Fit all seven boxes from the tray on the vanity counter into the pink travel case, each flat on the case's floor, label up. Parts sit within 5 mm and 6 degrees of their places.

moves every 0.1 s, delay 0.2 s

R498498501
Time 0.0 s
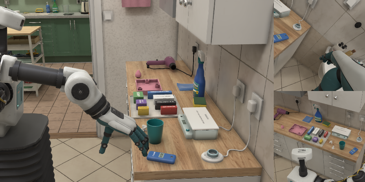C521 R495613433500600500600500509096t515488623i521606624m504606625r487607622l472604602e392550436

hold
Ri501500500r500489501l500498501
Ri502500500m501500500r500458494l502476507
Rm502500500r502437467l506446496
Rm502500500r503451448l507440468
Ri501500500l505464455
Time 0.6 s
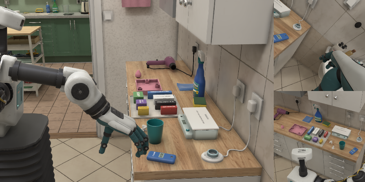C521 R495613433500600500600500509096t515488623i523605624m505606625r487574619l473587608e391550436

Rl501491466
Rl500501485
Rr500501495
Rl500500497 B501502501
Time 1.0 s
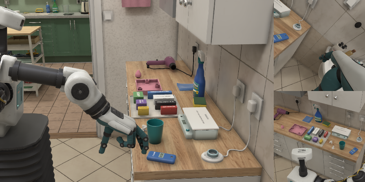C521 R495613433500600500600500509096t515488623i524605624m506606625r490539571l479538563e391550436

B502508502
B505516505
B507525508
R500497505 B509533510
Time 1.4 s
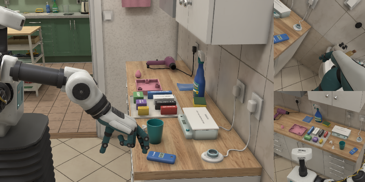C521 R496613435500600501600500509096t515488623i524605624m506606625r490540566l478539559e392550437

B512541513
B514547515
B515554517
B516560518
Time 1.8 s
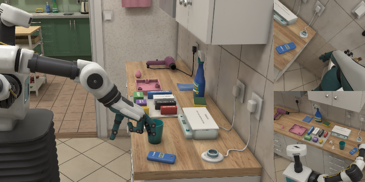C521 R502612456500600500599500512096t515488623i524605624m506606625r490540566l478539559e398550452

B517563520
B519567521
B519569522
B520571522
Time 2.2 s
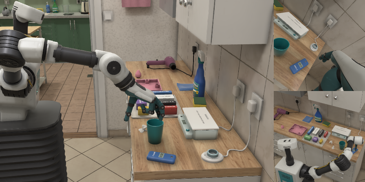C521 R511613489500600500598500518096t515488623i524605624m506606625r490540566l478539559e406550479

B519571522
B519571522
B519569522
B519567521
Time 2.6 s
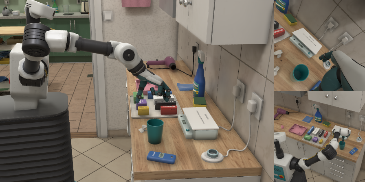C521 R520613529500600500597500524096t515488623i524605624m506606625r490540566l478539559e416550512

B518563520
B516558518
B515553516
B513546514
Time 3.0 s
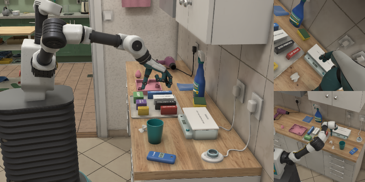C521 R525613568500600500596500530096t515488623i524605624m506606625r490540566l478539559e422550544

B511538512
B508531510
B507524508
B504516505
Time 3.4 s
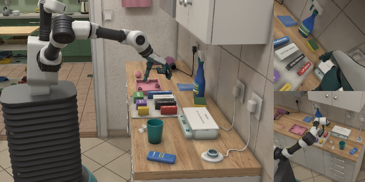C521 R527613593500600500594500533096t515488623i524605624m506606625r490540566l478539559e426551566

hold
hold
hold
hold
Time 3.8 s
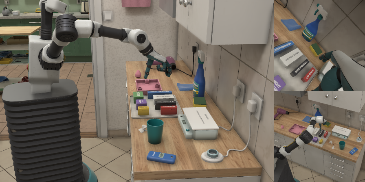C521 R527613601500600500594500534096t515488623i524605624m506606625r490540566l478539559e427551575

hold
hold
hold
hold
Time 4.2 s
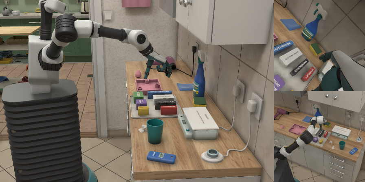C521 R527613600500600500594500534096t515488623i524605624m506606625r490540566l478539559e427550575

hold
hold
R498499501
Re502498499
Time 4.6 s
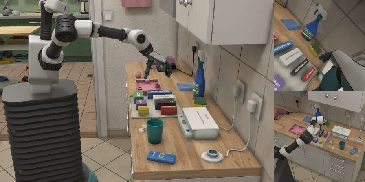C521 R527613600500600500594500534096t515488623i524605624m506606625r490540566l478539559e427550575

Re503495498
R499498501e504492499
R498500501e504491498
Re505490498
Re504488497
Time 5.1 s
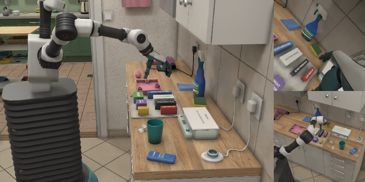C521 R527613600500600500594500534096t515488623i524605624m506606625r490540566l478539559e427548575

Re505488498
Re506486499
Re506485500
R499499501e507484500
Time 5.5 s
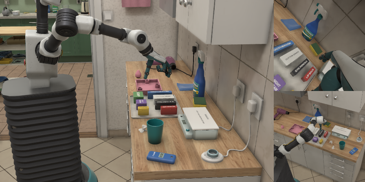C521 R527613600500600500594500534096t515488623i524605624m506606625r490540566l478539559e428543574

Re507484500
Re507484500
Re507484501
Re507485501
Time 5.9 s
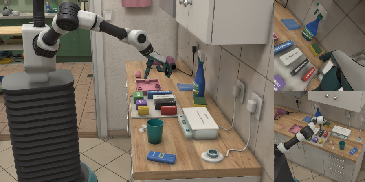C521 R527613600500600500594500534096t515488623i524605624m506606625r490540566l478539559e431537575

R498498501e507485501
Re507486501
Re507487501
Re506489501
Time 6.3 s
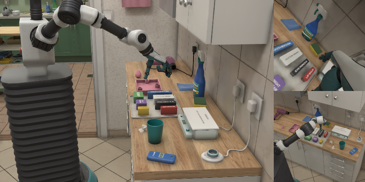C521 R527613600500600500594500534096t515488623i524605624m506606625r490540566l478539559e433530576

R498498501e505491501
R498498501e504493501
R498497501e503494500
Re502496500
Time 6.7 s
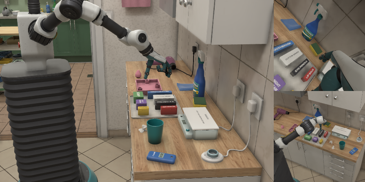C521 R527613600500600500594500534096t515488623i524605624m506606625r490540566l478539559e436525576

hold
hold
hold
hold
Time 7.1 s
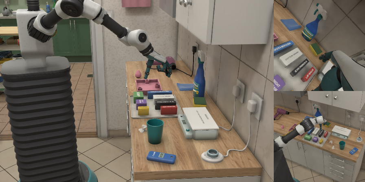C521 R527613600500600500594500534096t515488623i524605624m506606625r490540566l478539559e437523577

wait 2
R496498500
R495499498
R493500495500500501500
R492501491499501501500
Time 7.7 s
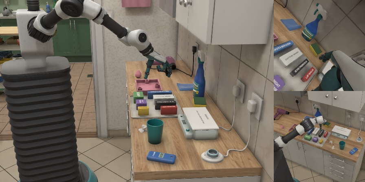C521 R527613600500600500594500534096t515488623i524605624m506606625r490540566l478539559e437523577

R490502489499501502500
R488504487499501502500
R487505486
R485508485499501502500
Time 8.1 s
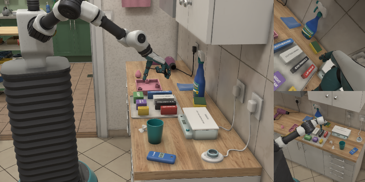C521 R526614597499600500594501534096t515488623i524605624m506606625r490540566l478539559e434525573

R483509485499501503500
R483511485499501503500
R483512486499501502500
R483514488499501502500
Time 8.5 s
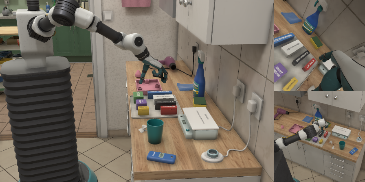C521 R521617590495600499594505533096t515488623i524605624m506606625r490540566l478539559e429532564

R483515490499501502500
R484516492499501502500
R485517496499501501500
R486517500498501501500e484549488
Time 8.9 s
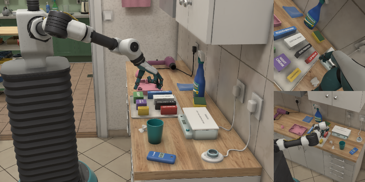C521 R515623585492600498595508531096t515488623i524605624m506606625r490540566l478539559e423545555

R488517504498502500500e486550493
R491516507e487550498
R493515511499503499500e489555502
R495513514499503499500e491556508
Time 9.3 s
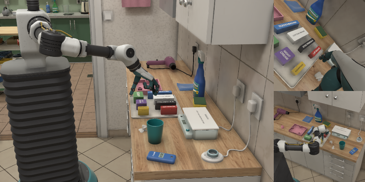C521 R510630584491600496595509530096t515488623i524605624m506606625r490540566l478539559e417563550

R496510517499503498500e495555511
R498508520500503498500
R499506522500504498500
R500504524500505498500
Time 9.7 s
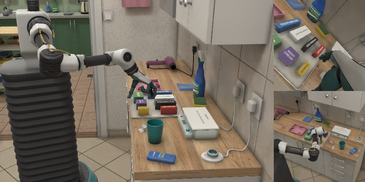C521 R508636588493600495596508526096t515488623i524605624m506606625r490540566l478539559e413584552

R501501524500505497500
R501499525500505497500
R501497524500505498500
R501495524501505498500
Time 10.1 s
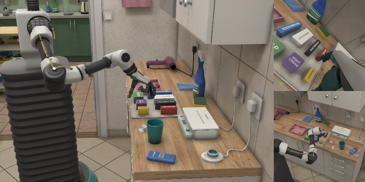C521 R508638597496600496598505520096t515488623i524605624m506606625r490540566l478539559e413603561

R501494522501504498500
R500494521501504498500
R499494519501504499500
R499493517501504499500
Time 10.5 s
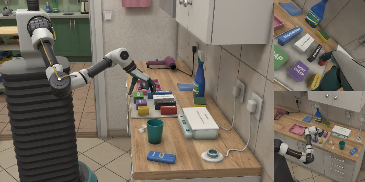C521 R509637605498600498599502514096t515488623i524605624m506606625r490540566l478539559e416615573

R499493514501503499500
R499494512501503499500
R499495509501502500500
R499496506
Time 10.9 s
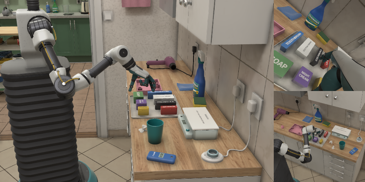C521 R508635611500600499600500509096t515488623i524605624m506606625r490540566l478539559e417621582

hold
R499499502
hold
hold
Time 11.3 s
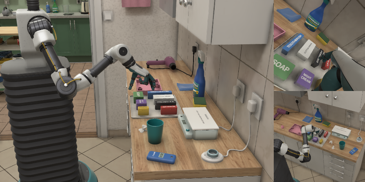C521 R508634614500600500600500507096t515488623i524605624m506606625r490540566l478539559e418623585

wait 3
R499497502
hold
hold
R499498501
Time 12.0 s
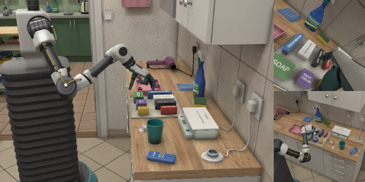C521 R508634614500600500600500507096t515488623i524605624m506606625r490540566l478539559e418623585

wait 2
R499512501t500508501i500489501m500492500
R499526501t500512501i500485501m500488500
R499537500t500514501i500488500m500488500
R499536500500501499500t500505500i500496500m500495500
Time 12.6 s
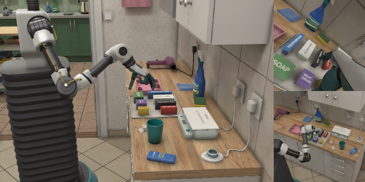C521 R508635614500600500600500507096t515490624i524602625m506604625r490540566l478539559e418624586

R499530500t500504500i500499500m500495500
R499521501t500504500i500497500m500498500
R500513501t500502500i500499500m500497500
R500510501
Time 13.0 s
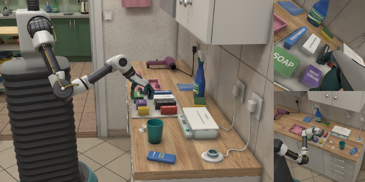C521 R508649614500600500600500506075t515502624i524590625m506593625r490540566l478539559e412629589

R499506501i500501500
hold
hold
hold
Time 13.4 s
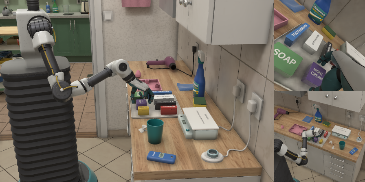C521 R508653614500600500600500506071t515504624i524589625m506590625r490540566l478539559e411630590

Rt500512500i500488500m500488500
hold
Rt500511500i500490500m500489500
Rt500501500i500501500m500500499
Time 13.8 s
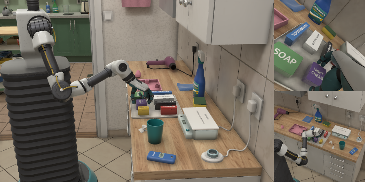C521 R508653614500600500600500506058t515510625i524582626m506583626r490540566l478539559e410630590

Rt500507499i500499500m500499499r500501498l501501498
Rt501513498i499496499m500496498r500500497
R500494501i499494499m500494499r500500497l501501497
R500488501t501514499i499491499m500491499r500500497
R500478501r500500497l500500498
R499470501t500514498r500500497l500500498
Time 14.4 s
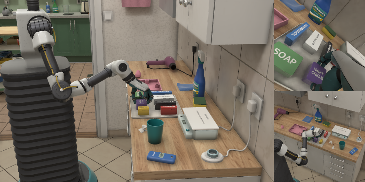C521 R508654614500600500600500506051t515515624i523580625m506580625r490540564l479540557e411630590

R499466505500498500500r500500497l500500498
R500471511500494500500
R501480522500489500500r500501497l500501498
R503490533500483500500
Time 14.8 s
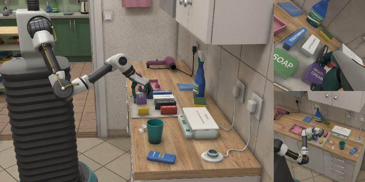C521 R508644614500600500600499507050t515514624i523579625m506579625r490540560l479540554e414627588

R503495541500480500500
R504498544500478500500t501515498r499501499l500501499
R503498543500478500500
R503498542500478500500
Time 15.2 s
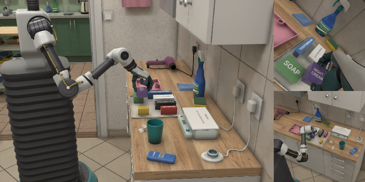C521 R509639625500600500597500526050t515514624i523579625m506579625r490541557l479541552e419629596

R503499542500478500500r500501499l500500499
R503498543500478500500
R503498543500478500500
R503497543500478500500
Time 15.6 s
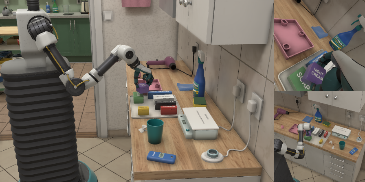C521 R510639641500600500585500552050t515514624i523579625m506579625r490542556l478542551e424631611

R503498543500478500500
R503498543500478499500
R503498542500479499500
R503497542501478500500
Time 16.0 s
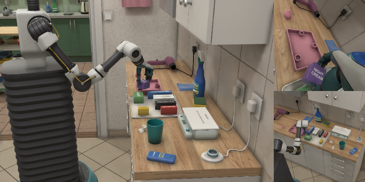C521 R512639657500600500566500575050t515514624i523579625m506579625r490542556l478542551e429629626

R503497542501479500500
R502498543500478500500
R502498543500479500500
R502497543500478500500
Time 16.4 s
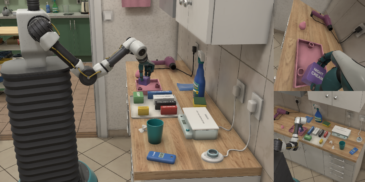C521 R513639673500600500542500591050t515514624i523579625m506579625r490542556l478542551e435623638

R503497542500478499500
R503498542500478499500
R502499537500481499500
R501501528500486500500
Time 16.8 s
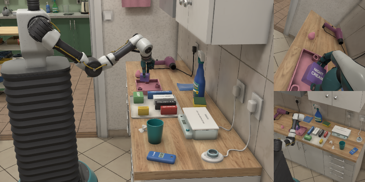C521 R514639689500600500515500599050t515514624i523579625m506579625r490542556l478542551e440614650

R500501517501491500500
R500500507
R499498502
hold
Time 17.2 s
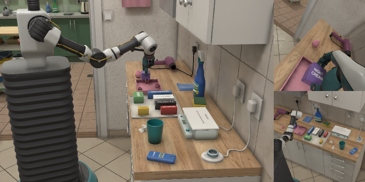C521 R515640700500600500495500600050t515514624i523579625m506579625r490542556l478542551e445605657

hold
hold
R497500501499501499500
R496503502499501498500
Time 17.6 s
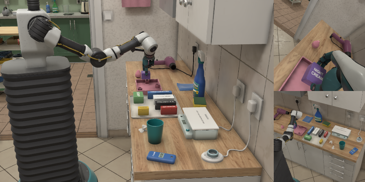C521 R515640701500600501493499600050t515514624i523579625m506579625r490542556l478542551e445604657

R496506502
R497508501
R498512500
R499514500
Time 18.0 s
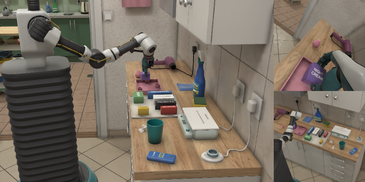C521 R514642702502600500494500600050t515514624i523579625m506579625r490542556l478542551e443606657

R499514501
R499512501500500499500
R498511501
R499510502
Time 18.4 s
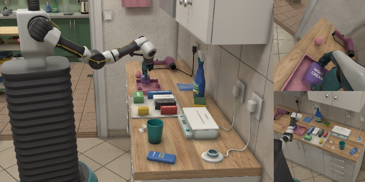C521 R514648701501600500494500600050t515514624i523579625m506579625r490542556l478542551e443607657

R499508502
R499506501
R499502500
hold
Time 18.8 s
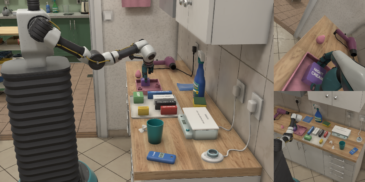C521 R514652702502600500494500600050t515514624i523579625m506579625r490542556l478542551e442608657

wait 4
R498498500
hold
hold
hold
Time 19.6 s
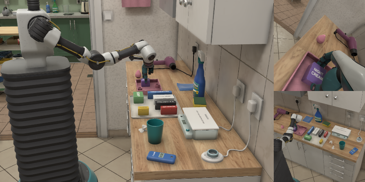C521 R515653702502600500494500600050t515514624i523579625m506579625r490542556l478542551e442608657

R498498501500500501500t501511499i500495500m500494499
R498498501500500502500t500504500i500498500m500498500
Rt500499500i500501500m500501500
R499497500t500497500i500503500m500503500
R499493500t500495500i500505500m500505500
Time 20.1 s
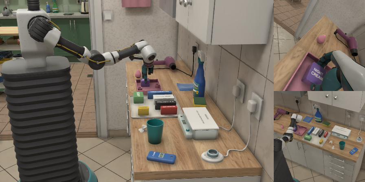C521 R514653702501600500494500600052t515513624i524579625m506579626r490542556l478542551e443608657

R499488501i500505500m500505500r500500503l501499504
R499482501i500503500r500499504l500499503
R498480499m500501500r500498507l501498506
R498481491r500500504l500499503
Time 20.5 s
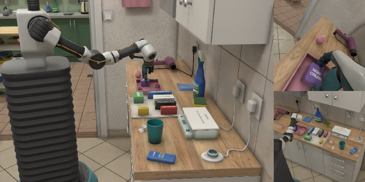C521 R514651702500600500494500600062t515508624i524585625m506585625r490542558l478541553e443607657

R497487480r500500503l500500503
R497492464t500501500r500500502l500500502
R497496451r500500502
R496498444r500500502
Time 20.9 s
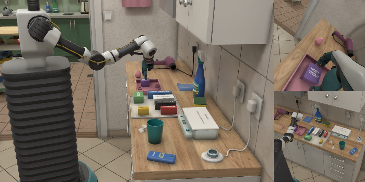C521 R514645697501600500494500600063t515508624i524585625m506585625r490541563l478540557e443608655

R495499443l501500501
R495499444r500499501
R496499444r500499501
R496498444
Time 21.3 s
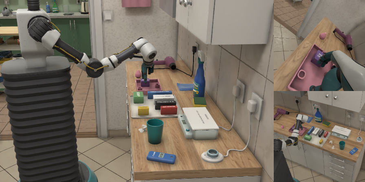C521 R513645676501600500494500600062t515508624i524585625m506585625r490541565l479539559e443615641

R496498443
R496498444
R496498444
R495499444
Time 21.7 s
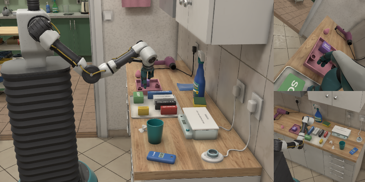C521 R513645654501600500494500600062t515508624i524585625m506585625r490540566l479539559e442618624

R496498443
R496498444
R496498444
R495499444
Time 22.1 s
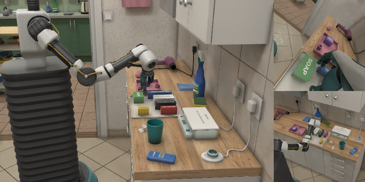C521 R512645632501600500494500600062t515508624i524585625m506585625r490540566l479539559e440616605

R495498443
R496498443
R496498446500499500500
R496501457
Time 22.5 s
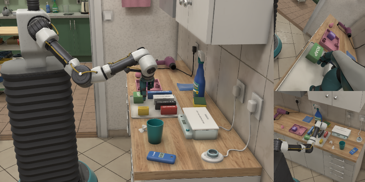C521 R511645611500600500494500600062t515508624i524585625m506585625r490540566l479539559e438610590

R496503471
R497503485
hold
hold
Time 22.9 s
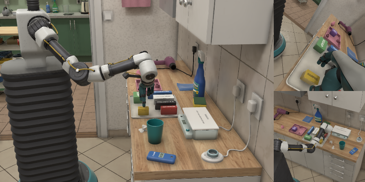C521 R511646595500600500493500600062t515508624i524585625m506585625r490540566l479539559e438604583

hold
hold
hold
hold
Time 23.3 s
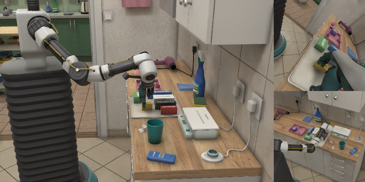C521 R511646594500600500493500600062t515508624i524585625m506585625r490540566l479539559e438604582

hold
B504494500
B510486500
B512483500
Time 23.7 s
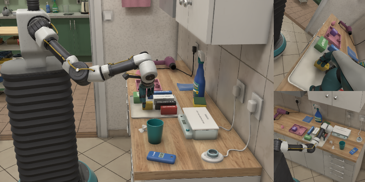C521 R511646594500600500493500600062t515508624i524585625m506585625r490540566l479539559e438604582

B507489500
hold
hold
hold
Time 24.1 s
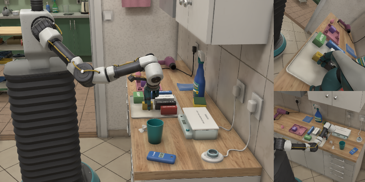C521 R517647590500600500493500600062t515508624i524585625m506585625r490540566l479539559e443604579

hold
hold
R502501499
hold
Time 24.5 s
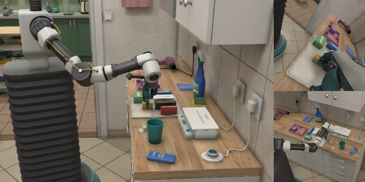C521 R515645591501600500493500600062t515508624i524585625m506585625r490540566l479539559e442604578

hold
hold
hold
hold
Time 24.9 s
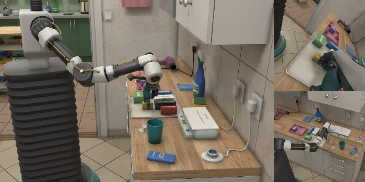C521 R516646591500600500493500600062t515508624i524585625m506585625r490540566l479539559e443604579

R499496510500503500500t500505500i500495500m500495500
R498493521500507500500
R498494537500513500500i500495500m500495500
R497496546500516500500t500504500i500495500m500495500
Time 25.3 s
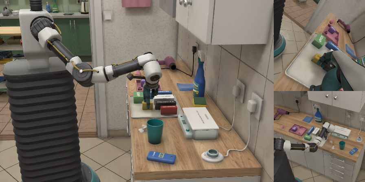C521 R516646592500600500494500600060t515510625i524584626m506584626r490540566l479539559e443604579

R497501543500515500500t500504500m500495500
R498503532501511500500t500504500i500497500m500497500
R499503517501506500500i500498500m500498500
Rt500507499i500495499m500496499r500500498l500500499
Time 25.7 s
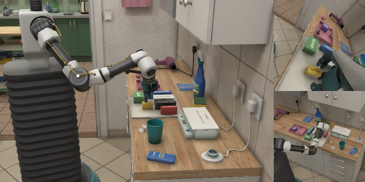C521 R515645608500600499514501599046t515516625i524577626m506576626r490540566l479539559e437610579

Rt500501500i500499500m500500499r500501500l500500501
Ri500501500m500501500r500500501
Rr500500501
R499503501
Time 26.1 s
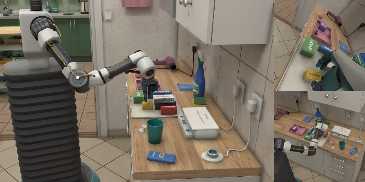C521 R515646610500600500517500599040t515520624i524574625m506574625r490541566l479539559e436612580

R499513501499498500500
R499519501
R499516501
R499509500
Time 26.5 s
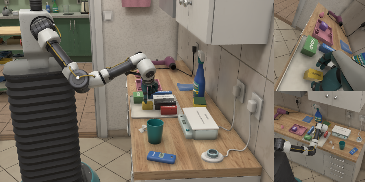C521 R515650611500600500516500599042t515518624i524575625m506576625r490540566l479539560e436613581

hold
hold
hold
R499491501
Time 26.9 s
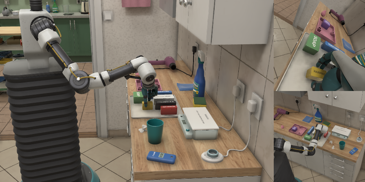C521 R515653610500600500515500599042t515518625i524575625m506576625r490540566l479539560e436615583

R499484501
R499479501
R499480501
R499487500
R499493500
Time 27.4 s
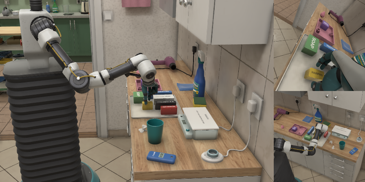C521 R515649611500600500515500599042t515518625i524575625m506576625r490540566l479539560e437613582

hold
hold
B500498495
B498495481
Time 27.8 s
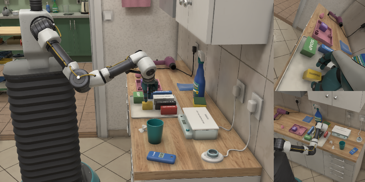C521 R515646610500600500515501599042t515518625i524575625m506576625r490540566l479539560e437612581

B496490464
R497498499501500499500 B494487454
R497498498 B495487456
B496491469
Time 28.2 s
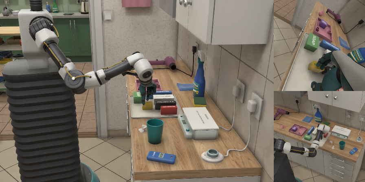C521 R511646598500600499522501598042t515518625i524575625m506576625r490540566l479539560e433612575

hold
hold
hold
hold
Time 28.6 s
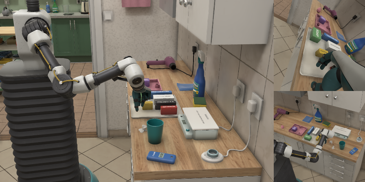C521 R505646583501600501529499596042t515518624i524575625m506576625r490540566l479539560e423612565

hold
hold
hold
hold
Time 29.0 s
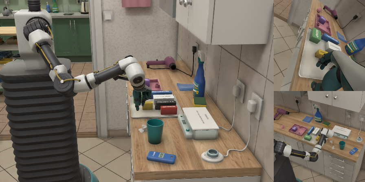C521 R506646584500600500529500596042t515518625i524575625m506576625r490540566l479539560e424612565

hold
R502495510500496500500
R506493519500492500500
R513493534500487500500
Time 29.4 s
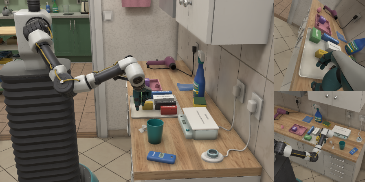C521 R506646584500600500529500596042t515518625i524575625m506576625r490540566l479539560e424612565

R517496544499483500500
R520498551499479500500
R519498550499479500500
R515500541500483500500
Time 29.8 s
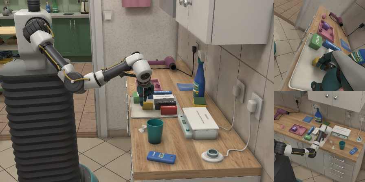C521 R511645597500600500511500599042t515518625i524575625m506575625r490540566l479539560e433614577

R509502528500488500500
R503502514
R500500505
hold
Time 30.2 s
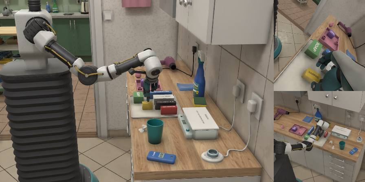C521 R516646611500600500490500599042t515518624i524575625m506576625r490540566l479539560e444610595

hold
hold
R499508501
R499517500
R498520500
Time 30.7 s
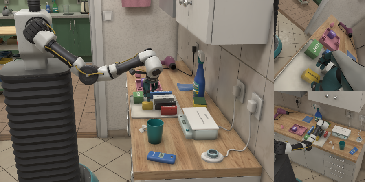C521 R516646612500600500489500599042t515518624i524575625m506576625r490540566l479539560e445610597

R498513500
hold
R498501501
hold
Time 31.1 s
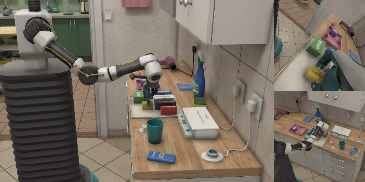C521 R516653612500600500489500599042t515518624i524575625m506576625r490540566l479539560e445611598

hold
Rt500513500i500488500m500488500
hold
Rt500508500i500492500m500492500
Rt500504499m500499499r500500499l500500499
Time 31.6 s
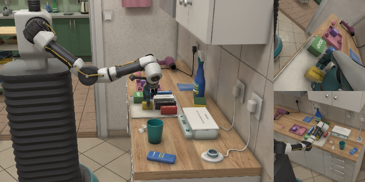C521 R516653612500600500490500599041t515519625i524575625m506575625r490540566l479539560e444611598

Rt501510497i499497499m500497498r500500497l500500497
Rt501515495i499494498m500494497
R499494500t501513496r500500497l501500497
R499488501t501513497i499492498m500492498r500500497
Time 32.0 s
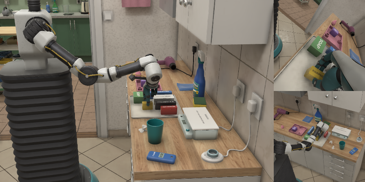C521 R516653612500600500490500599024t515527625i524566626m506566625r490540566l479539559e444611598

R499478501r500500497l501501498
R499471501r500500497l500500498
R499467500
R499470501t501515496r500501497l500500498
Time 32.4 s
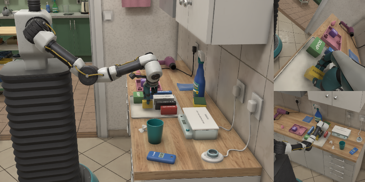C521 R516650612500600500490500599022t515528624i524566625m507566625r490540561l479540556e445611597

R498477501
hold
Rr499501498l500501498
R499498501
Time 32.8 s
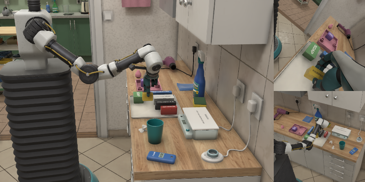C521 R516640612500600500490500599022t515528624i524565625m507566625r490541558l479540553e446608596

hold
Rr500502499l500501499 B500500501
B498497508
B495492521
B491486536
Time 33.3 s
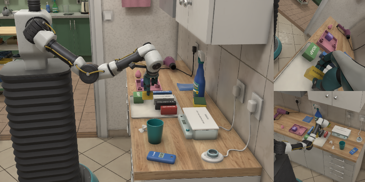C521 R516639612500600500489500599022t515528624i524565625m507566625r490543556l478542551e446608596

B487481550
B484476562
B483473569
B482470575
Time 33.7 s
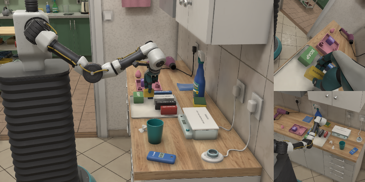C521 R518639622500600500478500598022t515528624i524565625m507566625r490543556l478542551e449608598

B482470576
B483471573
B484474567
B486478558
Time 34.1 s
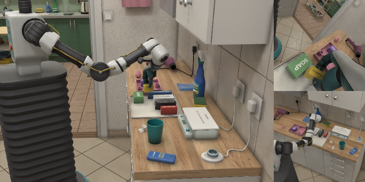C521 R518639641500600500458500591022t515528624i524565625m507566625r490543556l478542551e456608603

B489483546
B492488532
B496494516
hold
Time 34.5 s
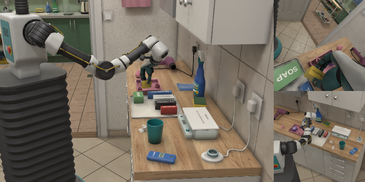C521 R515639655500600500444500583022t515528624i524565625m507566625r490543556l478542551e460608609

hold
R497499510500503500500 B500500500
R496501521500506500500
R494501538500511500500
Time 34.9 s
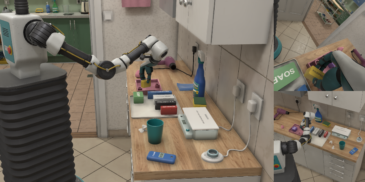C521 R515639658500600500443500582022t515528624i524565625m507566625r490543556l478542551e461608610

R492499550500514500500
R491497560500516499500
R490498561500517499500
R491498561500517499500
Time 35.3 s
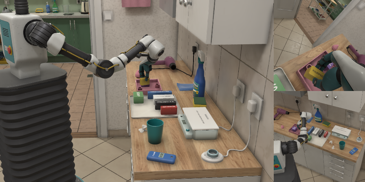C521 R513640672499600500456500590022t515528624i524565625m507566625r490543556l478542551e458609618

R491498560500517499500
R491498559500517499500
R491498557501516499500
R493500546501513499500
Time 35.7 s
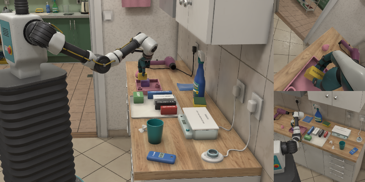C521 R509640695500600499476501597022t515528624i524565625m507566625r490543556l478542551e452606632

R495501533500509499500
R497501516500505499500
R498499506t502514496m499493497
hold
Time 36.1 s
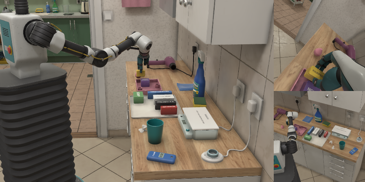C521 R507640711500600499491501600022t515528624i524565625m507566625r490543556l478542551e447601643

hold
hold
R497503500
R497507500
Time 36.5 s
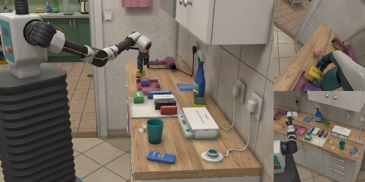C521 R507641712500600500493500600022t516528624i523566625m506565625r490543556l478542551e446601644

R497510500
R498508500
R498509498
R499508497
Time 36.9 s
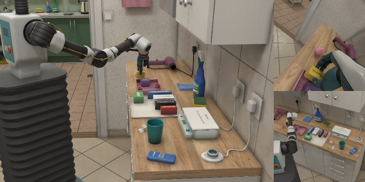C521 R506644712500600500493500600022t516528624i523566625m506565625r490543556l478542551e446601644

R499509498
R499508499
R498508500
R498506500
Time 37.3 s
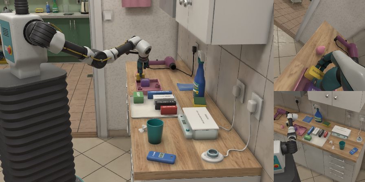C521 R507648712500600500493500600022t516528624i523566625m506565625r490543556l478542551e446603643

R498504500
hold
hold
Rt500511497i500495498m500495498
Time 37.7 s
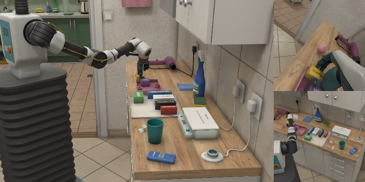C521 R507650712500600500493500600022t516528624i523566625m506565625r490543556l478542551e446603643

Rt500504499i500498499m500498499
Rt500499500i500501500m500501500
R498498500t500497500i500503500m500503500
R498492499t500495500i500505500m500505500
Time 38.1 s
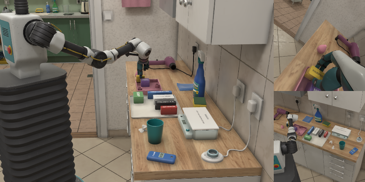C521 R507650712500600500493500600024t515528624i524566625m506566625r490543556l478542551e446603643

R499486498500501500500t500482500i500516500m500516500r500498504l500498504
R501484491500504500500t500473500i500526500m500526500l500499503
R504487482500507500500t500473500i500527500m500530500r500498507l501498506
R508493467500513500500r500500504l501500503
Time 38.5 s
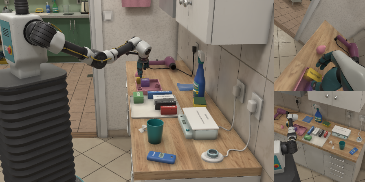C521 R507647711500600500493500600048t515516625i524579626m506578626r490542558l478541553e446603643

R512496457500517500500t500490499r500500504l500500503
R513498450500519500500t500495499i500504500l500500502
R513498449500520500500r500500502
R513499449500520500500
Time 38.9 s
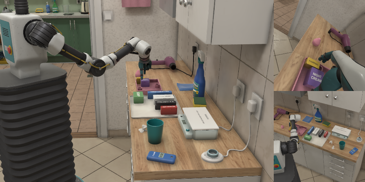C521 R511645699500600500511500599096t515492624i524601625m506603625r490541564l478540557e444612636

R514499450500520500500r500499501l501500501
R514498450500520500500r500499501
R514498449500520500500
R513498449500520500500l500499501
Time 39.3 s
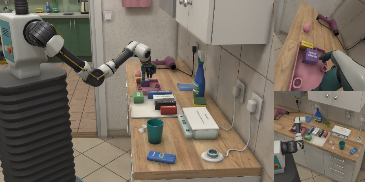C521 R517645679500600500537500593096t515490624i524604625m506604625r490540565l479540559e444621622

R514498449499520500500
R514499449499520501500
R514499450500520500500
R514499450500520500500
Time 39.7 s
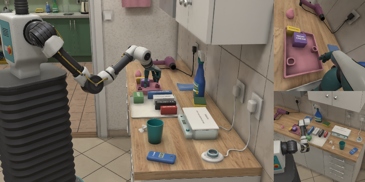C521 R523645660500600500560500580096t515490624i524604625m506604625r490540566l479539560e445626606

R513498450500519500500
R513498450499519500500
R513498450500520500500
R514498449500521500500
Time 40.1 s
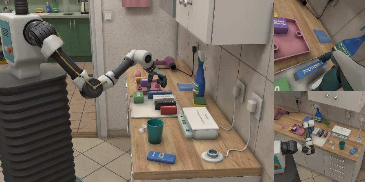C521 R529645641500600500579500562096t515490624i524604625m506604625r490540566l479539560e446626589

R514498449500520500500
R514498449499520500500
R514498450499520500500
R514498449499520499500
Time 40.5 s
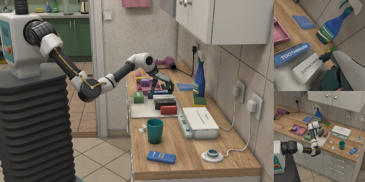C521 R535645621500600501592500539096t515490624i524604625m506604625r490540566l479539560e447622573

R513499451500519499500
R510501460500516500500
R507503473500511500500
R503502487
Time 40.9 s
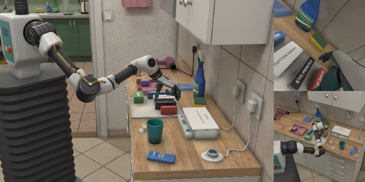C521 R541645602500600500599500514096t515490624i524604625m506604625r490540566l479539560e448615560

R500501495499502500500
R499499500
hold
R499498501
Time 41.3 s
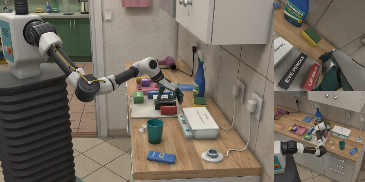C521 R543646597500600500600500507096t515490624i524604625m506604625r490540566l479539560e448613557

hold
hold
R499498501
hold
hold
R499498501
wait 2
R499508500
R499517500
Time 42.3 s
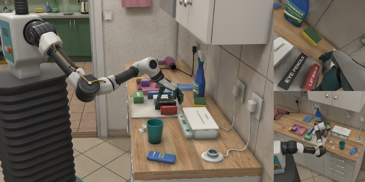C521 R543646597500600500600500507096t515490624i524604625m506604625r490540566l479539560e448613558

R499519500
R500512500
R499506501
hold
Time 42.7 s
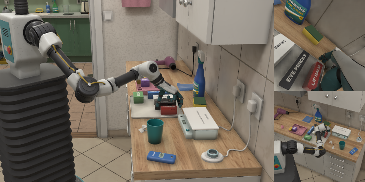C521 R543652597499600500600501507096t515490624i524604625m506604625r490540566l479539560e447616559

hold
hold
R499498500t500508501i500494501m500494500
Rt500514501i500486501m500488500
Ri500488500m500488500
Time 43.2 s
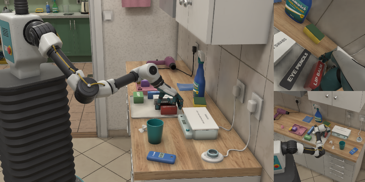C521 R543654597500600500600500507096t515490624i524604625m506604625r490540566l479539560e446617560

Rt500502500i500501500m500499500l500500499
Rt500507501i499500500m500501500r500500498l500501498
Rt500513502i499496501m500498500r500500497l501500497
R499496500t500513501m500495500r500500497l501501497
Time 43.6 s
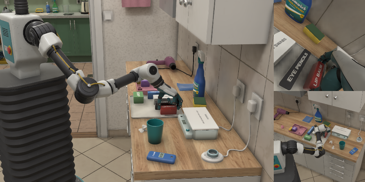C521 R543654597500600500600500507081t515499624i524594626m506594625r490540566l479539560e446617560

R499491500t501513500i500492501m500492500r500500497
R499483501t501512500r500500497l501500498
R499474501r500500497l500500498
R499467502r500500497l500500498
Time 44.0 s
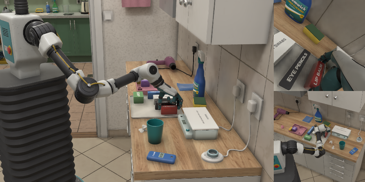C521 R543653597500600500600500507079t515502625i524595626m506596625r490540562l479540556e447616559

R497468509r500501497l500500498
R494475520
R490485536r500501498l500501498
R487493549
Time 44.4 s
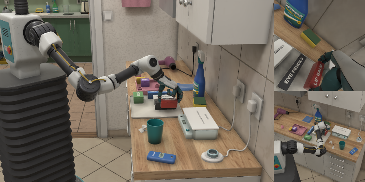C521 R543644597500600500600500507079t515501625i524595626m506595625r490540559l479540554e449612557

R486498556
R486499558t500513501r499501499l500501499
R486499556
R485498555
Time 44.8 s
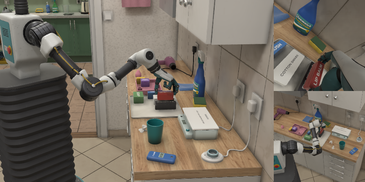C521 R539639611500600500600500507079t515501625i524595626m506595625r490541557l478541552e449620574

R485498555r500502499
R485498555
R485498556
R485498556
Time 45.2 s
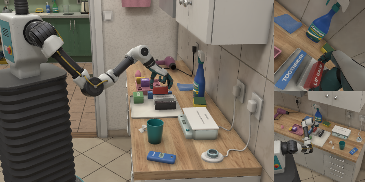C521 R533639635500600500600500507078t515501625i524594626m506595625r490542556l478542551e446626598

R485498556
R486499555
R486498555501500499500
R485498556
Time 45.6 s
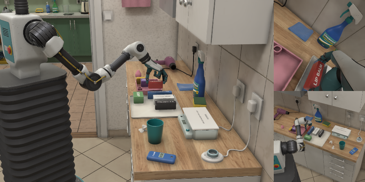C521 R528639654499600500600501507078t515501625i524594626m506595625r490543555l478542551e440625619

R485498555
R485499553
R488500543
R492501530
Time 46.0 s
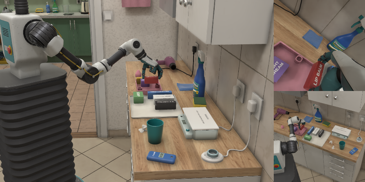C521 R523639675500600500600500507078t515501625i524594626m506595625r490543555l478542551e435620635

R495501515
R497500505
R498498501
hold
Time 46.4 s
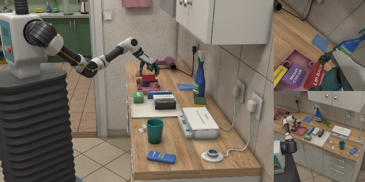C521 R519640690500600500600500507078t515501625i524594626m506595625r490543555l478542551e432615643

hold
R498503500
R498507500
R498510500
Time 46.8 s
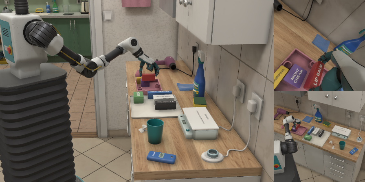C521 R519640690500600500600500507078t515501625i524594626m506595625r490543555l478542551e432615643

R498509500
R498509502
R498509503
R499510504
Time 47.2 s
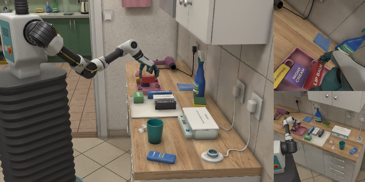C521 R518644690500600500600500507078t515501625i524594626m506595625r490543555l478542551e431616643

R500511502
R500512501
R500511500
R499509500
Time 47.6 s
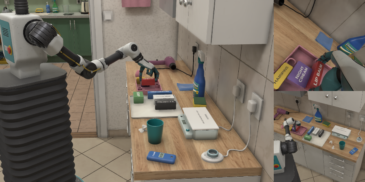C521 R519649692500600500600500507078t515501625i524594626m506595625r490543555l478542551e431617643

R499506500
hold
hold
hold
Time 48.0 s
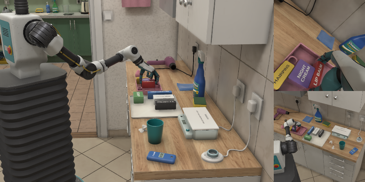C521 R519653692500600500600500507078t515501625i524594626m506595625r490543555l478542551e431617642

Rt501510501i500495501m500495500
Rt500503500i500498500m500498500
Rt500499500i500501500m500501500
R498497500t500497500i500503500m500503500
R498493500i500503500m500503500
R498489500i500501500
R499482501t500498500i500501500m500502500r500499502l500499501
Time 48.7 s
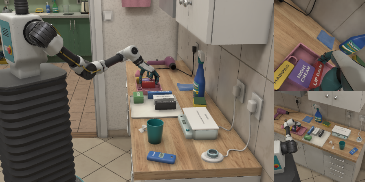C521 R519653692500600500600500507084t515498625i524597626m506597625r490543555l478542551e431618642

R499479500t500498500r500498506l501498505
R500480496499497500500t500498500r500498504l500499504
R502485490499493500500i500501500r500497504l500499503
R504492482500487500500t500499500r500498504l500500502
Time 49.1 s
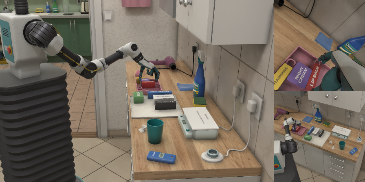C521 R519647692500600501600500507088t515496625i524599626m506599625r490542559l478540554e431617643

R506496477500483500500
R507498473500480500500l501500502
R507498473500480500500r500500502
R507498473500480500500l500500502
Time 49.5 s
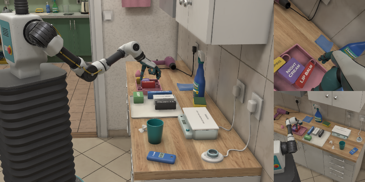C521 R521645685500600500597500524090t515495625i524599626m506599625r490539564l478540557e433619638

R507498474500480500500r500501501l500500502
R507498474500480500500r500501501
R507498474500480500500
R507498473500480500500
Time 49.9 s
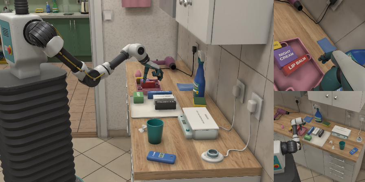C521 R524645675500600500587500549090t515495625i524599626m506599625r490540565l478540559e438623627

R507498473500480500500
R507498473500480500500
R507497473500480500500
R507498473500480500500
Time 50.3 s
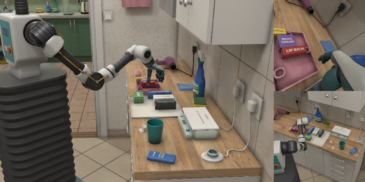C521 R528645665500600500571500570090t515495625i524599626m506599625r490540566l478540559e445624614

R507498473501481501500
R507499473500481501500
R507498473500480500500
R507498474500480500500
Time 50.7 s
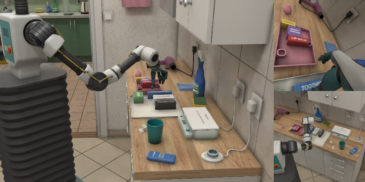C521 R531645654500600500550500586090t515495625i524599626m506599625r490540566l478540559e451621602

R507497474501480500500
R507497474500480500500
R507498473500480500500
R507497473500480500500
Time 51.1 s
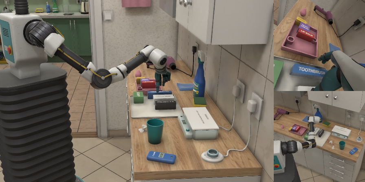C521 R535645644500600500526500597090t515495625i524599626m506599625r490540566l478540559e458615593

R507498474500481500500
R505500479500485500500
R502503486500489500500
R500502493
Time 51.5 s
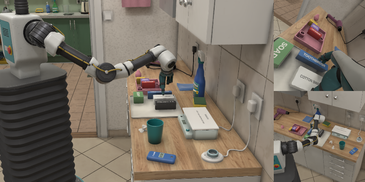C521 R538645634500600500500500600090t515495625i524599626m506599625r490540566l478540559e464607591

R499500497
hold
hold
hold
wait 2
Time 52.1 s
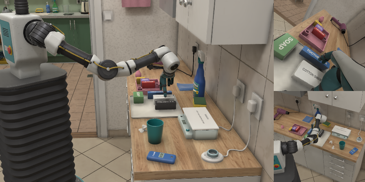C521 R539646631500600500493500600090t515495625i524599626m506599625r490540566l478540559e466603592

R497498500
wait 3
R499500500t500504500i500495500m500495500
R498502500t500509500i500490500
R498503501m500495500
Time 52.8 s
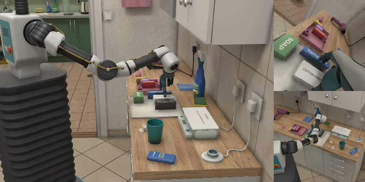C521 R539646631500600500493500600090t515495625i524599626m506599625r490540566l478540559e466603592

R498503501t500501499i500498499m500495500
R498507501t500501500i500499500
R498511500t500502500m500498500
R498512500t500502500m500499500
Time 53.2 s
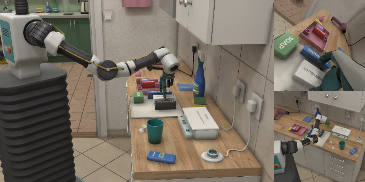C521 R539648631500600500493500600074t515502625i524590625m506592625r490540566l478540559e466604592

R498510500t500503500i499498500m500498500r500500499
Rt500508500i499495500m500495499r500500497l501500498
R498501500t500501500i500500499m500499500r499500500l501500500
Rt500497500i500502500m500502500r500500501
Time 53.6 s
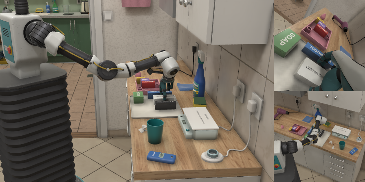C521 R539653631500600500493500600069t515505625i524588626m506589625r490540565l478540559e465604593

hold
Rm500501500
Rt500509500i500489500m500488500
hold
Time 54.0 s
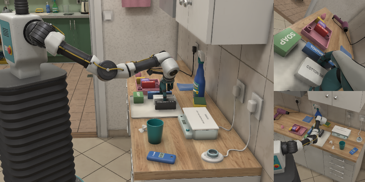C521 R539653631500600500493500600071t515504625i523589626m506590625r490540566l479539559e465604593

Rt500509500i500490500m500489500
Rt500502500i500495500
Ri500499499m500499499
Rt500508499i500497499m500497499r500500498l500500498
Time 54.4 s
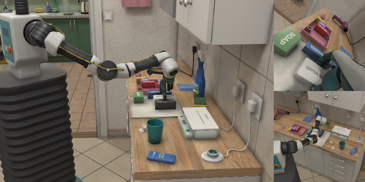C521 R539653631500600500493500600053t515512625i523579626m506579625r490540566l479539559e465604593

Rt501514498i500495499m500495498r500500497
Rr500500497l500500497
R498494500t501515498i499491499m500491498r500500497
R498487500r500500497l501501498
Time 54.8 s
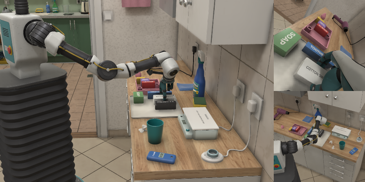C521 R539653631500600500493500600051t515513625i524578625m506578625r490540563l479540558e465604593

R498477500r500500497l501501498
R498469500m499492499r500500497l500501498
R496467505
R494471513r500501498l500500498
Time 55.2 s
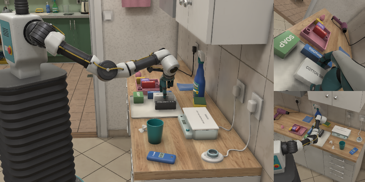C521 R539648631500600500493500600050t515513624i523577625m507577625r490540560l479540555e465604592

R490481527
R487490541r500501498l500501498
R484496550
R483498553
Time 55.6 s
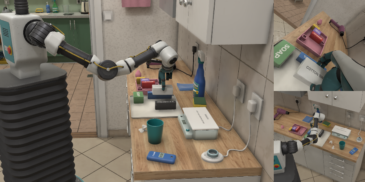C521 R537639638500600500493500600050t515512624i523577625m506577625r490541558l479541552e466604593

R482498553t500515498r499502499l500500499
R482497553
R482497552
R482498553
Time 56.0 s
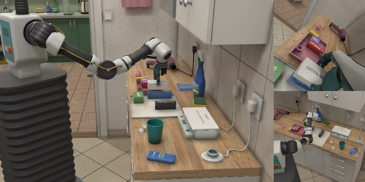C521 R530639658500600500493500600050t515512624i523577625m506577625r490542556l478542551e463607606

R484500547
R488500537
R492501521
R496500509
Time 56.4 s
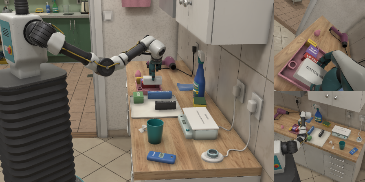C521 R524640677500600500493500600050t515512624i523577625m506577625r490543556l478542551e458607620

hold
hold
hold
R497499501500499499500
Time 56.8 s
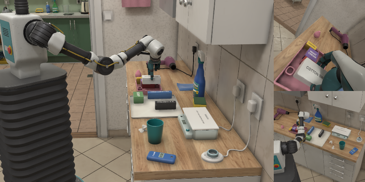C521 R523640680500600500493500600050t515512624i523577625m506577625r490543556l478542551e457606624

R497502502
R497504502
R498505501
R498505500
R499507500
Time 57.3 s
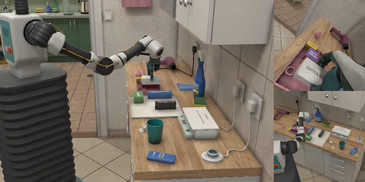C521 R523642681501600500493500600050t515512624i523577625m506577625r490543556l478542551e457607624

R498508501
R498509501
R498508501
R499508501
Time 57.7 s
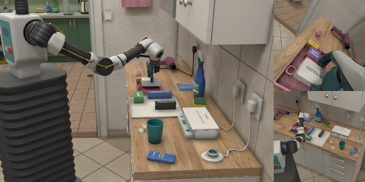C521 R523645681501600500493500600050t515512624i523577625m506577625r490543556l478542551e456607624

R499507501
R498506501
hold
hold
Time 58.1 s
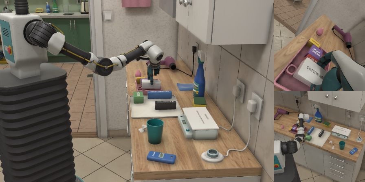C521 R523648681501600500493500600050t514512624i523577625m506577625r490543556l478542551e456607624

R497500500
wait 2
Rt502508500i500496500m500496499
R497500500500500501500t501500500i500500501m500499500
Rt500498500i500502500m500502500
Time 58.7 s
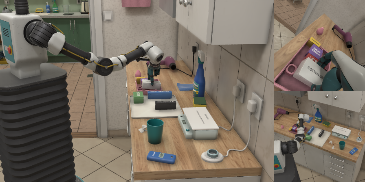C521 R523649682501600500493500600050t513512624i523577625m506578625r490543556l478542551e456607624

R497497500t500496500i500504500m500504500
R497491500t501496500i500507500m500508500r500499502l500499501
R499485499t502497500r500497503l501497503
R501484492t502500500r500498506l501498505
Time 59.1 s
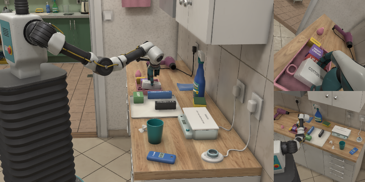C521 R523650682500600500493500600054t513510624i523579625m506579625r490543556l478542551e456607624

R504487483m501501500r500499504
R508492471m501500500
R511496462r500500502l500500502
R514498456
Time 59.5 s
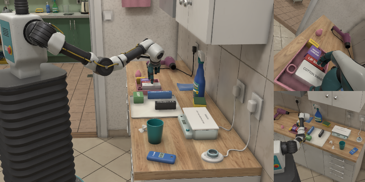C521 R523645679500600500493500600063t515507624i523585626m506586626r490540561l478539555e457607622

R514498456r500500502
R514498456r500500502l501500502
R512499458r500500502
R510501466r500500502
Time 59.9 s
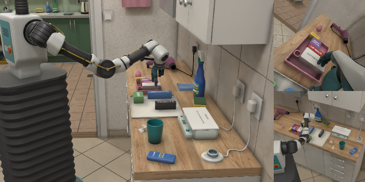C521 R528645666500600500493500600063t515508624i523585626m507586625r490540563l478539557e461607612

R506503476l500500501
R502503488
hold
R499498500
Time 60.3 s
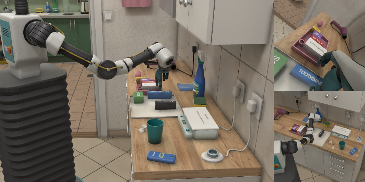C521 R534646650500600500493500600063t515508624i523585626m507586625r490540566l479539559e463606604

hold
hold
R498501500t500505500i501491500m500495500
R498505500
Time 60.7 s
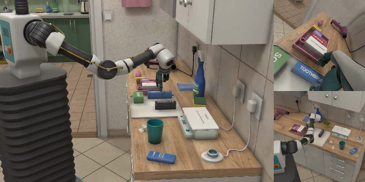C521 R534646649500600500493500600063t515508624i523585626m507586625r490540566l479539560e464606603

R498511500t500505500i500496500m500495500
R498513500t500504500i500498500m500495500
R498512500t500504500m500495500
R498509500t500504500
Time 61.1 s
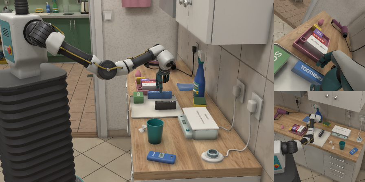C521 R534648649500600500493500600052t515512624i524577626m507581626r490540566l479539560e463606603

R498505500t500503500i500497500
Ri500499500
hold
Ri500501500
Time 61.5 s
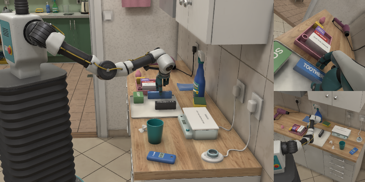C521 R534653649500600500493500600044t515517624i524575626m507576626r490540566l479539560e463607604

hold
Rt500511500i500487500m500488500
Rt500512500
Rt500511500i500492499m500489499
Rt500499500i499497499m500498499
Rt501504499i499495499m500498499
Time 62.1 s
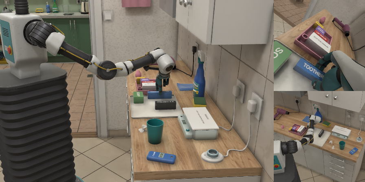C521 R534653649500600500493500600026t515526624i524566626m507567626r490540566l479539560e463607604

Rt501511497i499493498m499496498r500500497l501500498
Rt501515496i499492498m499495498
Rr500500497l501500497
R498494500t502515496i499491498m500494498r500500497l501500497
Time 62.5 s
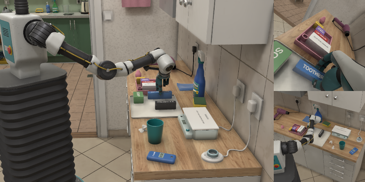C521 R534653649500600500493500600023t515526625i524564626m506565625r490540565l479539559e463607604

R498488500t502514496
R498478500r500500497l500500498
R498469500l500500498
R496467503r500501497l500500498
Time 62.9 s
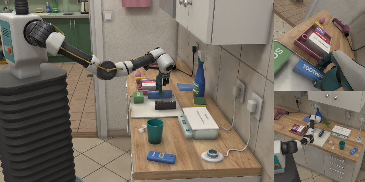C521 R534652649500600500493500600022t515527624i524564626m506565625r490540561l479539555e463607603

R492472509
R486482519r500501498l500501498
R480490529
R475496536
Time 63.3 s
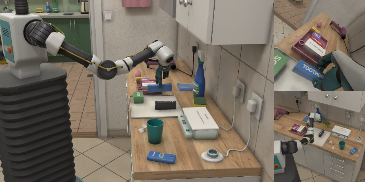C521 R533641650500600500493500600022t515527624i524563626m506564625r490541558l479539553e464606603

R473498538r500501499l500501499
R476499534
R482501525
R489502515r499501499l500501500
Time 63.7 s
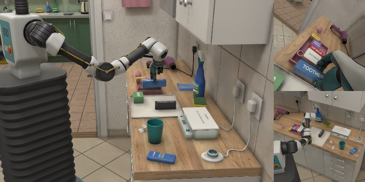C521 R526639661500600500493500600022t515527624i524563626m506564625r490541557l479540552e459611609

hold
hold
hold
R498498501501502502500
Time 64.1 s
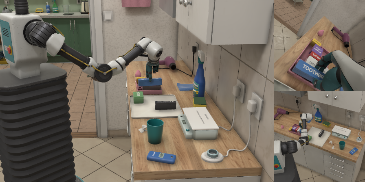C521 R520640669500600500493500600022t515527624i524563626m506564625r490543556l478542551e456613613

R497499501500504503500
R497502501
R498504501
R498506500
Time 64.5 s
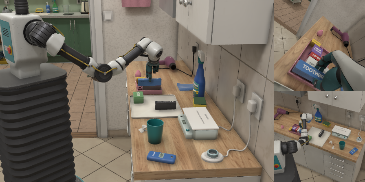C521 R520641670497600500496500600022t515527624i524563626m506564625r490543556l478542551e456613613

R499507500
R498508501
R498508503
R498509503
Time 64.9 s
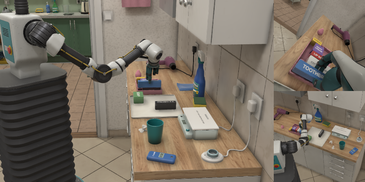C521 R520643670497600500496500600022t515527624i524563626m506564625r490543556l478542551e455614613

R499509501
R499509500
R499507500
R498505500
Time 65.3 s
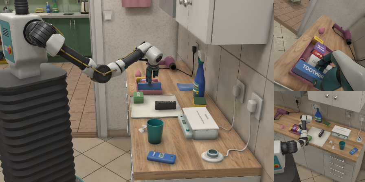C521 R520648670497600500496500600022t515527624i524563626m506564625r490543556l478542551e455614614

hold
hold
hold
R496499500500500499500t502511498i499493498m500496499
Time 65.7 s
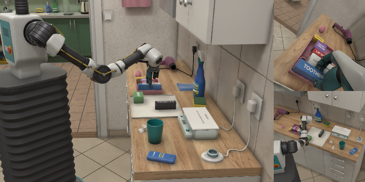C521 R520650671497600500496500600022t514527624i524563626m506565625r490543556l478542551e454615614

R496499500500500497500t501504499i500498499m500498499
Rt500499500i500501500m500501500
R497497500t500497500i500503500m500503500
R498491500t500495500i500505500m500505500
R499486499t501490500i500513500m500510500r500500503l501498504
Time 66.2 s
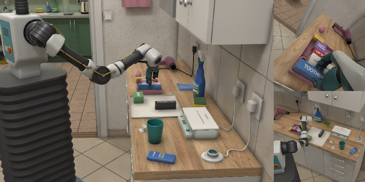C521 R520650671500600500496500600024t514526624i524564626m506565625r490543556l478542551e453616613

R502484492t501494500i499510500m500508500r500499504l500499503
R505487481r500498507l501498505
R510491466i500500499r500499504l500500503
R513495455500499500500r500501503l500500503
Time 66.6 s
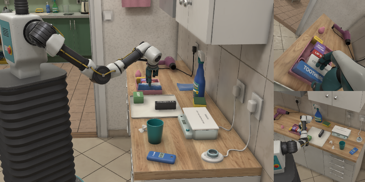C521 R520646670500600500496500600043t515518624i524576626m506575625r490542559l478540554e454615613

R515498448r500500502l500500502
R515499447r500500502
R515498448500499500500l501500501
R515498449r500499501l501500501
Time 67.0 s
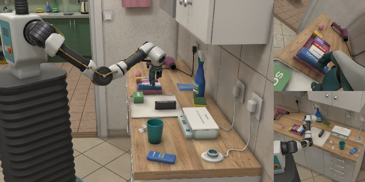C521 R525645654500600500495500600044t515517624i524576625m506576625r490542563l478540558e458614601

R516498448500499500500r500499501
R516498448
R516498447500499500500r500500501
R514498450
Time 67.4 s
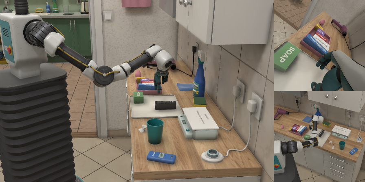C521 R531645637500600500494500600044t515517624i524576625m506576625r490541565l479540559e462609587

R511501460
R507503472
R503502486
hold
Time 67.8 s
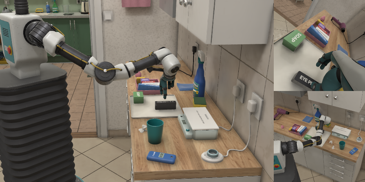C521 R539645616500600500493500600044t515517624i524576625m506576625r490540566l479539559e465602580

R498498500
hold
hold
R498508500
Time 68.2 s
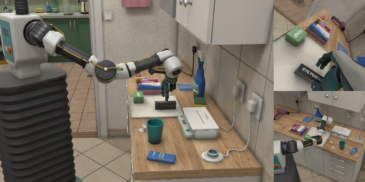C521 R540646612500600500493500600044t515517624i524576625m506576625r490540566l479540559e466601579

R498516500
R497519501
R498512501
R498505500
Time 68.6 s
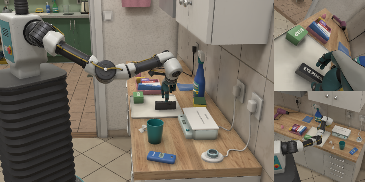C521 R540649612500600500493500600044t515517624i524576625m506576625r490540566l479540559e466601580

R498500500
hold
hold
Rt500512500i500489500m500488500
hold
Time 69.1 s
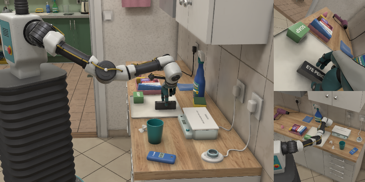C521 R540653613500600500493500600044t515517624i524576625m506576625r490540566l479540559e466602581

Rt500511500i500489500m500489500
Rt500499500i500496500
Rt500502499i499500500m500498499
Rt501509498i499499499m500497498r500500498l500500499
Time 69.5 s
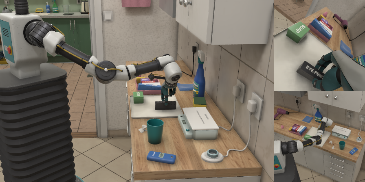C521 R540653613500600500493500600024t515526625i524565626m507565626r490540566l479540559e466602581

Rt502515496i499496498m499495497r500500497l500500497
Rt501514496i499495498m499494497r500500497l501500497
R498494500t501514496i499493498m500492497r500500497
R498488500r500500497l501501498
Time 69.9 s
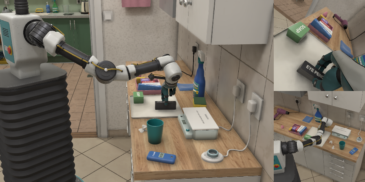C521 R540653613500600500493500600023t515528624i524566625m506565625r490540564l478540557e466602581

R498478500t500513497l500500498
R497470500r500500497l500500498
R497467500
R497470500i499494499r500501497l500501498
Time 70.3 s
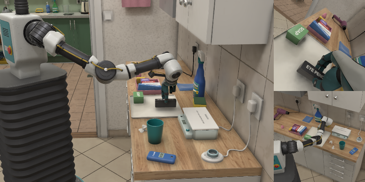C521 R540648613500600500493500600022t515528624i524565625m507565625r490540561l479540554e466602580

R498478500
R498488500
Rr500501499l500501499
R499497500
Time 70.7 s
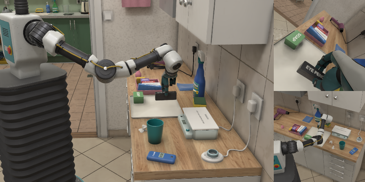C521 R540639612500600500493500600022t515528624i523565625m507565625r490541558l478541552e466600578

hold
Rr500501499l500500499
B500500501
B503504511
B507510527
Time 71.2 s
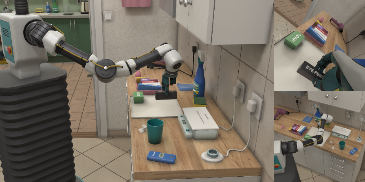C521 R540639612500600500493500600022t515528624i523565625m507565625r490542557l478542551e467599578

B509515539
B509515537
B506510524
hold
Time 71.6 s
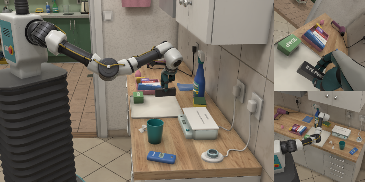C521 R540639627500600501487499599022t515528624i523565625m507565625r490542556l478542551e469599589

hold
hold
R498498500
hold
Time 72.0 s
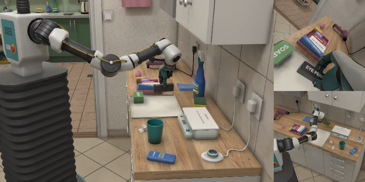C521 R539639639500600500483500598022t515528624i523565625m507565625r490542556l478542551e470599596

hold
hold
hold
hold
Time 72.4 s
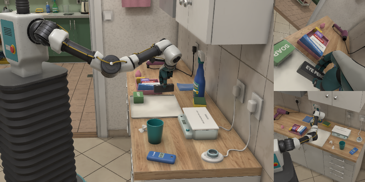C521 R539639638500600500483500599022t515528624i523565625m507565625r490542556l478542551e470599596

hold
hold
R496499504500504500500
R492500509499508500500
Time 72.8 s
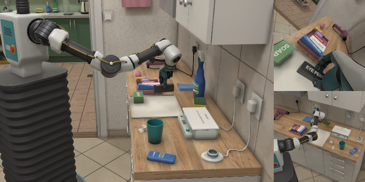C521 R539639638500600500483500599022t515528624i523565625m507565625r490542556l478542551e470599596

R488500516499514499500
R484499521500518499500
R482498524501520500500
R482498524501521500500
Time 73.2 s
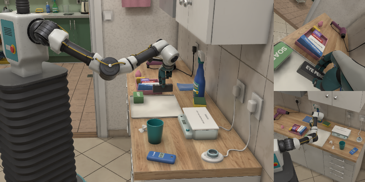C521 R537639641500600499492501600022t515528624i523565625m507565625r490542556l478542551e467603593

R483498525501521500500
R483499525500521500500
R483498525500521500500
R483498525500522500500
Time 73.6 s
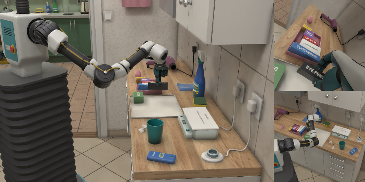C521 R531639649500600500516500599022t515528624i523565625m507565625r490542556l478542551e462610588

R483498524500522500500
R483498525500521500500
R483498525500521500500
R483499525500521500500
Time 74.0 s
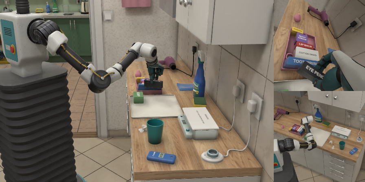C521 R525639660500600500546500589022t515528624i523565625m507565625r490542556l478542551e455618592

R483499525500521499500
R483498524500521499500
R483498525499521500500
R483498525499521500500i500494498m499493498
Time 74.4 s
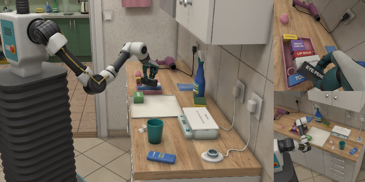C521 R519640669500600500569500573022t515528624i523565625m507565625r490542556l478542551e447627606

R483498525499522500500
R483498524500522499500
R483498524500521499500
R483499524500521500500
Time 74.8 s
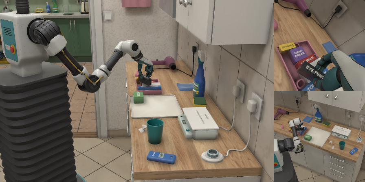C521 R512639678500600500586500551022t515528624i524565625m506565626r490542556l478542551e437631624

R484498525499521500500
R484499524499520500500
R487500519499516500500
R490502513500512500500
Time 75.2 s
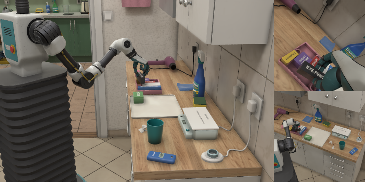C521 R506639687500600500597500524022t515528624i524565625m506565626r490542556l478542551e427629639

R495501506
hold
hold
R499502500
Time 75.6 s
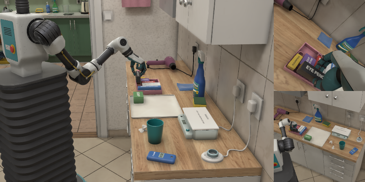C521 R503640693500600500600500507022t515528624i524565625m506565626r490542556l478542551e422627647

R500506501
R500509501
R500508501
R500507501
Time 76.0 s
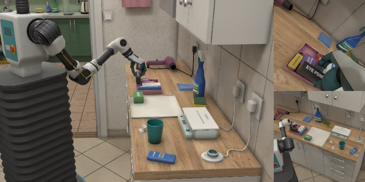C521 R503642693500600500600500508022t515528624i524565625m506565626r490542556l478542551e422627647

R501506501
R502504501
R502502502
R501500502500501500500
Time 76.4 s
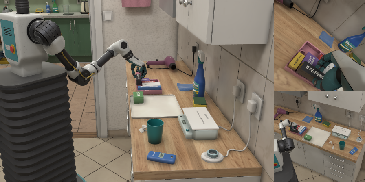C521 R504645693500600500600500508022t515528624i524565625m506565626r490542556l478542551e421628646

R500500501
R499502500
R499505500
R499507500
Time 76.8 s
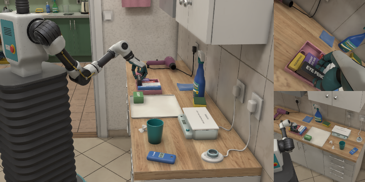C521 R504647694499600500600501507022t514528624i524565625m506565626r490542556l478542551e422628646

R499506500
R498504499
hold
hold
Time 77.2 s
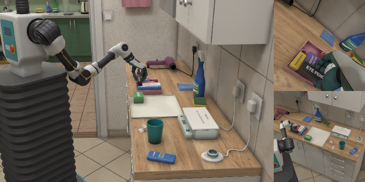C521 R505649694499600500600501507022t514528624i524565625m506565626r490542556l478542551e422628645

hold
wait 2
Rt501507499i500497500m500496499
Rt500501500i500499500m500499500
R499498500t500498500i500502500m500502500
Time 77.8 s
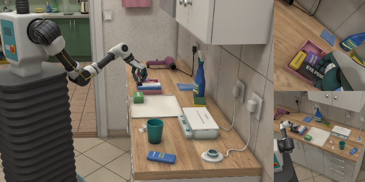C521 R505650694500600500600500507022t514527624i524565625m506565626r490542556l478542551e421628645

R499497500500500499500t500496500i500504500m500505500
R499492500t500491500i500511500m500513500r500499502l500499501
R498486499t500479499i500522500m500523499r500497503l501498505
R498483491t500482500i500519500m500520500r500498506l501499504
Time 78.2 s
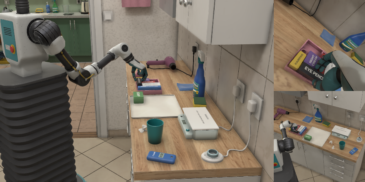C521 R505650694500600500600500507030t514524625i524568625m506568626r490542556l478542551e421628645

R498486480i499512500m500511500l501498504
R497492462m500503500r500500503l500499504
R497496449r500500502l500500504
R497497441r500500502
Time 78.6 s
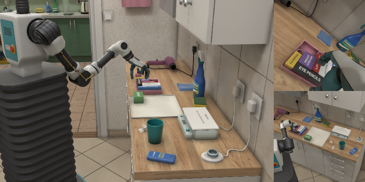C521 R504645689501600500600499507070t514505625i524589625m506590626r490540562l479539556e422629644

R497498441r500500502
R496498442r500500502
R496498442
R497498441
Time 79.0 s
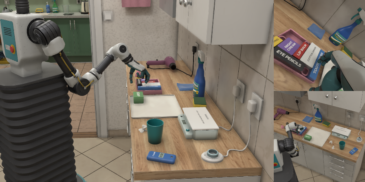C521 R504645670501600500600499507071t514504625i523590626m506590625r490540564l478539559e424636627

R497499443
R497501454
R497503469
R498502485
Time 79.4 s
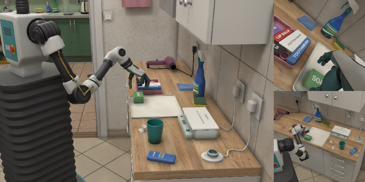C521 R504645645501600500600499507071t514504625i523590626m506590625r490540566l478539559e429637598

hold
R499499501
hold
hold
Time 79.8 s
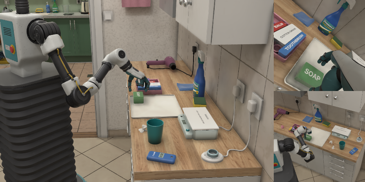C521 R503646639501600500600499507071t514504625i523590626m506590625r490540566l478539559e431633583

hold
hold
R500499501
hold
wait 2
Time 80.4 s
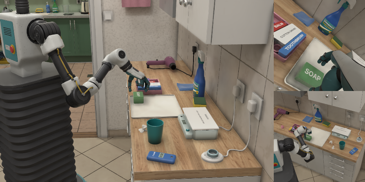C521 R503646639501600500600500507071t514504625i523590626m506590625r490540566l478539559e431633583

R499508501
R499517501
R499520501
R499513501
R500506501500500500500
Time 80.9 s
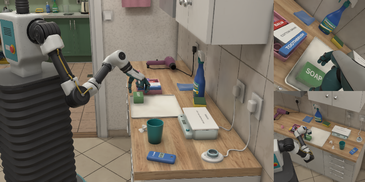C521 R504649639500600500600500507071t514504625i523590626m506590625r490540566l478539559e430634583

hold
hold
hold
Rt501505500i500495500m500494500
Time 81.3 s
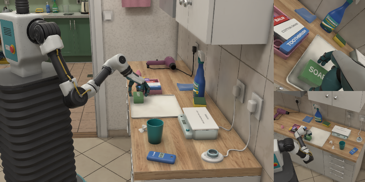C521 R504653639500600500600500507071t514504625i523590626m506590625r490540566l478539559e428635583

Rt501511500i500489500m500488500
Rt500511500i500489500m500488500
Rt500500499i500501500m500499500
Rt500504500i500500499m500499500
Rt501510499i500497499m500496498r500500497l501500498
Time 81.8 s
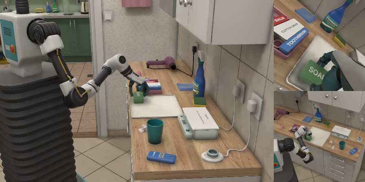C521 R504653639500600500600500507053t515512625i523580626m506580626r490540566l478539559e428635583

R499498500t501515498i500492499m500492498
R499492500r500500497l501500497
R499484501t500514499i499491500m500491499r500500497
R499473501r500500497l500500498
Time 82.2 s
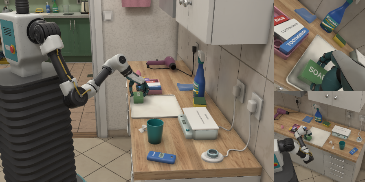C521 R504653639500600500600500507051t516514624i524580625m507580625r490540563l479540558e428635583

R499467503i499492500r500500497l500500498
R502468509t501515498i500494499r500500497l500500498
R507476519
R512487533r499501498l500501498
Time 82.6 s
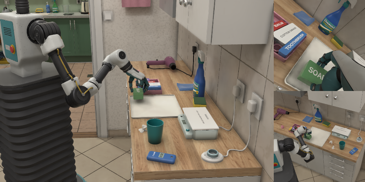C521 R504645639500600500600500507050t515514625i523579626m507579625r491540560l479540555e432633583

R516494545
R518498552
R519498553m499492498r500502499l500501499
R519498552
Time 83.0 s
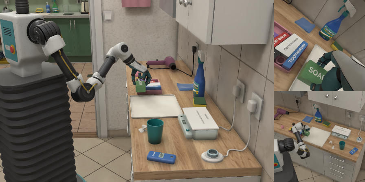C521 R508639650500600500600500507050t515514625i524579625m507579625r490540557l478541553e434635603

R519498551
R519498550
R519498551
R519498551
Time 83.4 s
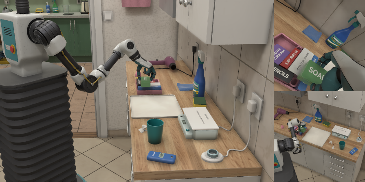C521 R515640670500600500600500507050t515514625i524579625m506579625r490542556l478542552e435631627

R519498551
R519498550
R518498548
R514500539
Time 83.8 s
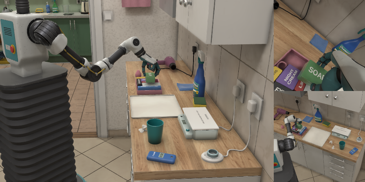C521 R522640690499600499600501507050t515514625i524579625m506579625r490542556l478542552e438620644

R509501527
R504501514
hold
R500499500
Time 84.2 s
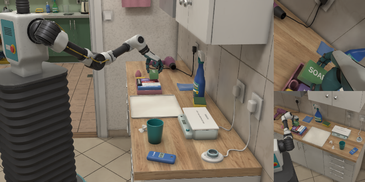C521 R528640706500600499600500507050t515514625i524579625m506579625r490542556l478542552e442608655

hold
hold
R499501499501499500500
R499505499502499500500
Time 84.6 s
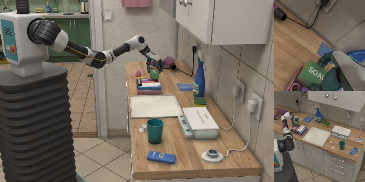C521 R529641707500600500600500507050t515514625i524579625m506579625r490542556l478542552e442606656

R499508498
R499508499
R498507498
R496508497
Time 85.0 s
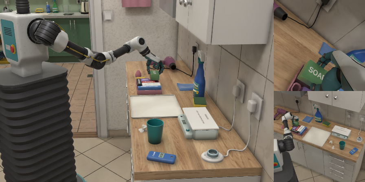C521 R529643707500600501600500508050t515514625i524579625m506579625r490542556l478542552e442608655

R496508497
R497508498
R499507500
R499507500
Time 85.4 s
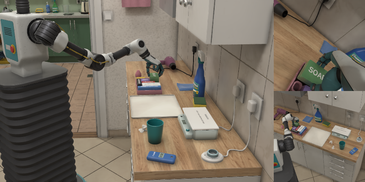C521 R529646706500600501600500508050t515514625i524579625m506579625r490542556l478542552e441610654

hold
hold
hold
hold
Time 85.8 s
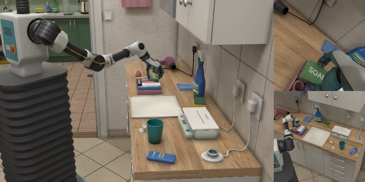C521 R529650706500600501600500508050t515514625i524579625m506579625r490542556l478542552e441610653

hold
hold
R498498499
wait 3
R498499500499500500500t500508499i499496500m500496499
Rt499500500i500499500m500499500
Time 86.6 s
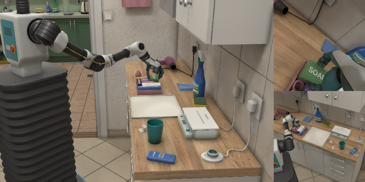C521 R528650706500600502600500508050t516514625i524579625m506579625r490542556l478542552e441610653

R498498501t500498500i500502500m500502500
R498497500t500496500i500504500m500504500
R499491500t500490500i500511500m500511500r500499502l500500501
R498484499499500499500i500509500l501498503
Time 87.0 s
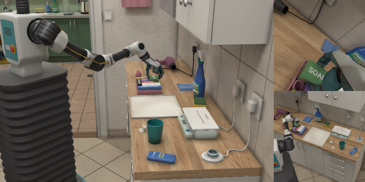C521 R528650706499600501600500508054t515512625i524581625m506581626r490542556l478542552e441610653

R492474493t500495500i500505500m500505500r500499506l500499503
R485468486r500499504l501499505
R480465481
R480465481r500500502l501499504
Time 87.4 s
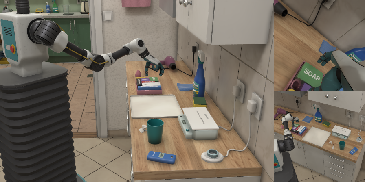C521 R527644704500600500600500508072t515503625i524590625m506590626r490541561l478540555e441610653

R483471484r500500502l500500502
R488478489r500500502l500500501
R493488494r500500502l500500501
R496494498r500500502
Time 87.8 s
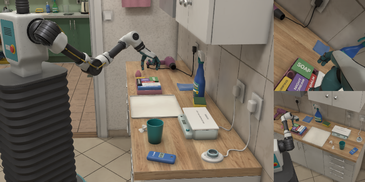C521 R521632697501600500600499508072t515503625i524590625m506590626r490540564l479539559e438615651

hold
hold
hold
hold
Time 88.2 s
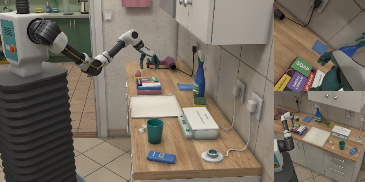C521 R520630697500600500600500508072t515503625i524590625m506590626r490540566l479539560e437616651

hold
hold
hold
hold
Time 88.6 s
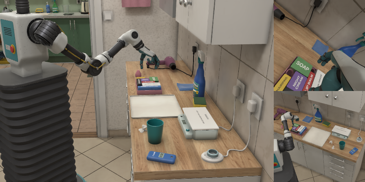C521 R520630697500600500600500508072t515503625i524590625m506590626r490540566l479539560e437616651

hold
hold
hold
hold
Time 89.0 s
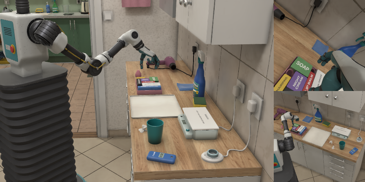C521 R520630697500600500600500508072t515503625i524590625m506590626r490540566l479539560e437616651

done
